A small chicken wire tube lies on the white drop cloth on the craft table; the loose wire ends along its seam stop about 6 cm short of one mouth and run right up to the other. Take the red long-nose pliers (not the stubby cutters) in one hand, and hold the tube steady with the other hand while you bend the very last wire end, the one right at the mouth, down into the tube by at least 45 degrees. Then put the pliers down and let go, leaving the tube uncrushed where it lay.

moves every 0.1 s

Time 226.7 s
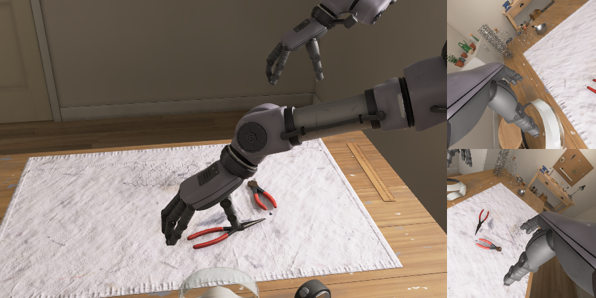C529 R542605531500600500401500487096t515488623i526605624m505606625r484606622l460602603e634520565 L489634426500600500599500513096t515512623i526395624m505394625r484394622l460398603e579549395

hold
Rm500498500
Rm500481499r501490501l500498501
Rm500456485r504458494l505476507
Rm500446462r505437467l511447495
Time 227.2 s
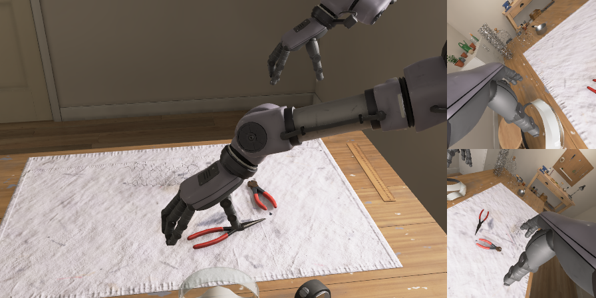C529 R542605531500600500401500487091t515488623i526605624m505582622r486588622l462594607e634520565 L489634426500600500599500513096t515512623i526395624m505394625r484394622l460398603e579549395

Ri500499500m500461457r503451447l512441467
Rm500484471r501480455l507464454
Rm500496488l501492467
Ri500501500m500499494r500501493l499502486
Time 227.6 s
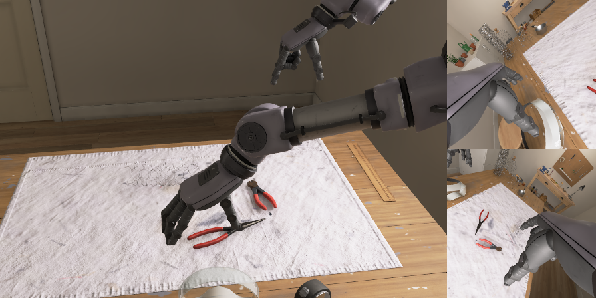C529 R542605531500600500401500487071t515488623i526604625m505544579r489540568l473537566e634520565 L489634426500600500599500513096t515512623i526395624m505394625r484394622l460398603e579549395

Rm500500495l500501494
Rm500500497r500500499 B500498500
B500494500
B501487500
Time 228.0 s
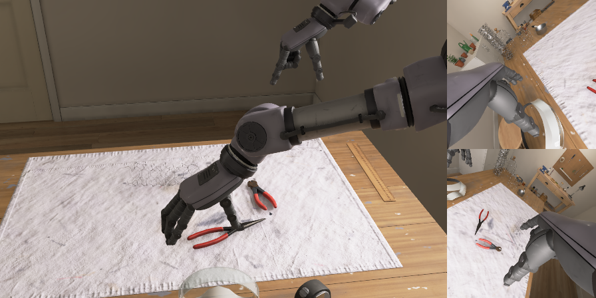C529 R542606532500600500401500487072t515488623i526605625m505543574r489540566l473538560e633520565 L489634426500600500599500513096t515512623i526395624m505394625r484394622l460398603e579549396

B502480500
B502473500
B502466501
B503461501
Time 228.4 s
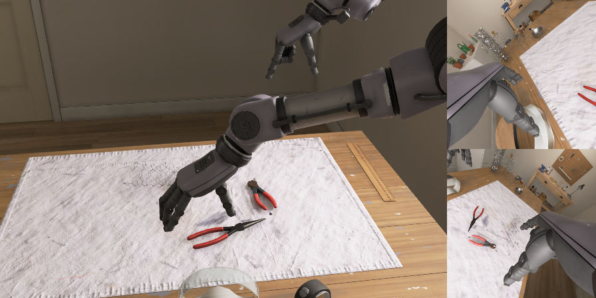C529 R540606542500600500401500487072t515488623i526605625m505543574r489540566l473538560e631520576 L487634437500600500599500513096t515512623i526395624m505394625r484394622l460398603e577549406

B503455501
B504449500
B504444501
B504441501
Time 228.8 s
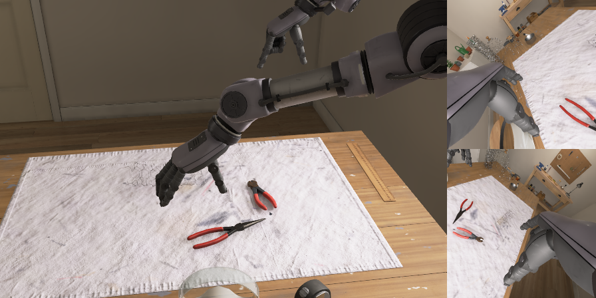C529 R536605563500600500401500487072t515488623i526605625m505543574r489540566l473538560e627521596 L483634457500600500599500513096t515512623i526395624m505394625r484394622l460398603e573549426

B504437501
B505433501
B505429501
B505427501
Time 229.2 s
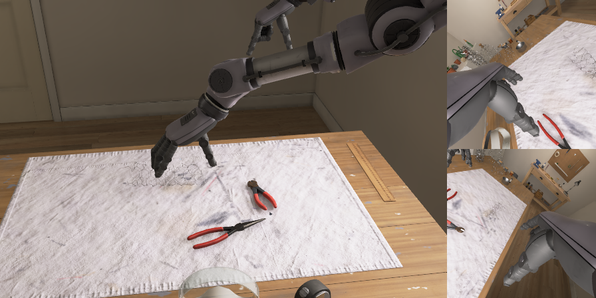C529 R530605589500600500401500487072t515488623i526605625m505543574r489540566l473538560e621521623 L477634484500600500599500513096t515512623i526395624m505394625r484394622l460398603e568549453

B505425501
B505426501
B506424501
B506424501
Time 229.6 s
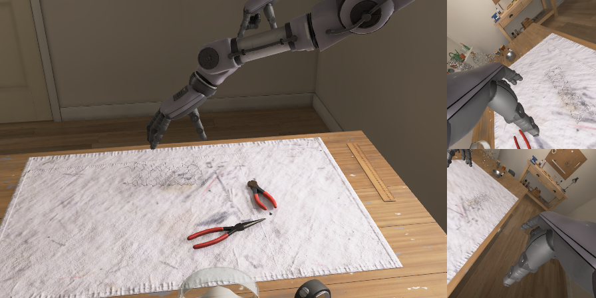C529 R523605620500600500401500486072t515488623i526605625m505543574r489540566l473538560e614520654 L471634514500600500599500514096t515512623i526395624m505394625r484394622l460398603e562549483

B505424501
B505425501
B505428501
B505431501
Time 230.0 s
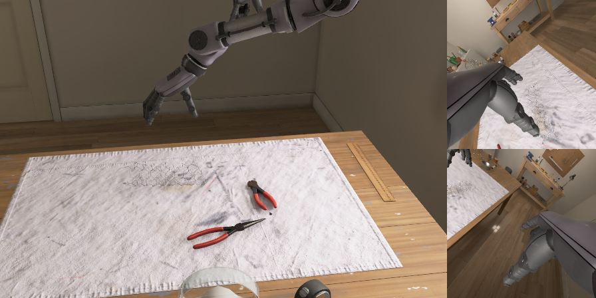C529 R517605650500600500401500486072t515488623i526605625m505543574r489540566l473538560e607520684 L464634544500600500599500514096t515512623i526395624m505394625r484394622l460398603e555549514

B505433501
B504437501
B504442501
B504447500
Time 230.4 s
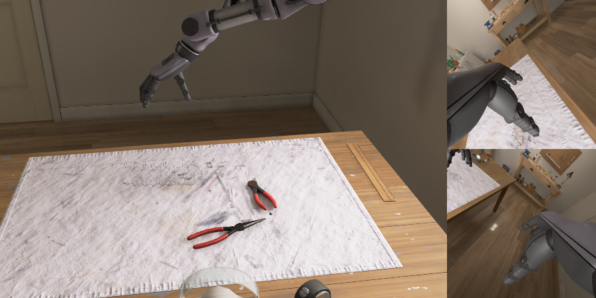C529 R511605676500600500401500486072t515488623i526605625m505543574r489540566l473538560e601520711 L459634570500600500599500514096t515512623i526395624m505394625r484394622l460398603e550549540

B504452500
B503457501
B502462501
B502469500
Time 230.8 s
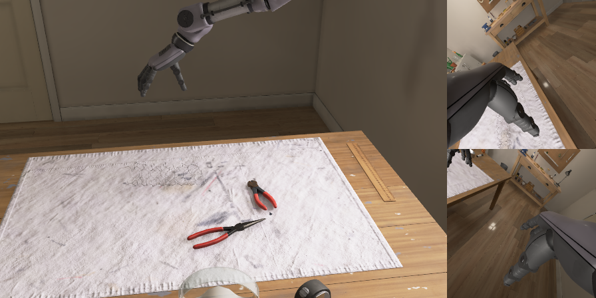C529 R507605694500600500401500486072t515488623i526605625m505543574r489540566l473538560e597520729 L455634588500600500599500514096t515512623i526395624m505394625r484394622l460398603e546549558

B502476500
B501483500
B501489500
B500495500
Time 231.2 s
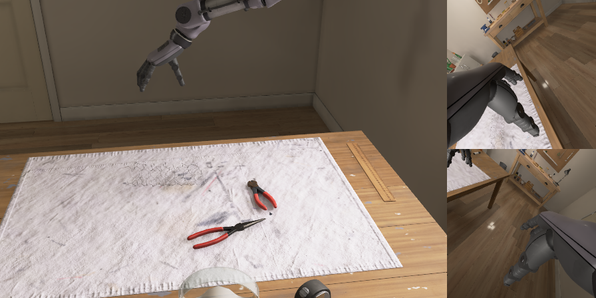C529 R505605702500600500401500486072t515488623i526605625m505543574r489540566l473538560e596520737 L453634596500600500599500514096t515512623i526395624m505394625r484394622l460398603e544549566

B500497503
B500495509
B501490516
B502485522
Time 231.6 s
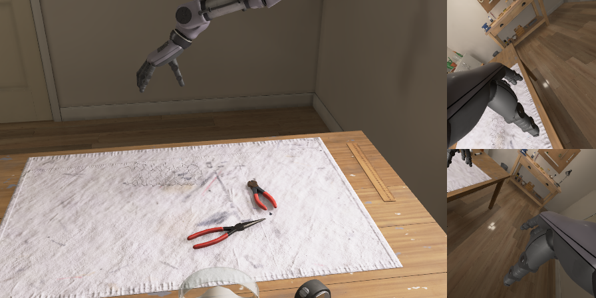C529 R502606701500600500401500484072t515488623i526605625m505543574r489540566l473538560e592520738 L453634594500600500599500517096t515512623i526395624m505394625r484394622l460398603e545549566

B502481529
B502477535
B503474541
B503470546
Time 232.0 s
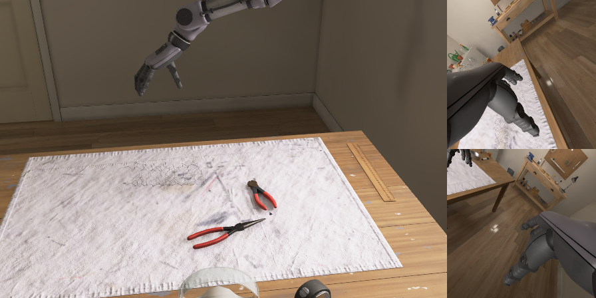C529 R491606700500600500403500474072t515488623i526605625m505543574r489540566l473538560e577520745 L452635588500600500597500526096t515512623i526395624m505394625r484394622l460398603e546549569

B504467552
B504463557
B505461561
B505458565
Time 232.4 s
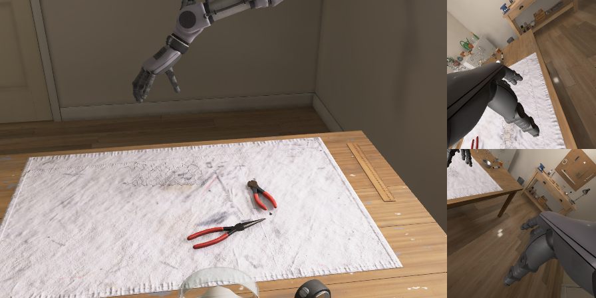C529 R472605694500600500409500459072t515488623i526605625m505543574r489540566l473538560e549520752 L452634577500600500591500541096t515512623i526395624m505394625r484394622l460398603e548549574

B506455570
B507453574
B507451578
B508448582
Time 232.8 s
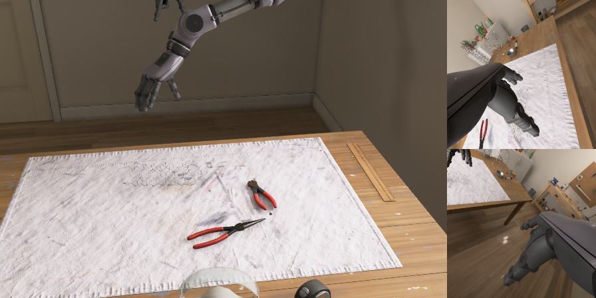C529 R449605681500600500420500440072t515488623i526605625m505543574r489540566l473538560e512520755 L455634563500600500580500560096t515512623i526395624m505394625r484394622l460398603e549549580

B508448582
B508446585
B508445587
B508444588
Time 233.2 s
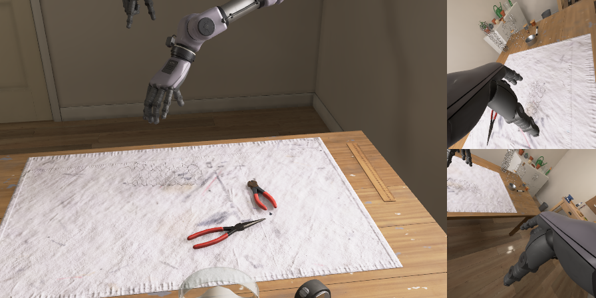C529 R427606661500600500437500422072t515488623i526605625m505543574r489540566l473538560e470520748 L461634548500600500563500578096t515512623i526395624m505394625r484394622l460398603e548549588

B509443590
B509443589
B509443589
B508444589
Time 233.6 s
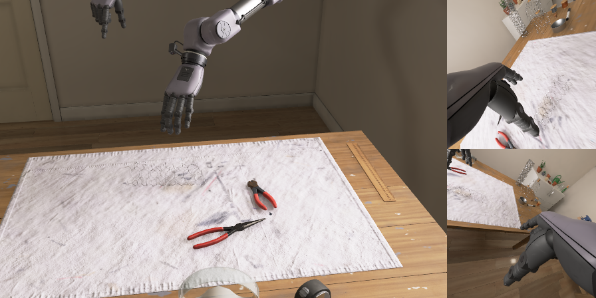C529 R409605635500600500459500409072t515488623i526605625m505543574r489540566l473538560e428520730 L472634534500600500541500591096t515512623i526395624m505394625r484394622l460398603e546549595

B508446585
B508447583
B507449581
B507449580
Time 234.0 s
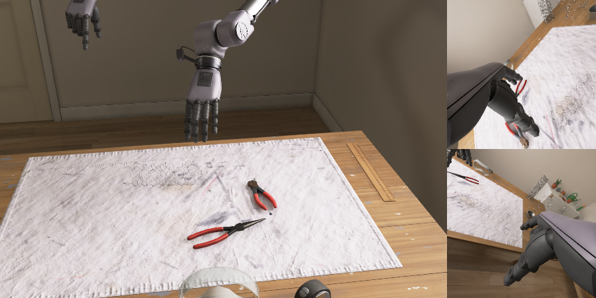C529 R400605607500600500482500402072t515488623i526605625m505543574r489540566l473538560e395520704 L484634524500600500518500598096t515512623i526395624m505394625r484394622l460398603e542549601

B507451578
B507453574
B506456569
B505459563
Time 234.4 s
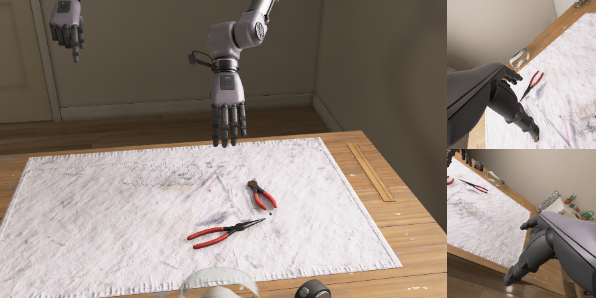C529 R397605581500600500504500400072t515488623i526605625m505543574r489540566l473538560e372520674 L498634518500600500496500600096t515512623i526395624m505394625r484394622l460398603e537549606

B504462559
B504465555
B504469549
B503473543
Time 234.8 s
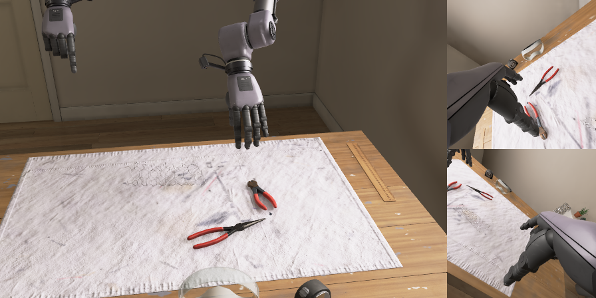C529 R399605561500600500520500402072t515488623i526605625m505543574r489540566l473538560e359520649 L508634516500600500480500598096t515512623i526395624m505394625r484394622l460398603e533549609

B502477537
B502480531
B502484525
B501488519
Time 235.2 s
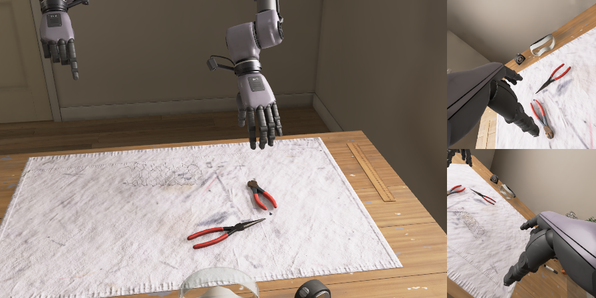C529 R402605550500600500529500404072t515488623i526605625m505543574r489540566l473538560e353520634 L515634515500600500470500596096t515512623i526395624m505394625r484394622l460398603e530549610

B500492513
hold
hold
hold
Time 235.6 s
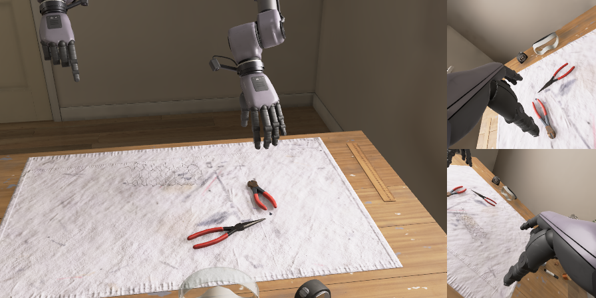C529 R403605547500600500532500405072t515488623i526605625m505543574r489540566l473538560e352520630 L516634515500600500468500595096t515512623i526395624m505394625r484394622l460398603e529549610

hold
hold
R511496490t500502501i500498501 L501498499t500499500i500501500r500502500l500501501
R523493480t500504501i500495501m500500499 L501497499t500494502i500503501m500502500
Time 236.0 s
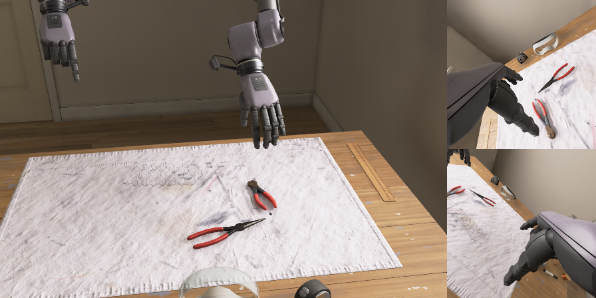C529 R405604545500600500531500405070t515489623i526604625m505543574r489540566l473538560e354525632 L516634515500600500468500595096t515511623i526396625m505394625r484395622l460399604e529549610

R531493479500498499500t500502501i500498501m500501500 Lt500499500i500501500r500501500
R518496488m500501500 Lm500501500
R506498496m500500501
Rm500499500
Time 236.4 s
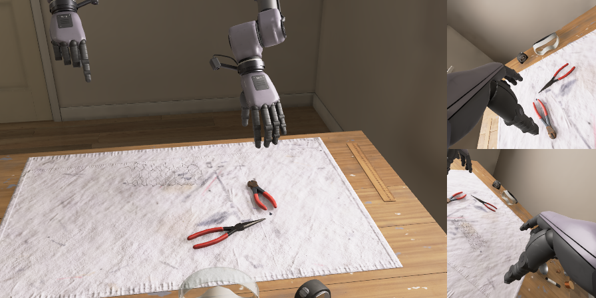C529 R411603540500600500533500406068t515490624i526603625m505544575r489540566l473538560e364544635 L517634515500600500468500595096t515510623i526396625m505395625r484395622l461399604e529550611

hold
L500500500i500501500
hold
Li500501501
Li500501501
Li500499500
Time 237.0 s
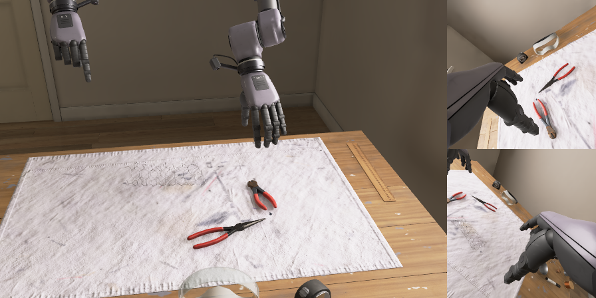C529 R411603540500600500533500406068t515490624i526603625m505543574r489540566l473538560e364544635 L517634515500600500468500595096t515511623i526397625m505395625r484395622l461399604e529550611

hold
L502498497498500500500
L506494491494498499500
L510489484490497499500
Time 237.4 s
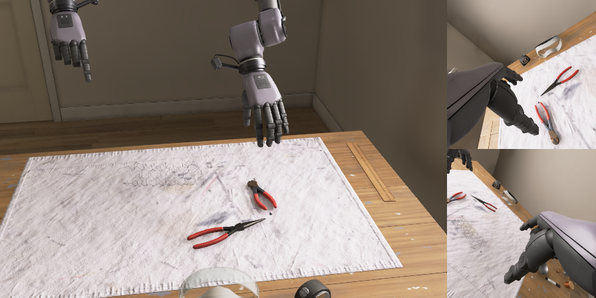C529 R411603540500600500533500406068t515490624i526603625m505543574r489540566l473538560e364544635 L518632512501600494467506594096t515511623i526396625m505395625r484395622l461399604e529550611

L513482477486496498500
L516476471483496498500
L516468466478496498500
L516460463475498499500
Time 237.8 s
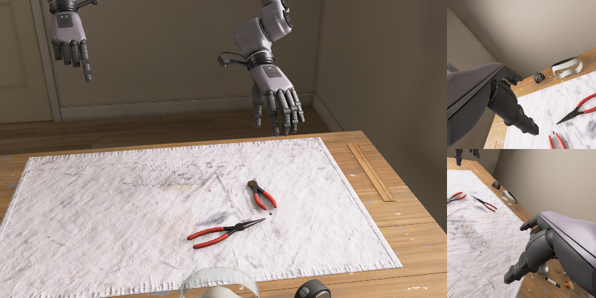C529 R411603540500600500533500406068t515490624i526603625m505543574r489540566l473538560e364544635 L525621499504595468462531587096t515511623i526396625m505395625r484395622l461399604e530549610

L513454463473501500500
L510448463472504502500
L504444466472508503500
L497443472474513505500
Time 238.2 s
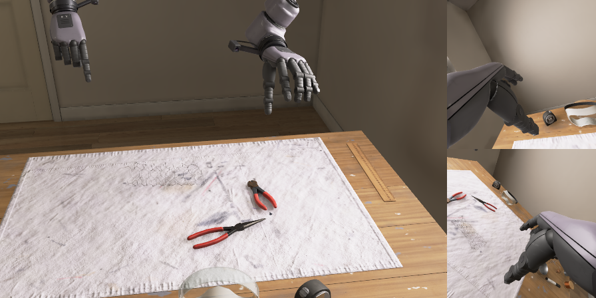C529 R411603540500600500533500406068t515490624i526603625m505543574r489540566l473538560e364544635 L527598482497575434467562572096t515511623i526396625m505395625r484395622l461399604e531547608

L491443478477517506500e502496497
L488447485481520506500e501496497
L484455492488523505500
L485464499495524505500
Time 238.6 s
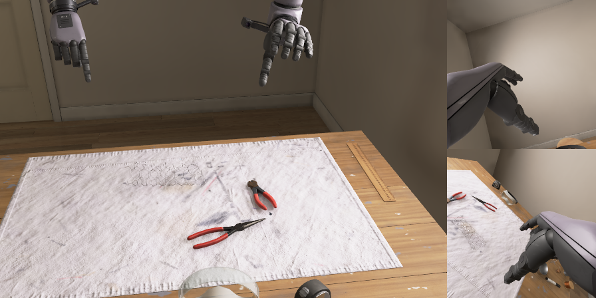C529 R411603540500600500533500406068t515490624i526603625m505543574r489540566l473538560e364544635 L521577477469557424482575564096t515511623i526396625m505395625r484395622l461399604e532545607

L487472504502524504500
L491482508509522503500
L497490511514518501500
L504495513518513500500
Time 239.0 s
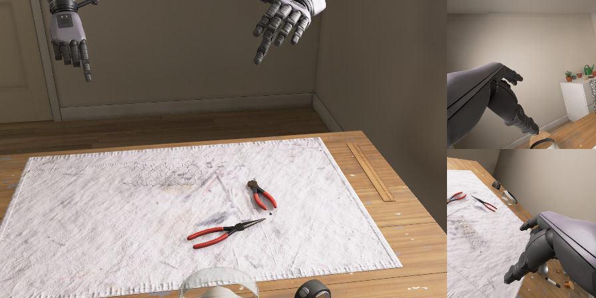C529 R411603540500600500533500406068t515490624i526603625m505543574r489540566l473538560e364544635 L517570481448565445501565576096t515511623i526396625m505395625r484395622l461399604e534543605

L510499515521508499500
L515501514522504498500
L518502514523500497500
L520501513521497497500
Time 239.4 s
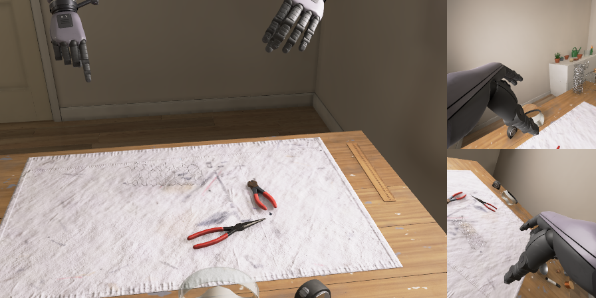C529 R411603540500600500533500406068t515490624i526603625m505543574r489540566l473538560e364544635 L523571488448580471505538593096t515511623i526396625m505395625r484395622l461399604e535541603

L520501512519495497500
L519500510516494497500
L516499508512493498500
L511499507509495498500
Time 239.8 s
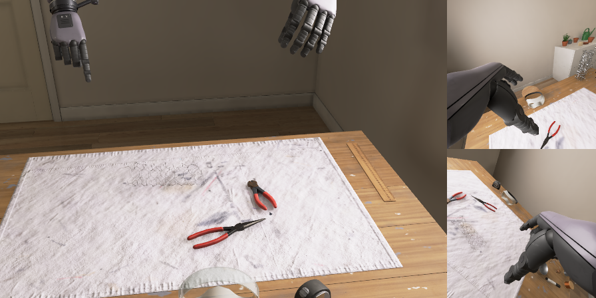C529 R411603540500600500533500406068t515490624i526603625m505543574r489540566l473538560e364544635 L531571493452586484498517598096t515511623i526396625m505395625r484395622l461399604e535540603

L507500505506497499500
L504499501
hold
hold
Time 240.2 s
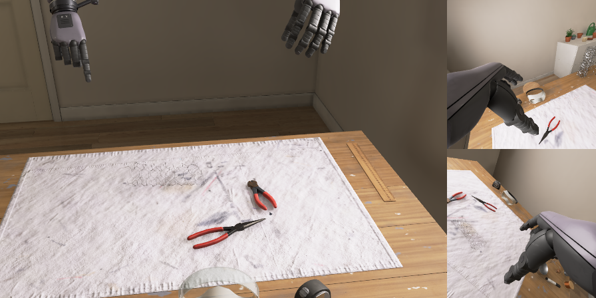C529 R411603540500600500533500406068t515490624i526603625m505543574r489540566l473538560e364544635 L533571493453587486496514599096t515511623i526396625m505395625r484395622l461399604e536539602

R516496486500499501500t500503500i500499500 L499500500500500499500t500497501i500501500m500501500r500501500l500499500
R533492472t500505500i500496500 Lt500492501i500504500m500504500r500504500l500502501
R546488465500498499500t500505500i500495500 L501500500i500504500m500505500r500505500l501505502
R545488465500498500500t500506501i500495501m500500499l500500499 L500500500m500505500r500505500l501504502
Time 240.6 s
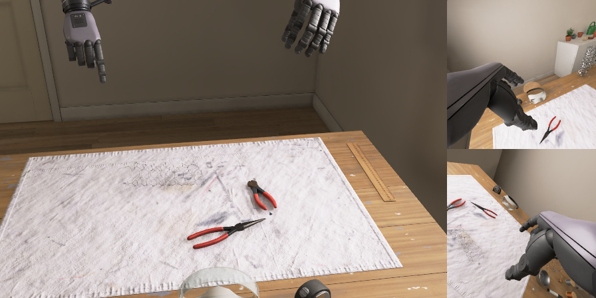C529 R424600530500600500535500406060t515496624i525597626m505543574r489540566l473538560e383562629 L532571493454588486496514599086t515503624i525404627m505400625r484400622l462405606e535539602

R544488465500498500500t500503500i500499500m500501500l500500499 Lm500505500r500505500l501502501
R544488465500498500500t500504500i500497500l500500501 Li500496498
R542488466500498501500i500497500m500500501l500500501
R543489466500498501500t500503500i500496500 Lt500495501i501494498
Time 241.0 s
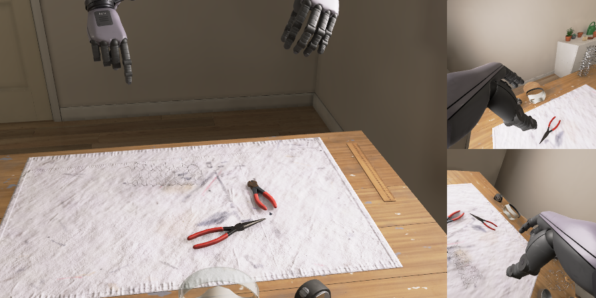C529 R442595515500600500537500407054t515500624i525594626m505544574r489540566l473538560e413573613 L532571493454588486496514599083t515503624i525405627m505404625r485404622l462406607e535539602

R544489466500498500500t500503500i500496500 Lt500499500i501493498
R543488466500498500500t500504499i500496500 Lt500501500i500496498
R541489467500498500500t500504498i500496498
R542489467499498500500t500503500i500499500 Li500498499
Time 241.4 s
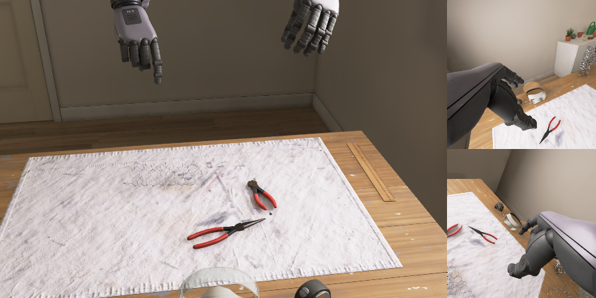C529 R460590501500600501540501408046t516505623i524588625m505543575r489540566l473538560e436569599 L532571493454588486496514599083t515502624i525404627m505404625r485404622l462406607e535539602

R543488465499498500500t500508498i500494500m500500498r500500498l500500498 Li500497498
R542488466499498500500t500502496i500497496m500500499r500500501l500500499 Li500496498
R542489466t500502493i500497493r500500501 Lt500499500i501493498
R542489466499498500500t500500494i500499493m500500501r500500501l500500501 Lt500494501i501494499m500502500
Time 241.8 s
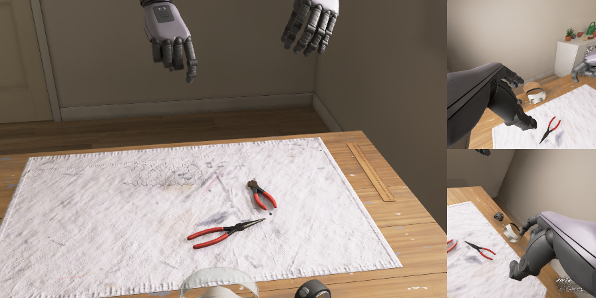C529 R478586486500600501543501410039t516510618i524584620m505543574r489540566l473538559e452558586 L532571493454588486496514599084t515502624i525403627m505404625r485404622l462406607e535539602

R542489466t500503493i500497493 Lt500490501i500497499m500503500
R538489469500499500500t500501500i500498500 Lt500488501i500502500m500503500
R524493481500499500500t500505499i500495499m500500498r500500498l500500499 Lt500505499i500498499m500499500
R508498493t499500500i500500499m500500501r500500499l500500501 Li500500499
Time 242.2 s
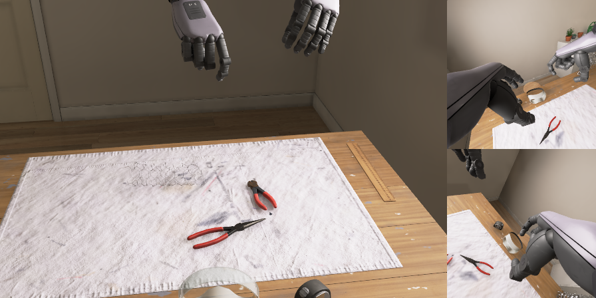C529 R491582476499600501545501411033t516513615i524579617m505544573r489540565l473538559e462542575 L532571493454588486496514599078t515496625i525401626m505406625r485404622l462406607e535539602

Rt500503498i500497498m500500499l500500499 Li500502499
Rt500505499i500496499m500500497r500501498l500500498 Lm500499500
Rt500507499i499493499r500500497 Li500502500
Rt500505499m500500497r500500497l500500497
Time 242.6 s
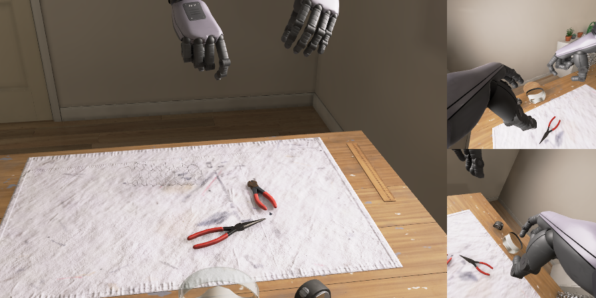C529 R491582476500600501545501411025t516519613i523574615m505544571r489540563l473538557e462542575 L532571493454588486496514599083t515502624i525404625m505404625r485404622l462406607e535539602

Rt500495500i501505500m500500503r500499503l500500502
R499501499t500497500i500503500m500500503r500500502l500500502
Rt500494499i501505499m500500503r500500503l500500503
Rl500500501
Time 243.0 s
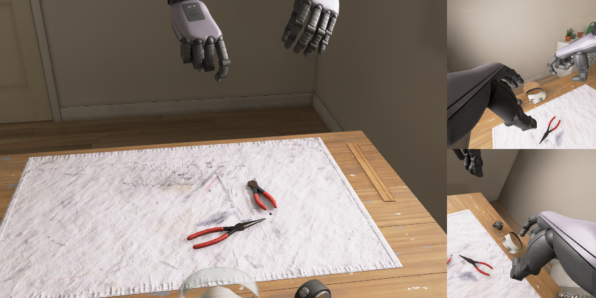C529 R491582476500600500545501411032t516514612i524578614m505543574r489540565l473537559e462542575 L532571493454588486496514599083t515502624i525404626m505404625r485404622l462406607e535539602

Rm500500501
hold
L500501500
R500503500e500504500 L500503500e499504501
R500507500e500508500 L500507500e499508501
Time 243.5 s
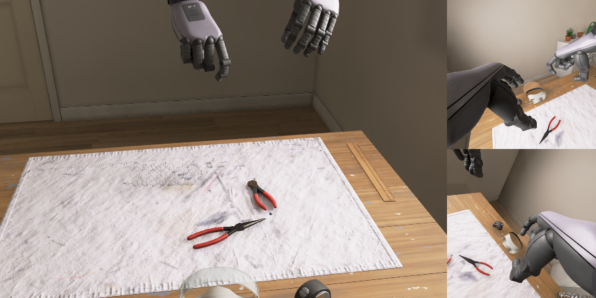C529 R491583476500600500545500411034t515513612i524580614m505543574r489540566l473537559e462542575 L532571493454588486496514599083t515502624i525404626m505404625r485404622l462406607e535540602

R500512500e500512500 L500511500e499512501
R500514500e500515500 L499515500e499515500
R500518500e500519501 L500518500e499519501
R500521500e500522501 L500521500e499522501
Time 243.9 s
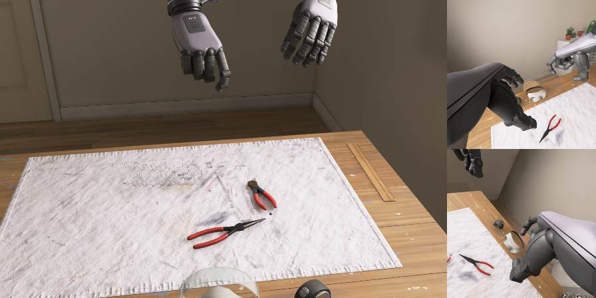C529 R491589476500600500545500411034t515513612i524580614m505543574r489540566l473537559e462549575 L532578493454588486496514599083t515502624i525404626m505404625r485404622l462406607e535546602

R500525500e500524501 L500525500e500524501
R500528500e500524501 L500528500e500524501
R500528500e500524501 L500528500e500524501
R500526500e500524501 L500526500e500524501
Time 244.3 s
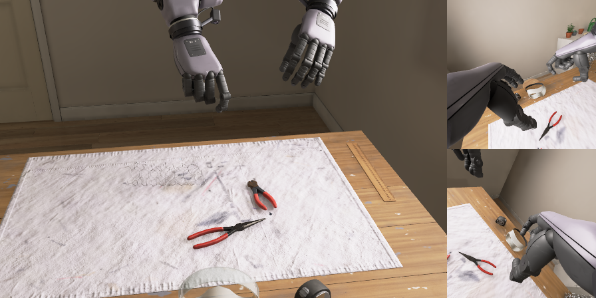C529 R491600476500600501545501411034t515513612i524580614m505543574r489540566l473537559e462559575 L532589494454588486496514599083t515502624i525404626m505404625r485404622l462406607e535556602

R500523500e500523501 L500523500e500523501
R500523500e500523501 L500522500e500522501
R500521500e500522500 L500520500e500522500
R500523500e500523500 L500523500e500523500
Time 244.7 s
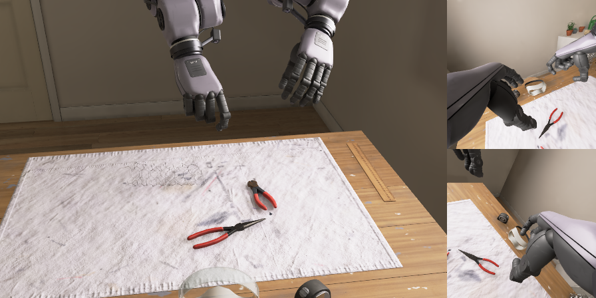C529 R491610476500600501545501411034t515513612i524580614m505543574r489540566l473537559e462568575 L532599494454588486496514599083t515502624i525404626m505404625r485404622l462406607e535566603

R500521500e500522500 L500522500e500522500
R500521500e500521500 L500521500e500521500
R500522499e500522500 L500521499e500522500
R500523500e500523500 L500523500e500523500
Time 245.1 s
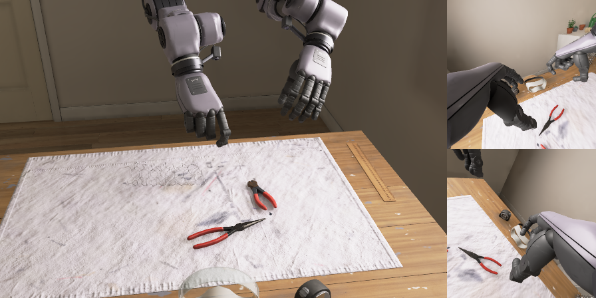C529 R491619476500600501545501411034t515513612i524580614m505543574r489540566l473537559e462577575 L532608493454588486496514599083t515502624i525404626m505404625r485404622l462406607e535575602

R500522500e500523501 L500522500e500523501
R500522500e500523501 L500522500e500523501
R500523500e500523500 L500523500e500523500
R500522500e500523500 L500523500e500523501
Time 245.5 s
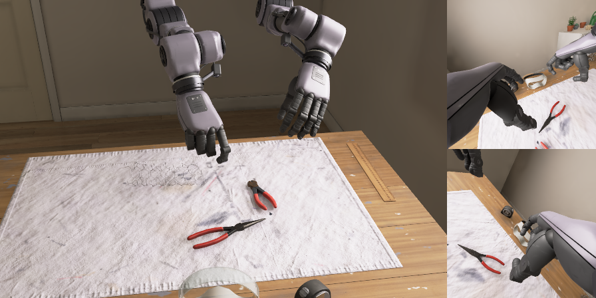C529 R491629476500600500545501411034t515513612i524580614m505543574r489540566l473537559e462587575 L532617493454588486496514599083t515502624i525404626m505404625r485404622l462406607e535585602

R500522500e500523500 L500522500e500523500
R500523500e500524500 L500523500e500524500
R500523500e500523501 L500523500e500523501
R500523500e500523501 L500523500e500523501
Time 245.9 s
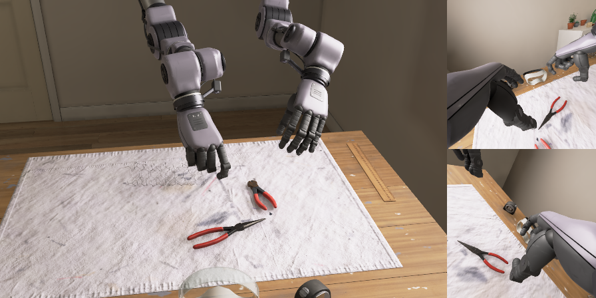C529 R491638476500600500545501411034t515513612i524580614m505543574r489540566l473537559e462597575 L532627494454588486496514599083t515502624i525404626m505404625r485404622l462406607e535594602

R500523500e500523500 L500522500e500523500
R500522500e500523500 L500522500e500523500
R500524500e500523500 L500524500e500523500
R500522500e500522500 L500522500e500522500
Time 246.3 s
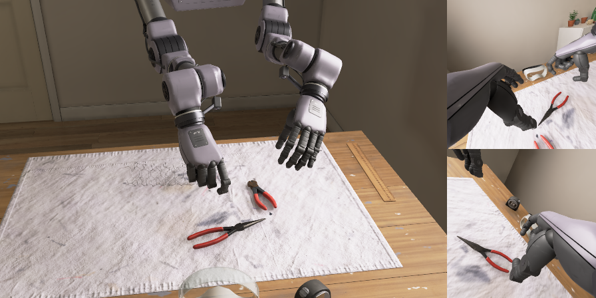C529 R491648476500600501545501411034t515513612i524580614m505543574r489540566l473537559e462606575 L532637494454588486496514599083t515502624i525404626m505404625r485404622l462406607e535604602

R500521500e500522500 L500521500e500522500
R500522500e500522500 L500522500e500522500
R500523500e500523500 L500523500e500523500
R500523500e500523500 L500523500e500523500
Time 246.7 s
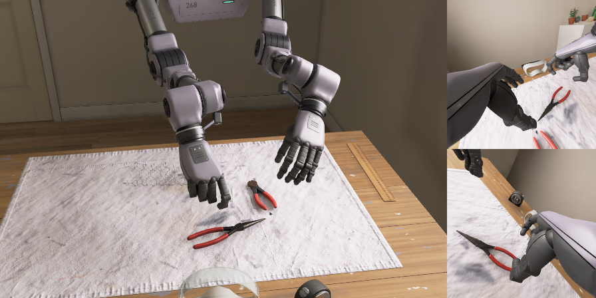C529 R491657476500600501545501411034t515513612i524580614m505543574r489540566l473537559e462616575 L532646494454588486496514599083t515502624i525404626m505404625r485404622l462406607e535613602

R500522500e500523500 L500523500e500523500
R500521500e500522500 L500521500e500522500
R500518500e500521500 L500518500e499521500
R500515500e500519500 L500514500e499519500
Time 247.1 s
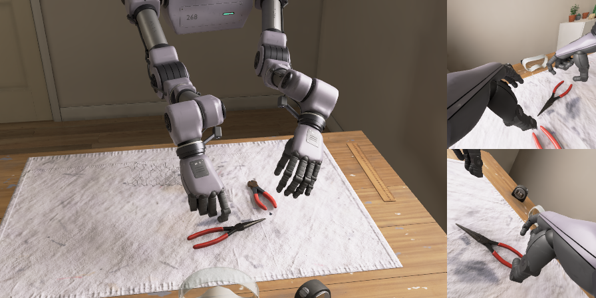C529 R491666476500600501545501411034t515513612i524580614m505543574r489540566l473537559e462625575 L532655494454588486496514599083t515502624i525404626m505404625r485404622l462406607e535622602

R500510500e500514500 L500510500e499514500
R500506500e500507500 L500506500e500507500
hold
hold
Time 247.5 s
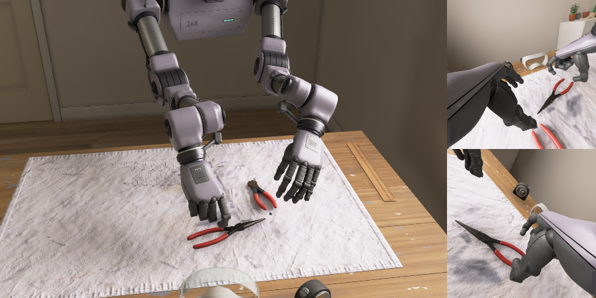C529 R491669476500600500545501411034t515513612i524580614m505543574r489540566l473537559e462629575 L532658494454588486496514599083t515502624i525404626m505404625r485404622l462406607e535626602

R500503500
R500517500
R500532501499501500500
R500536501 L500501500
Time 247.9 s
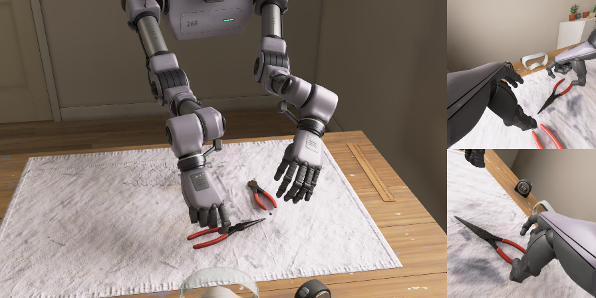C529 R491675476500600500544500410034t515513612i524580614m505543574r489540566l473537559e462630575 L532658493454588486496514599083t515502624i525404626m505404625r485404622l462406607e535626602

R501529501t500502498i500499498
R500520499t500503500i500498500
R500513499t500505499i500495499m500500498r500500498l500500498
R499509501t500500499i500499498m500501500r500500501l500501500
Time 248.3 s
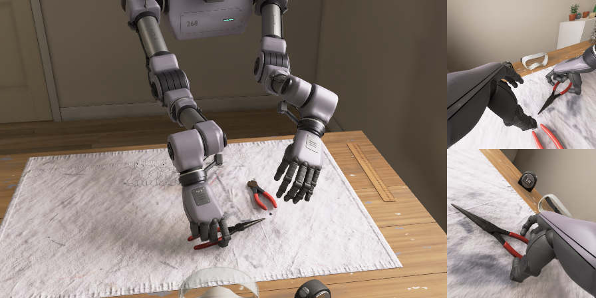C529 R491683475500600499544499410032t516514611i524576612m505543574r489540565l473537559e462630575 L532658493454588486496514599083t515502624i525404626m505404625r485404622l462406607e535626602

Ri500498498m500500501r500500501l500500501
Rt500500501i500497499m500500501l500500501
Ri500496500
Rt500502500i500499500
Rt500509498i499493497m500500498r500500498l500500499
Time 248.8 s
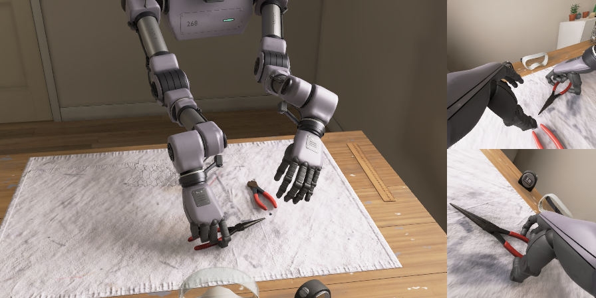C529 R491684475500600499544499410031t516514609i523575610m505544574r489540566l473538560e462629575 L532658493454588486496514599083t515502624i525404626m505404625r485404622l462406607e535626602

Rt501516497i499487495m500500497r500500497l500500497
Rt501520495i498482493m500500497r500500497
Rm500500497r500500497l500500498
R499501502t502519496i499482494m500500497r500500497l500500498
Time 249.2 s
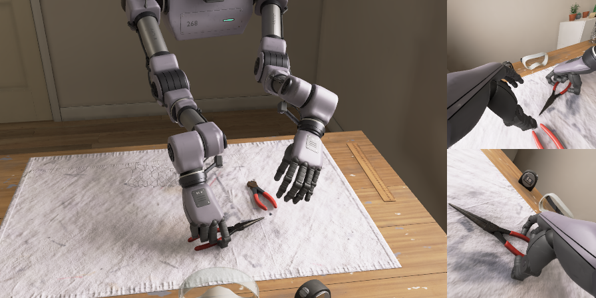C529 R491684475500600499544499410027t515518608i523574609m505544571r489540563l473538557e462630575 L532658493454588486496514599083t515502624i525404626m505404625r485404622l462406607e535626602

R499496502m500500497r500500497l500500498
R500489501t502519496m500500497r500500497l500500498
R500481499m500500497r500501497l500501498 L500500500
R500471499
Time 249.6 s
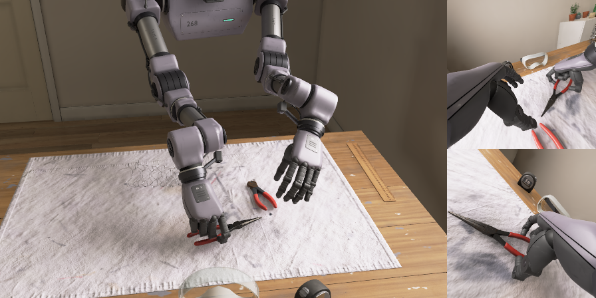C529 R491680476500600500544500410026t513518608i523574609m505544567r489540559l473538554e462630576 L532658494454588486496514599083t515502624i525404626m505404625r485404622l462406607e535626602

R500460499i499482493m500500497r500501498l500501498
R500451500
R501447500
R501445499m500501498r500501499l500501499
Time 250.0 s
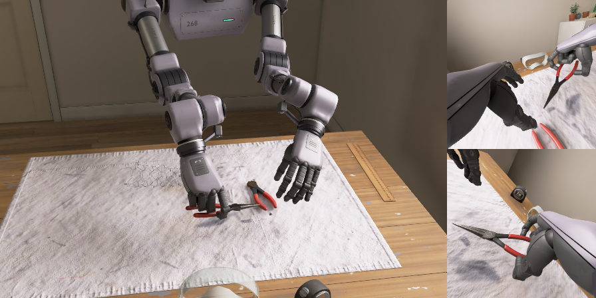C529 R491661476500600499544499410026t512518609i523574609m505544564r488541557l473539552e463628575 L532658494454588486496514599083t515502624i525404626m505404625r485404622l462406607e535626602

R500448499
R500466500
R500486500
hold
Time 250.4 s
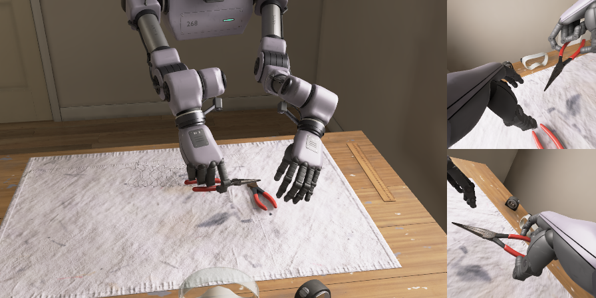C529 R491647476500600499544500410027t512518609i523573609m505545562r488542556l472540551e464624572 L532658493454588486496514599083t515502624i525404626m505404625r485404622l462406607e535626602

hold
hold
hold
hold
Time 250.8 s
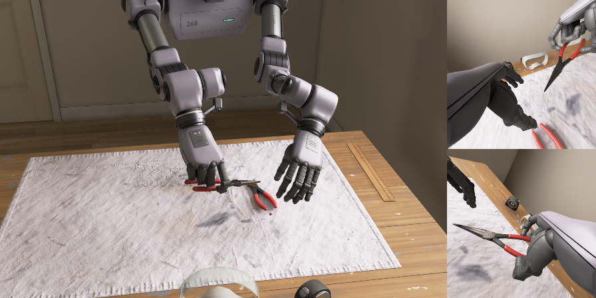C529 R491647476500600499544500410027t512518609i523573609m505545562r488542556l472540551e464624572 L532658493454588486496514599083t515502624i525404626m505404625r485404622l462406607e535626602

hold
R501499500
hold
hold
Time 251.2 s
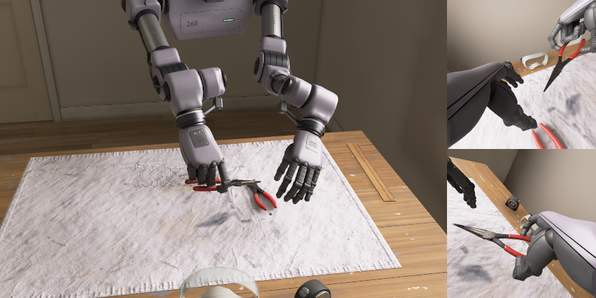C529 R491647476500600499544500410027t512518609i523573609m505545562r488542556l472540551e464624572 L532658493454588486496514599083t515502624i525404626m505404625r485404622l462406607e535626602

hold
B497499499
B490494496
B478487492
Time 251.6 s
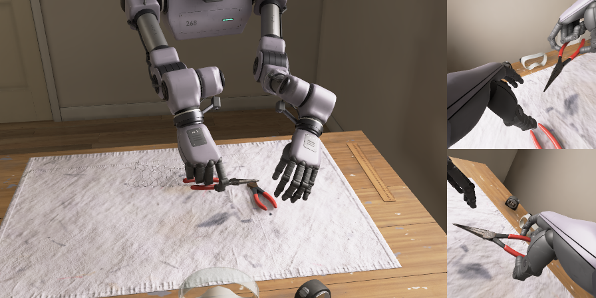C529 R489647477500600499543500410027t512518609i523573609m505545562r488542556l472540551e463624573 L530657495454588486497514599083t515502624i525404626m505404625r485404622l462406607e534626603

B466480488
B456474485
B450471483
B445468481
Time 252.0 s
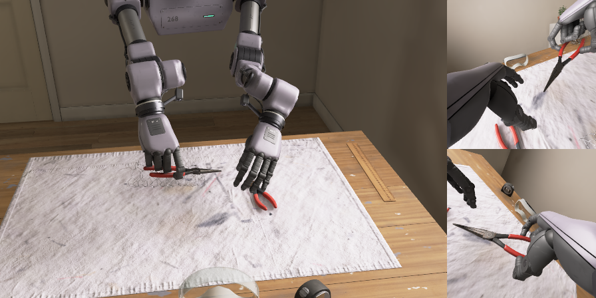C529 R464647492500600499539500408027t512518609i523573609m505545562r488542556l472540551e444624587 L505658507453588488501514599083t515502624i525404626m505404625r485404622l462406607e517626614

B442467480
B444468480
R500500500 B447470481
B454473484
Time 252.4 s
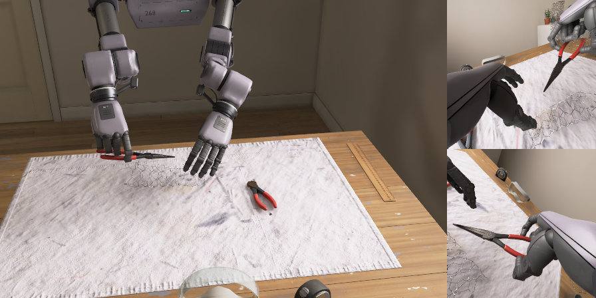C529 R434647511500600500534500406027t512518609i523573609m505545562r488542556l472540551e420624607 L476658525453588491507514599083t515502624i525404626m505404625r485404622l462406607e494626630

B462477487
B472483490
B484491494
hold
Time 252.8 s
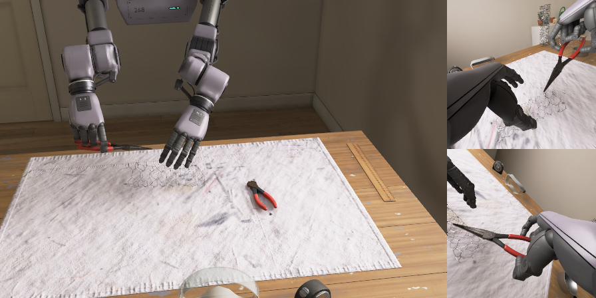C529 R420647521500600500532500405027t512518609i523573609m505545562r488542556l472540551e407624619 L463658533452588492509514599083t515502624i525404626m505404625r485404622l462406607e481626640

hold
hold
Rt505519494r500501500
hold
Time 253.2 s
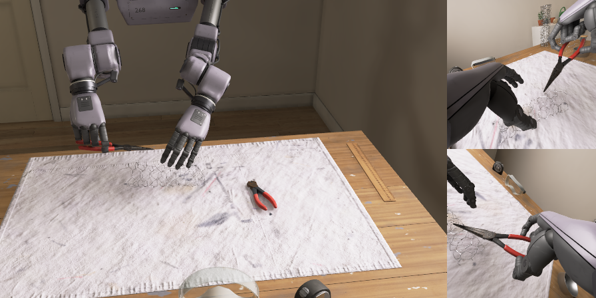C529 R421647520500600500532500405027t513518609i523573609m505545562r488543556l472540551e407624619 L464658532452588492509514599083t515502624i525404626m505404625r485404622l462406607e482626640

hold
hold
R489502507500506501500 L494513498
R477504515500512502500 L489526497
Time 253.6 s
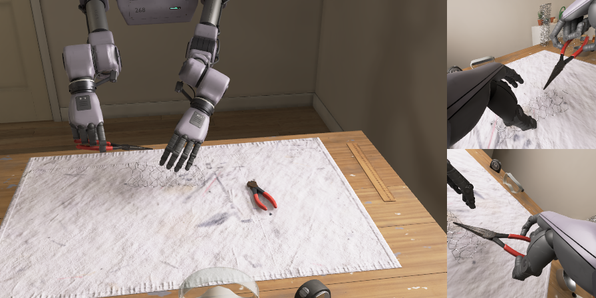C529 R418648522499600499527500404027t513518609i523574609m505545562r488543556l472540551e407625620 L463661532452588492509514599083t515502624i525404626m505404625r485404622l462406607e481626640

R470507520500515503500 L488531498
R471505518499515503500 L491527499
R473505517499515502500 L494523498
R472505517500515502500 L495521498
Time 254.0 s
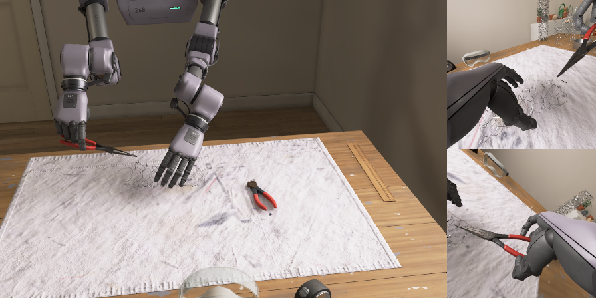C529 R406650530495600499505499400027t513518609i523574609m505545562r488543556l472540551e404635627 L459672531452588492509514599083t515502624i525404626m505404625r485404622l462406607e481624639

R471506518500515503500 L495518499
R474505516500513503500 L496513500
R484503510500509502500 L498507500
R494500504
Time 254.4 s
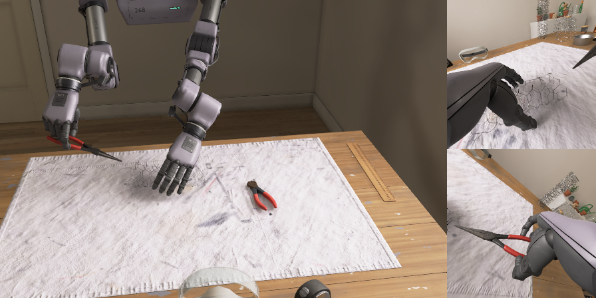C529 R397652536492600499489498401027t513518609i523574609m505545562r488543556l472540551e402641631 L458677531452588492509514599083t515502624i525404626m505404625r485404622l462406607e481623638

hold
Lt500497500i500501500m500502500r500502500l500502501
Lt500494500i500505500m500505500r500505500l501505502
Lt500491500i499508500m500508500r501508500l502507502
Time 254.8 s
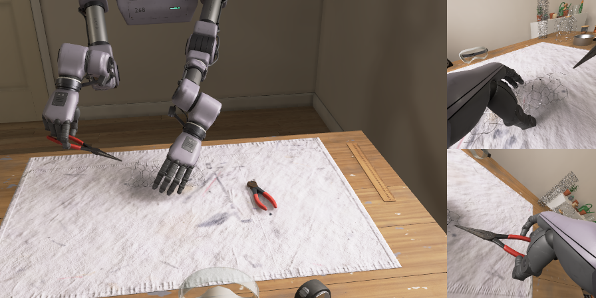C529 R397652536492600500489499401027t513518609i523574609m505545562r488543556l472540551e402641631 L458677531452588492509514599075t515498624i525408626m505408625r485407622l463409608e481622638

Lt500490500i499510500m500510500r501510500l502509501
Lt500489500i499510500m500511500r501510500l502509500
Lt500489500i499510500m500511500r501511500l502509500
Lt500489500i499511500m500511500r501511500l501505500
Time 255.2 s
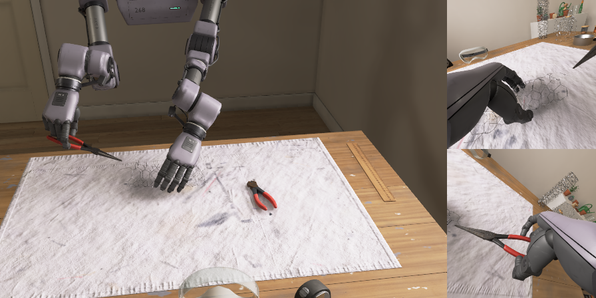C529 R397652536492600500489499401027t513518609i523574609m505545562r488543556l472540551e402641631 L458677531452588492509514599048t515484624i523421626m505422625r486421622l465422609e481623638

Lt500499500i500501500m500501500r501506500l501504500
Lt500495499i500503499m500501499r500505500l501505500
Lt500501500i500503500m500503500r500502500l501503500
Lt500497500i500505500r500502500l501502500
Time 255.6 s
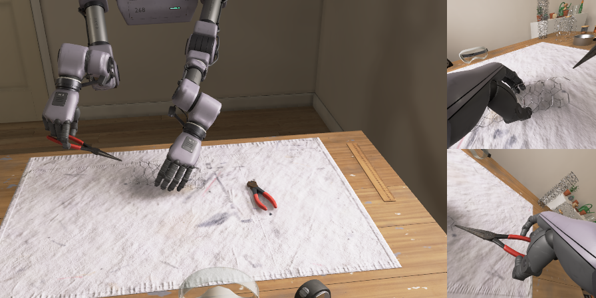C529 R397652536492600500489499401027t513518609i523574609m505545562r488543556l472540551e402641631 L458677531452588492509514599040t515481624i523426625m505426625r487427622l466426609e481623638

Lt500497500i500501500m500501500
Lt501491499i500504499m500501499r500504500l501504500
hold
Lt500493499i500505499l500501500
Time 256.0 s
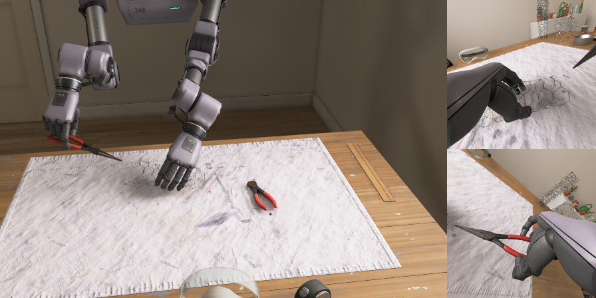C529 R397652536492600500489499401027t513518609i523574609m505545562r488543556l472540551e402641631 L458677531452588492509514599036t516478624i523427625m505427624r487430622l467429609e481623638

Li500505499m500501500
Ll500501500
Lt500493499l500501500
Li500505500m500501500
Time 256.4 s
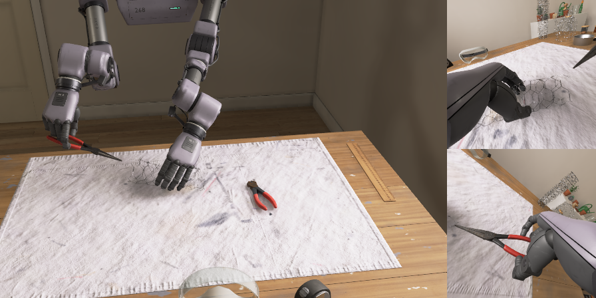C529 R397652536492600500489499401027t513518609i523574609m505545562r488543556l472540551e402641631 L458677531453588492509514599035t515477624i523428625m505427625r487430622l467428609e481623638

Li500504500m500502500r500502499
Lt500494499
L500500499i500503500
Lt500496500i500501500m500501500r500501500
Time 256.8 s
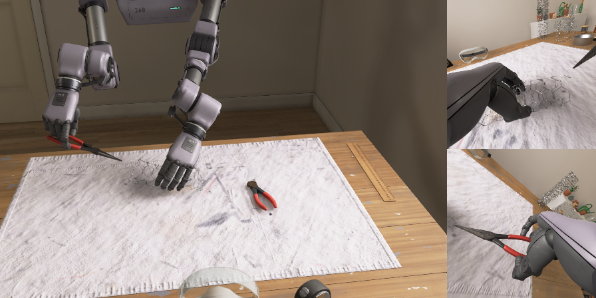C529 R397652536492600500489499401027t513518609i523574609m505545562r488543556l472540551e402641631 L458677531453588492509514599034t515477624i523428625m505428625r487431621l467428609e481622638

Lt500497500r500500501
L500500499t500498500
Lt500499500i500501500r500501500l499500500
Lm500500499r500502499
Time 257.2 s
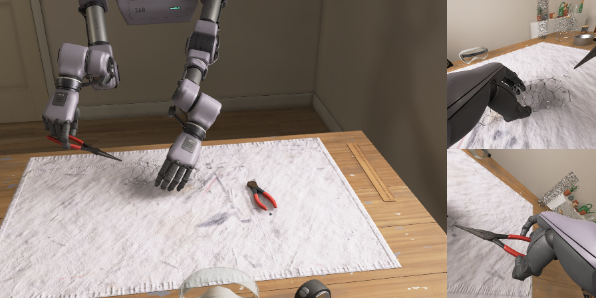C529 R397652536492600500489499401027t513518609i523574609m505545562r488543556l472540551e402641631 L458677531453588492509514599035t515478624i523428626m505427625r487430622l467428609e481621637

R503500504500502499500 Lt499500500i500499500
R509502512500507497500 Lt500501500r500501500
R514504516501510496500 Li500501500r500499500
R517506512501508497500 Lt500498499m500501500r500499500
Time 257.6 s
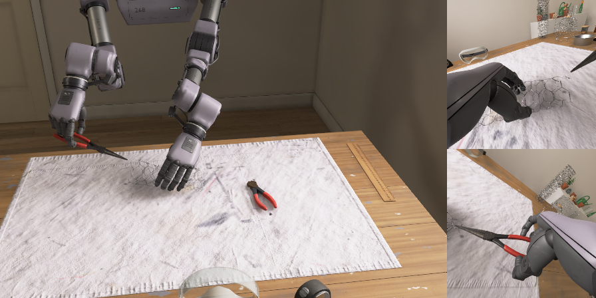C529 R401653540495600501479500402027t513518609i523574609m505545562r488543556l472540551e405643634 L458677531453588492509514599037t515479624i523427626m505427625r487430622l467428609e481621637

R517506505500504499500 Lt500496499r500501500
R517508501 Li500502499m500502500r500501500
R518509499
R517508498
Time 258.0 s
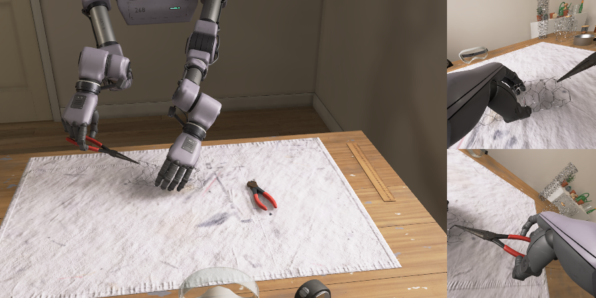C529 R409657541496600501478500403027t513518609i523574609m505545562r488543556l472540551e411643637 L458677531453588492509514599036t515478624i523428625m505427625r487431622l467428609e481621637

R516508499500500499500 Lt500496500r500501500
R515508500500499498500 Lt500495500i500502500
R513510500500499497500
R509510500500499497500
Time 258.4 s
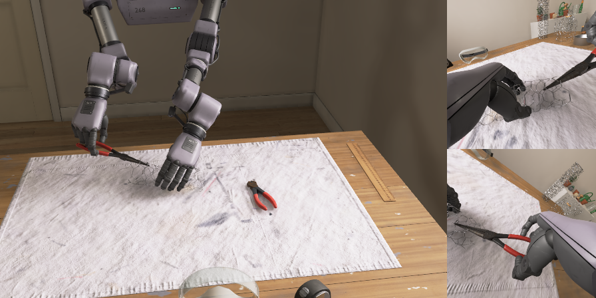C529 R415660540498600501478500402027t513518609i523574609m505545562r488543556l472540551e414643638 L458677531453588492509514599035t515478624i523428625m505427625r487431622l467428609e481622637

R507511500499498496500 Lt500497500i500501500
R505511500499498495500
R503512500499498495500
R502512499500498495500 Lt500498500m500501500
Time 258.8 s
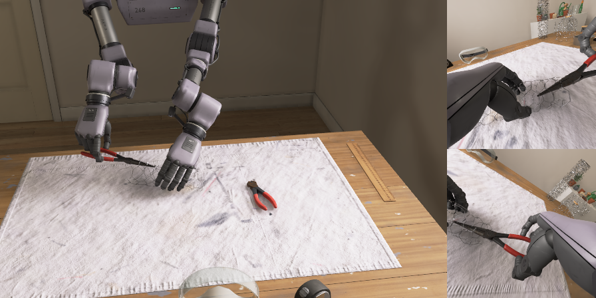C529 R417665540505600500481501402027t513518609i523574609m505545562r488543556l472540551e413644640 L458677531453588492509514599035t515478625i523428625m505427625r487431622l467428609e481622637

R501512499500498495500 Lt500499500
R501512499499498495500 Li500501500
R502512499499497495500 Lt501499500i500499500
R502512499500497494500 Lt502499500
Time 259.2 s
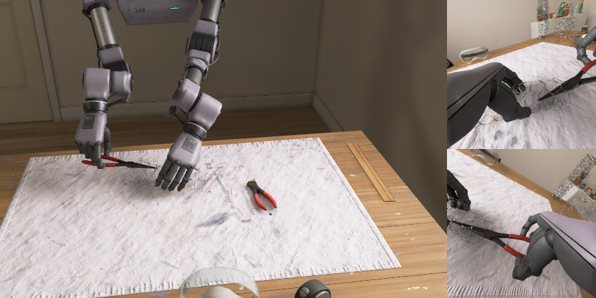C529 R417670540512599499485501401026t513518609i523574609m505545562r488543556l472540551e410647641 L458677531453588492509514599036t513479625i523427625m505427625r487431622l467428609e482622637

R502509499500498495500
R502505500 Li500501500
Lt502498500
hold
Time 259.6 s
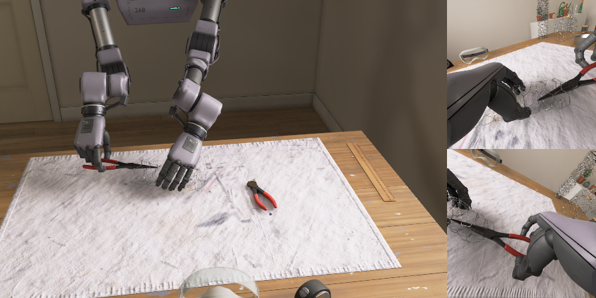C529 R418672540515599499485501401026t513518609i523574609m505545562r488543556l472540551e408648642 L458677531453588492510514599036t513479624i523427625m505428625r487431622l467428609e482622637

R502500500
R502500501500500504500
R504500501501500509500
R506500502501501514500
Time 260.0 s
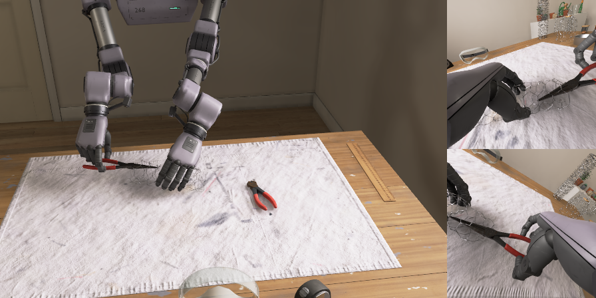C529 R418672540508600500485501401026t513518609i523574609m505545562r488543556l472540551e410647642 L458677531453588492510514599036t512479624i523428625m505428625r487431622l467428609e482622637

R506500502501501515500
R506500503501501512500
R504501502501501507500 Lt503498500
hold
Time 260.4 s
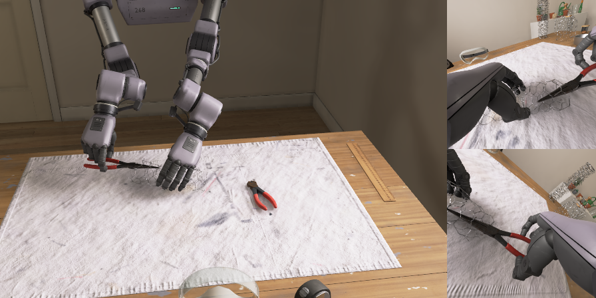C529 R418672540494600501483499402026t513518609i523574609m505545562r488543556l472540551e416645642 L459677531453588492510514599037t511479624i523428625m505428625r487431622l467427609e482621637

hold
hold
R503499504501502502500 Lt504497500
R503498507502504503500 Li500501500
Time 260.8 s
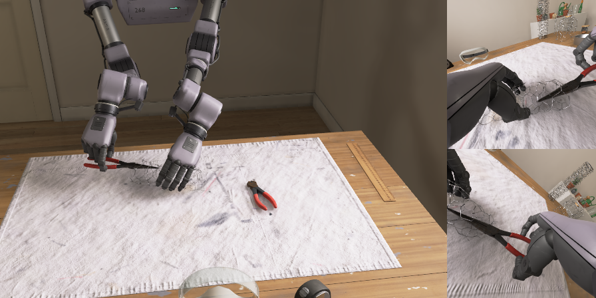C529 R418672541492600501480500402027t513518609i523574609m505545562r488543556l472540551e416645642 L459677530453588492510514599037t511480624i523428625m505428625r487431622l467427609e482621637

R504498509503506504500
R504497508504506504500
R504497507504505506500
R503497505505504508500 Lt501498500
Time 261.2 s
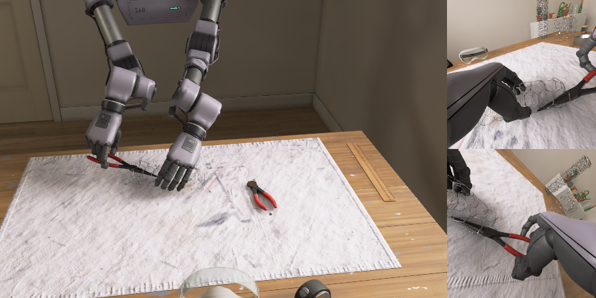C529 R419671544486599507473503404027t514518609i523574610m505545562r488543556l472540551e420643642 L458677531453588492510514599036t514479624i523428626m505428625r487431622l467428609e481621637

R503498503506502511500t503519494
R504498501506501513500
R502499500504500509500
hold
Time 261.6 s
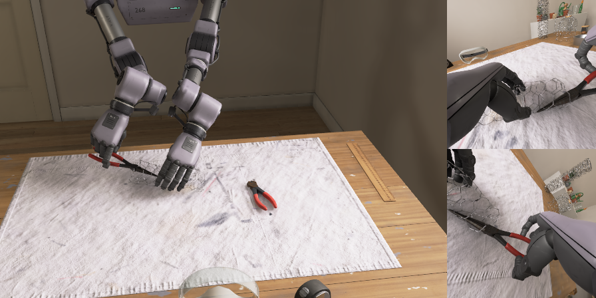C529 R420670545473595514470506405027t514518609i523574610m505545562r488543556l472540551e423639639 L458677531453588492509514599036t514479624i523428626m505428625r487431622l467428609e481622637

R500500501
Lt501499500
hold
hold
R498501496499496499500 Lt501498500
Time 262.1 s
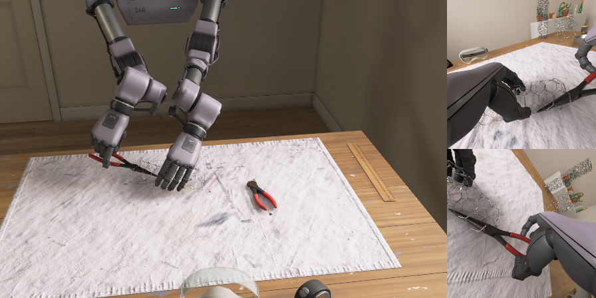C529 R420670545473595514471506405027t514518609i523574610m505545562r488543556l472540551e423639639 L458677531453588492509514599036t514479624i523428625m505428625r487431622l467428609e481622637

R496502493498493499500
R495502491497492499500
R495502491497491498500
R496503490497490497500
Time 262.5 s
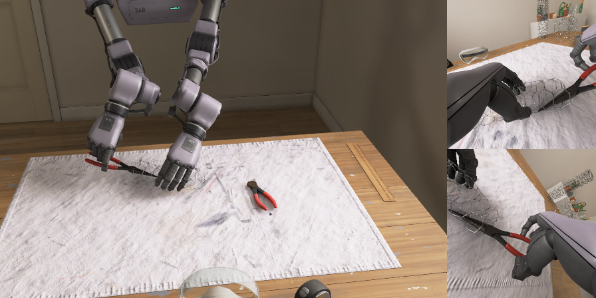C529 R418671541474596507483503402027t514518609i523574610m505545562r488543556l472540551e420640639 L458677531453588492509514599036t514479624i523428625m505428625r487431622l467428609e481622637

R497503490498490497500
R498503490498490497500
R498502489498489497500t502519494
R499503489498489498500 Li500501500
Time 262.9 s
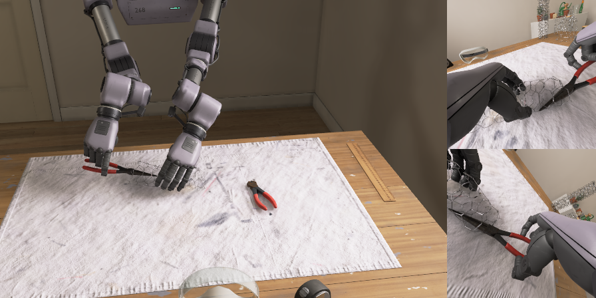C529 R417673536478598501498500400027t514518609i523574610m505545562r488543556l472540551e417642638 L458677531453588492509514599037t515479625i523427626m505428625r487431622l467428609e481622637

R499502489498491498500
R500502490499491498500
R500501491499491498500 Lt499498499r500501500
R500501494 Lt498497499i500504499
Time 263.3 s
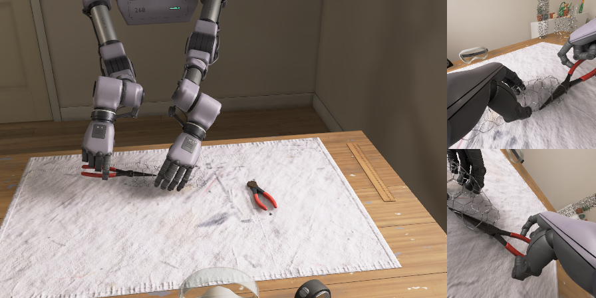C529 R417673532481598497509498400027t514518609i523574610m505545562r488543556l472540551e413641636 L458677531452588492509514599037t515479624i523426626m505428625r487432622l467428609e481622637

R500500498499498500500 Lt498496499i500504499
Lt497494499i500506499m500501500r500502499
Lt498492499i500506499
Lm500501500
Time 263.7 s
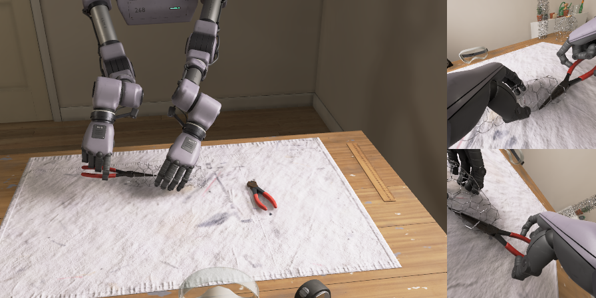C529 R417674532481598496510498401027t514518609i523574610m505545562r488543556l472540551e413641636 L458677531453588492509514599035t513478624i523427625m505429625r487431622l467428609e481622637

R501497500500500503500 Lt499493499
R502495500499499505500 Lt499495500i500504500
R503495497499497504500 Lt500497500i500502500m500499500r500501500
R502498494500495502500 Lt501498500
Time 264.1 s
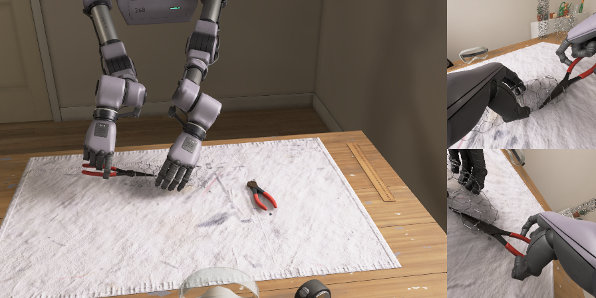C529 R418672531477597495512497401027t514518609i523574610m505545562r488543556l472540551e414641636 L458677531453588492509514599035t512478624i523427626m505429625r487431622l467428609e481622637

R502500491501492500500 Lr500501500
R502502490500491499500t501519494i499483494 Lt501499500i500502499
R502502490500491498500
R503502491501491498500 Lr500502499
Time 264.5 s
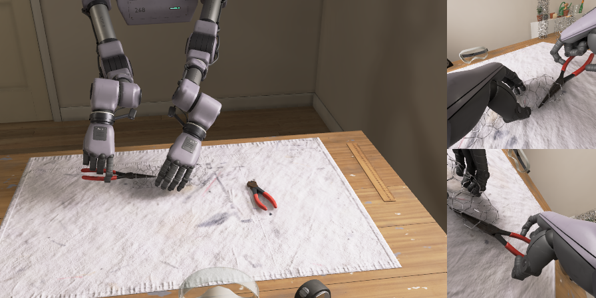C529 R419673527479598493523498403027t514518609i523574610m505545562r488543556l472540551e412638633 L458677531453588492509514599036t514479624i523428625m505428625r487431622l467428609e481622637

R504503490501490498500 Lt499496500i500502500
R504503491501491499500 Lt499493499i500503500m500501500r500501500
R503502495500494499500 Lt499491499m500502500
R501500499500497500500 Lt499492499
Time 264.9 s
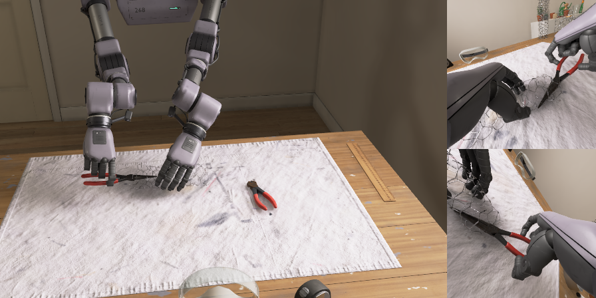C529 R420674524482598492532498405027t514518609i523574610m505545562r488543556l472540551e411636629 L458677531453588492509514599035t513478624i523428625m505428625r487431622l467428609e481622637

Lt500494499
R500500500 Lt500496500i500502500m500501500
Lt500498500i500501500
Lt501498500
R502497499499498502500 Lt501498500i500501500
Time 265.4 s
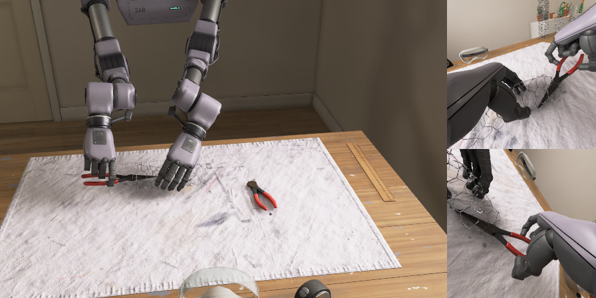C529 R420674524481598492532498405027t514518609i523574610m505545562r488543556l472540551e410636629 L458677531453588492509514599036t513479624i523428626m505427625r487431622l467428609e481622637

R503495497499496503500 Lt501498500
R504496495499494503500t500518494i499482493
R504498494500493502500 Lt501498500i500500499m500500499
R505500493500492500500
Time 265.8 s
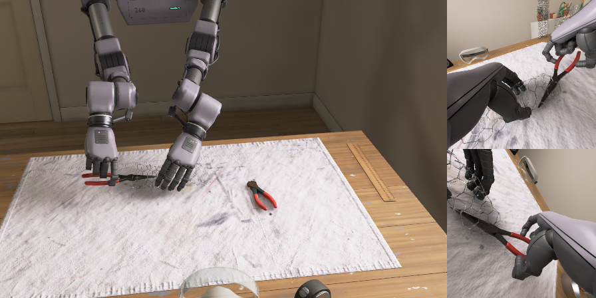C529 R421672522479597490538498407026t514518609i523574610m505545562r488543556l472540551e411634628 L458677531453588492509514599037t514480624i523428625m505427625r487432622l467428609e481622637

R505500492500491499500 Lt500497500m500501500
R505501491500490499500 Lt499493499i500502500m500504500r500501500
R505501492501491500500 Lt499488498i500505500m500505499
R504500495501494500500 Lt499487498r500502500
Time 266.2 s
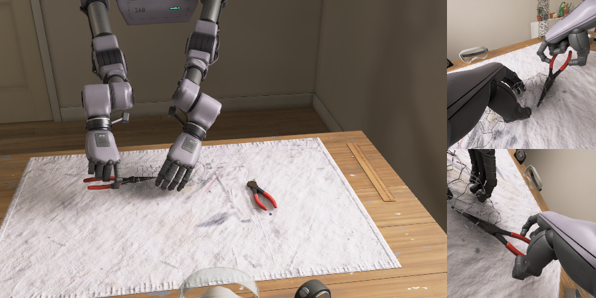C529 R423673518481597488548498412026t514519609i523574610m505545562r488543556l472540551e410630624 L458677531453588492509514599036t514479624i523429625m505426626r487433622l467428609e481622637

Lt499490498r500501500
Lt499492499i500502500m500504499
Lt499495499r500499500
R500500500 Lt499496500i500501500m500503499
hold
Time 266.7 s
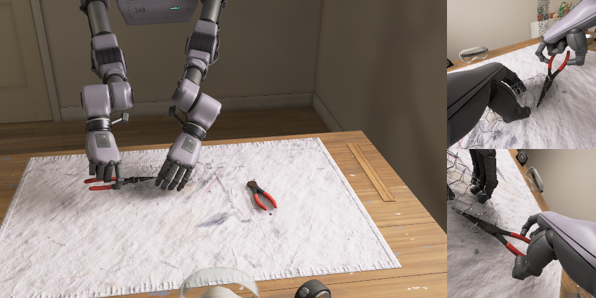C529 R423673518482598488549499413026t513519609i523574610m505545562r488543556l472540551e410629623 L458677531452588492509514599036t513479624i523429625m505426626r487433622l467428609e481622637

Lt500496500
R501500500500498500500 L500500500500502500500t500496500i500500499
R502501499500497500500 L500500500500504500500t500496500
R503501499500497499500 L500500499500506500500
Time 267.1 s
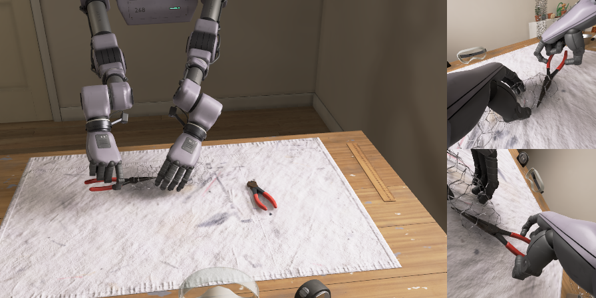C529 R424673518482598488551498414026t513519609i523574610m505545562r488543556l472540551e410628623 L458677531452588494512514598037t513480625i523429624m505426625r487433622l467428609e482620636

R503500499501497499500 L500499499500506500500t499494499i500501500m500504499
R503500499501497500500 L500499500500505501500t499491498i500502500
R503500499501496500500 L500499501500504500500e507475489
R502500499 L502499501m500505499e505481492
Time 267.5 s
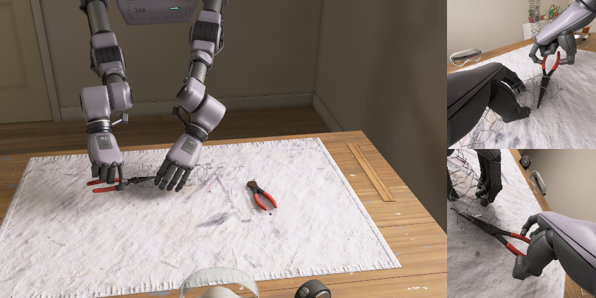C529 R425673517484598488554499416026t513519609i523575611m505545562r488543556l472540551e410627622 L458677531452588497519514597035t512477624i523430625m505425626r487433622l467428609e485610631

Lt500495499e503490496
Lt500496500
Lt500498500i500499500
Rt500518495i499481492
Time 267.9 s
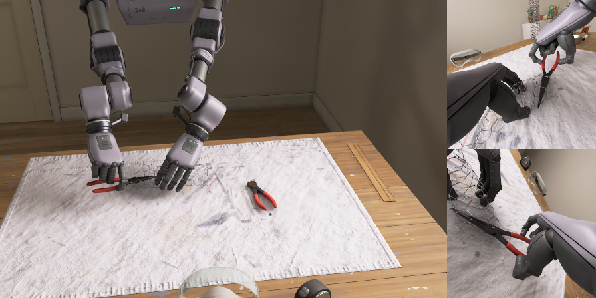C529 R425673517484598488554499416026t513519609i523575611m505545562r488543556l472540551e409626622 L458677531452588497519514597036t513478624i523429625m505426626r487433622l467428609e486608630

R496498498499499501500 Lt501497500m500505499
R492496495498500501500 Lm500504499
R488495494498501502500 Li500501500
R485495494499502502500
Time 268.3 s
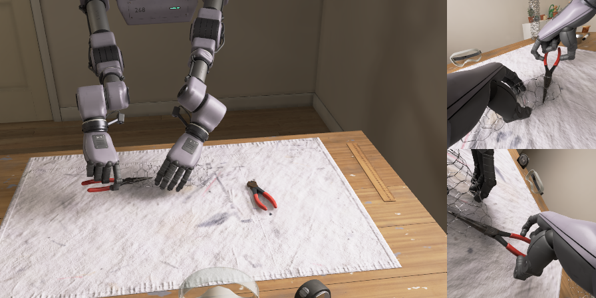C529 R421672515482597486553498415026t510519608i523574610m505545562r488543556l472540551e408626621 L458677531452588497519514597036t514479624i523429625m505427625r487432622l467428609e486608630

R483496495499503501500 L500500500r500501500
R481497496499505500500 Lt499496499
R479497497500506500500t505517495 Lr500502499
R477497498500507500500
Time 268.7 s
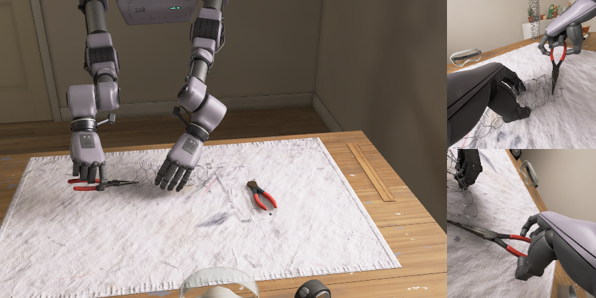C529 R413671514480597488546498411025t509519608i523574611m505545562r488543556l472540551e405627621 L458677531452588497519514597035t513478624i523429625m505427625r487432622l467428609e486608630

R475496499501509499500 Lt500497500
R473498503501510497500
R471498505502511497500
R470498507502512496500t506517495i499481491
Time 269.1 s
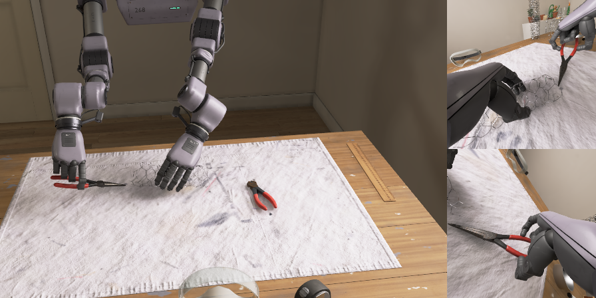C529 R402670516483598492532498405025t509519608i523574611m505545562r488543556l472540551e400630621 L458677531452588497519514597035t513478624i523429625m505427625r487432622l467428609e486608630

R478498504501509497500
R491499501
R499500500
R501499500501500500500
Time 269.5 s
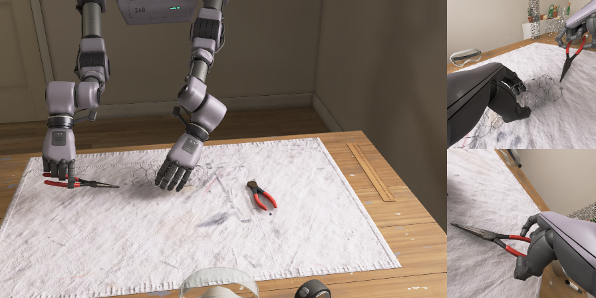C529 R398670516484599493527498404026t511519608i523574610m505545562r488543556l472540551e397632622 L458677531452588497519514597035t513478624i523429625m505427625r487432622l467428609e486608630

hold
Lm500501500r500501500
R500506500501500498500 Lt500499500
R500514500502500494500 Lt500501500i500499500m500500499r500500499
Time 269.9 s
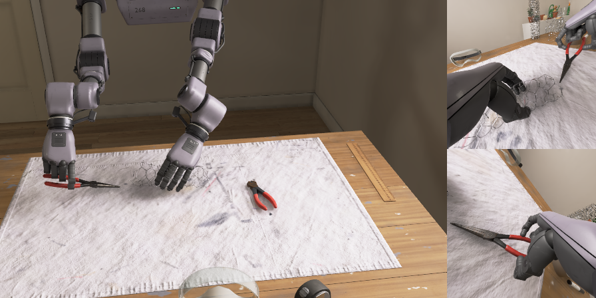C529 R398672517486599495527499404026t511519608i523574610m505545562r488543556l472540551e397631622 L458677531452588497519514597036t513479624i523429625m505427625r487432622l467428609e486608630

R499519500503500492500 Lm500499500r500499500l500499500
R499519499503500491500 Lt500501500i500499500
R499518499503500492500 Lt500501500i500499500m500499500r500499500l500498500
R499516499502500494500 Lt500502500i500498500m500498500r500498500l499497500
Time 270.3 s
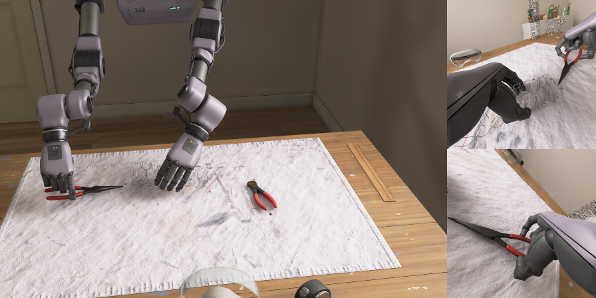C529 R398680517498600499527500404026t511519608i523574610m505545562r488543556l472540551e394630620 L458677531452588497519514597039t513480624i523427625m505426625r487430622l466426609e486608630

R500513500501500497500t505518495 Lt500506500i501494500m500494500r499494500l499493500
R500510500t505516496i499483492 Lt501510500i501491500m500492500r499489500l499493500
R500506500t502507498i499492497 Lt502511500i501489500m500490500r499485500l498491500
R500503500t499500500i500500501 Lt502511500i501488500m500489500r499487500l498492500
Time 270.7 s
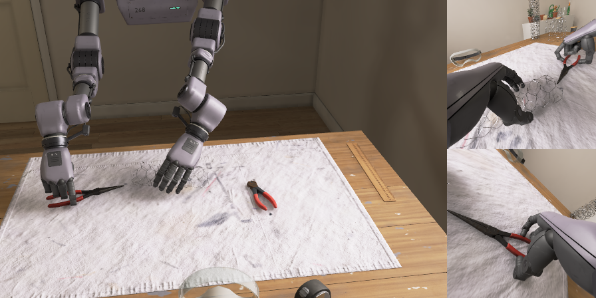C529 R398683516500600500527500404027t512518609i523574610m505545562r488543556l472540551e393629620 L458677531452588497519514597060t514491624i524416625m505415625r486416622l464416609e486608630

Rt499500500i500501500 Lt501511500i501488500m500489500r499488500l498492499
Rt499500500 Lt501510500i501490500m500491500r499490500l499493498
Rt500499500i500501500 Ll499495498
Rt500498500i500502500 Lm500497500l499496499
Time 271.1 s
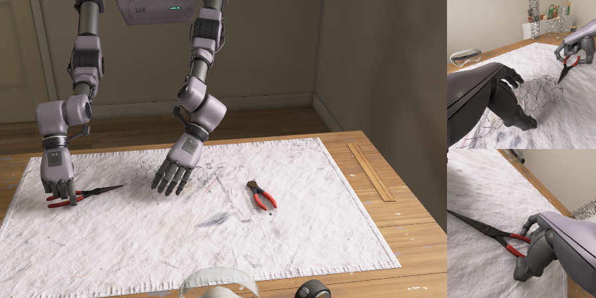C529 R398683517500600500527500404029t511517609i524576610m505545562r488543556l472540551e393629620 L458677531452588497519514597083t515502624i525404625m505405625r485404622l462408607e486608630

Rt500496501i500504501 Ll499497499
Rt500496502i500504501
Rt501499501i500502501m500499503r500499502l500499502
Rt503501500m500499506r500498506l500499504
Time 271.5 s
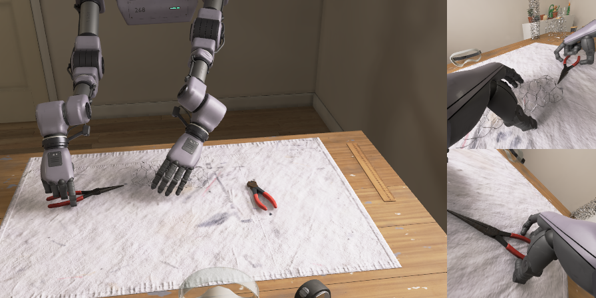C529 R398683517500600500527500404033t511513610i524579611m505544564r488542557l472539553e393629620 L458677531452588497519514597084t515503624i525404625m505404625r485404622l462405607e486608630

Rt504501500m500500507r500497507l501498505
Rm500500506r500498506l500499505
Rt502500500m500500505r500499504l500499504
Rm500499504
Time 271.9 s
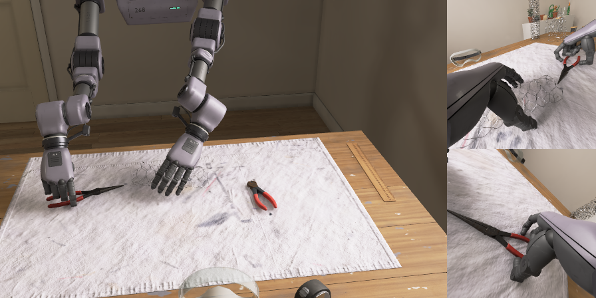C529 R398683517500600500527500404032t515514610i524579611m505544572r489540565l473538559e393629620 L458677531452588497519514597084t515503624i525404625m505404625r485404622l462405607e486608630

Rt501499501i500501501
R500499500t500497503i500504505r500500501 L500496499e499514505
R500496500501500499500i500505506 L502490499e496532513
R500494500t500497503 L506481501e495535516
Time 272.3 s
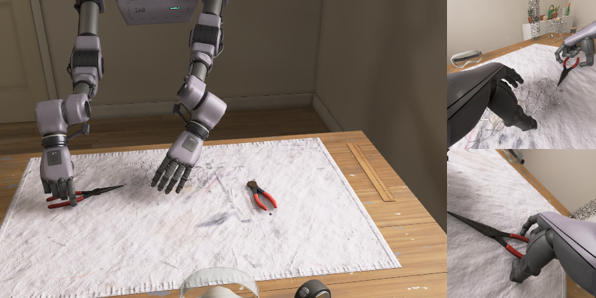C529 R398682516500600500527500404036t515511613i524581616m505543574r489540566l473537559e393629620 L459674531452588497519514597084t515503624i525404625m505404625r485404622l462405607e485614633

R500492500t500499502i500505503 L509471502
R500482499 L511463501
R498470499i500499499 L511461500
R496461499i500498498 L511458500
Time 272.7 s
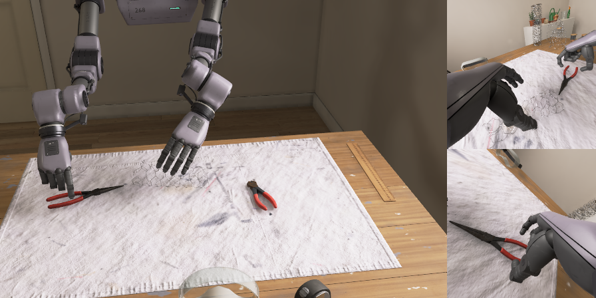C529 R398673516501600500527500404038t515511614i524583617m505543574r489540566l473537559e392629620 L463659531452588497519514597084t515503624i525404625m505404625r485404622l462405607e484621637

R495457500i500498498 L510458501
R496456499 L507470501
R496457499 L503487500
R497467500
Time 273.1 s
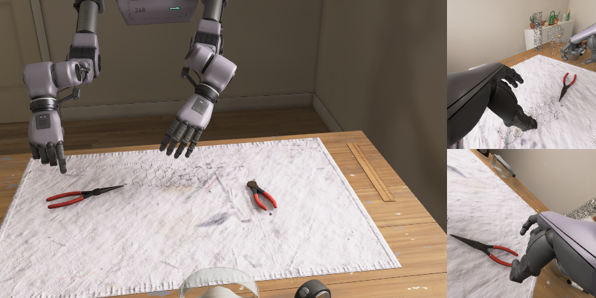C529 R396655516500600500527500404037t515511614i524582616m505543574r489540566l473537559e391626617 L465649532452588497519514597084t515503624i525404625m505404625r485404622l462405607e485621636

R499486500
hold
hold
hold
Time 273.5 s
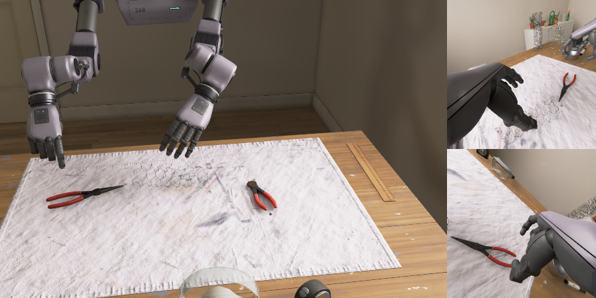C529 R396653516501600501527500404037t515511614i524582616m505543574r489540566l473537559e391624617 L465649532452588497519514597084t515503624i525404625m505404625r485404622l462405607e485621636

hold
hold
hold
hold
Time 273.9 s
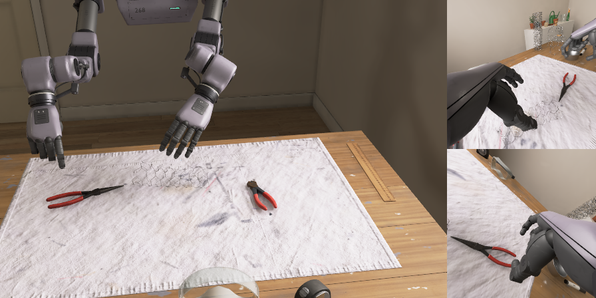C529 R396653516501600501527500404037t515511614i524582616m505543574r489540566l473537559e391624617 L465649532452588497519514597084t515503624i525404625m505404625r485404622l462405607e485621636

hold
hold
hold
hold
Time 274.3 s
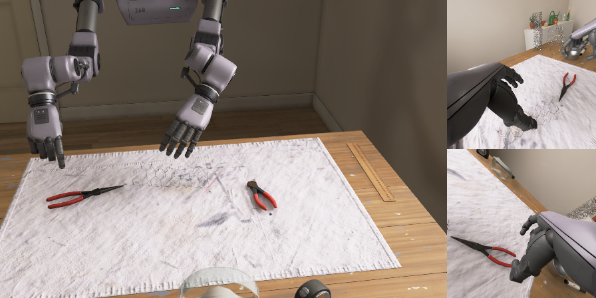C529 R396653516501600501527500404037t515511614i524582616m505543574r489540566l473537559e391624617 L465649532452588497519514597084t515503624i525404625m505404625r485404622l462405607e485621636

done
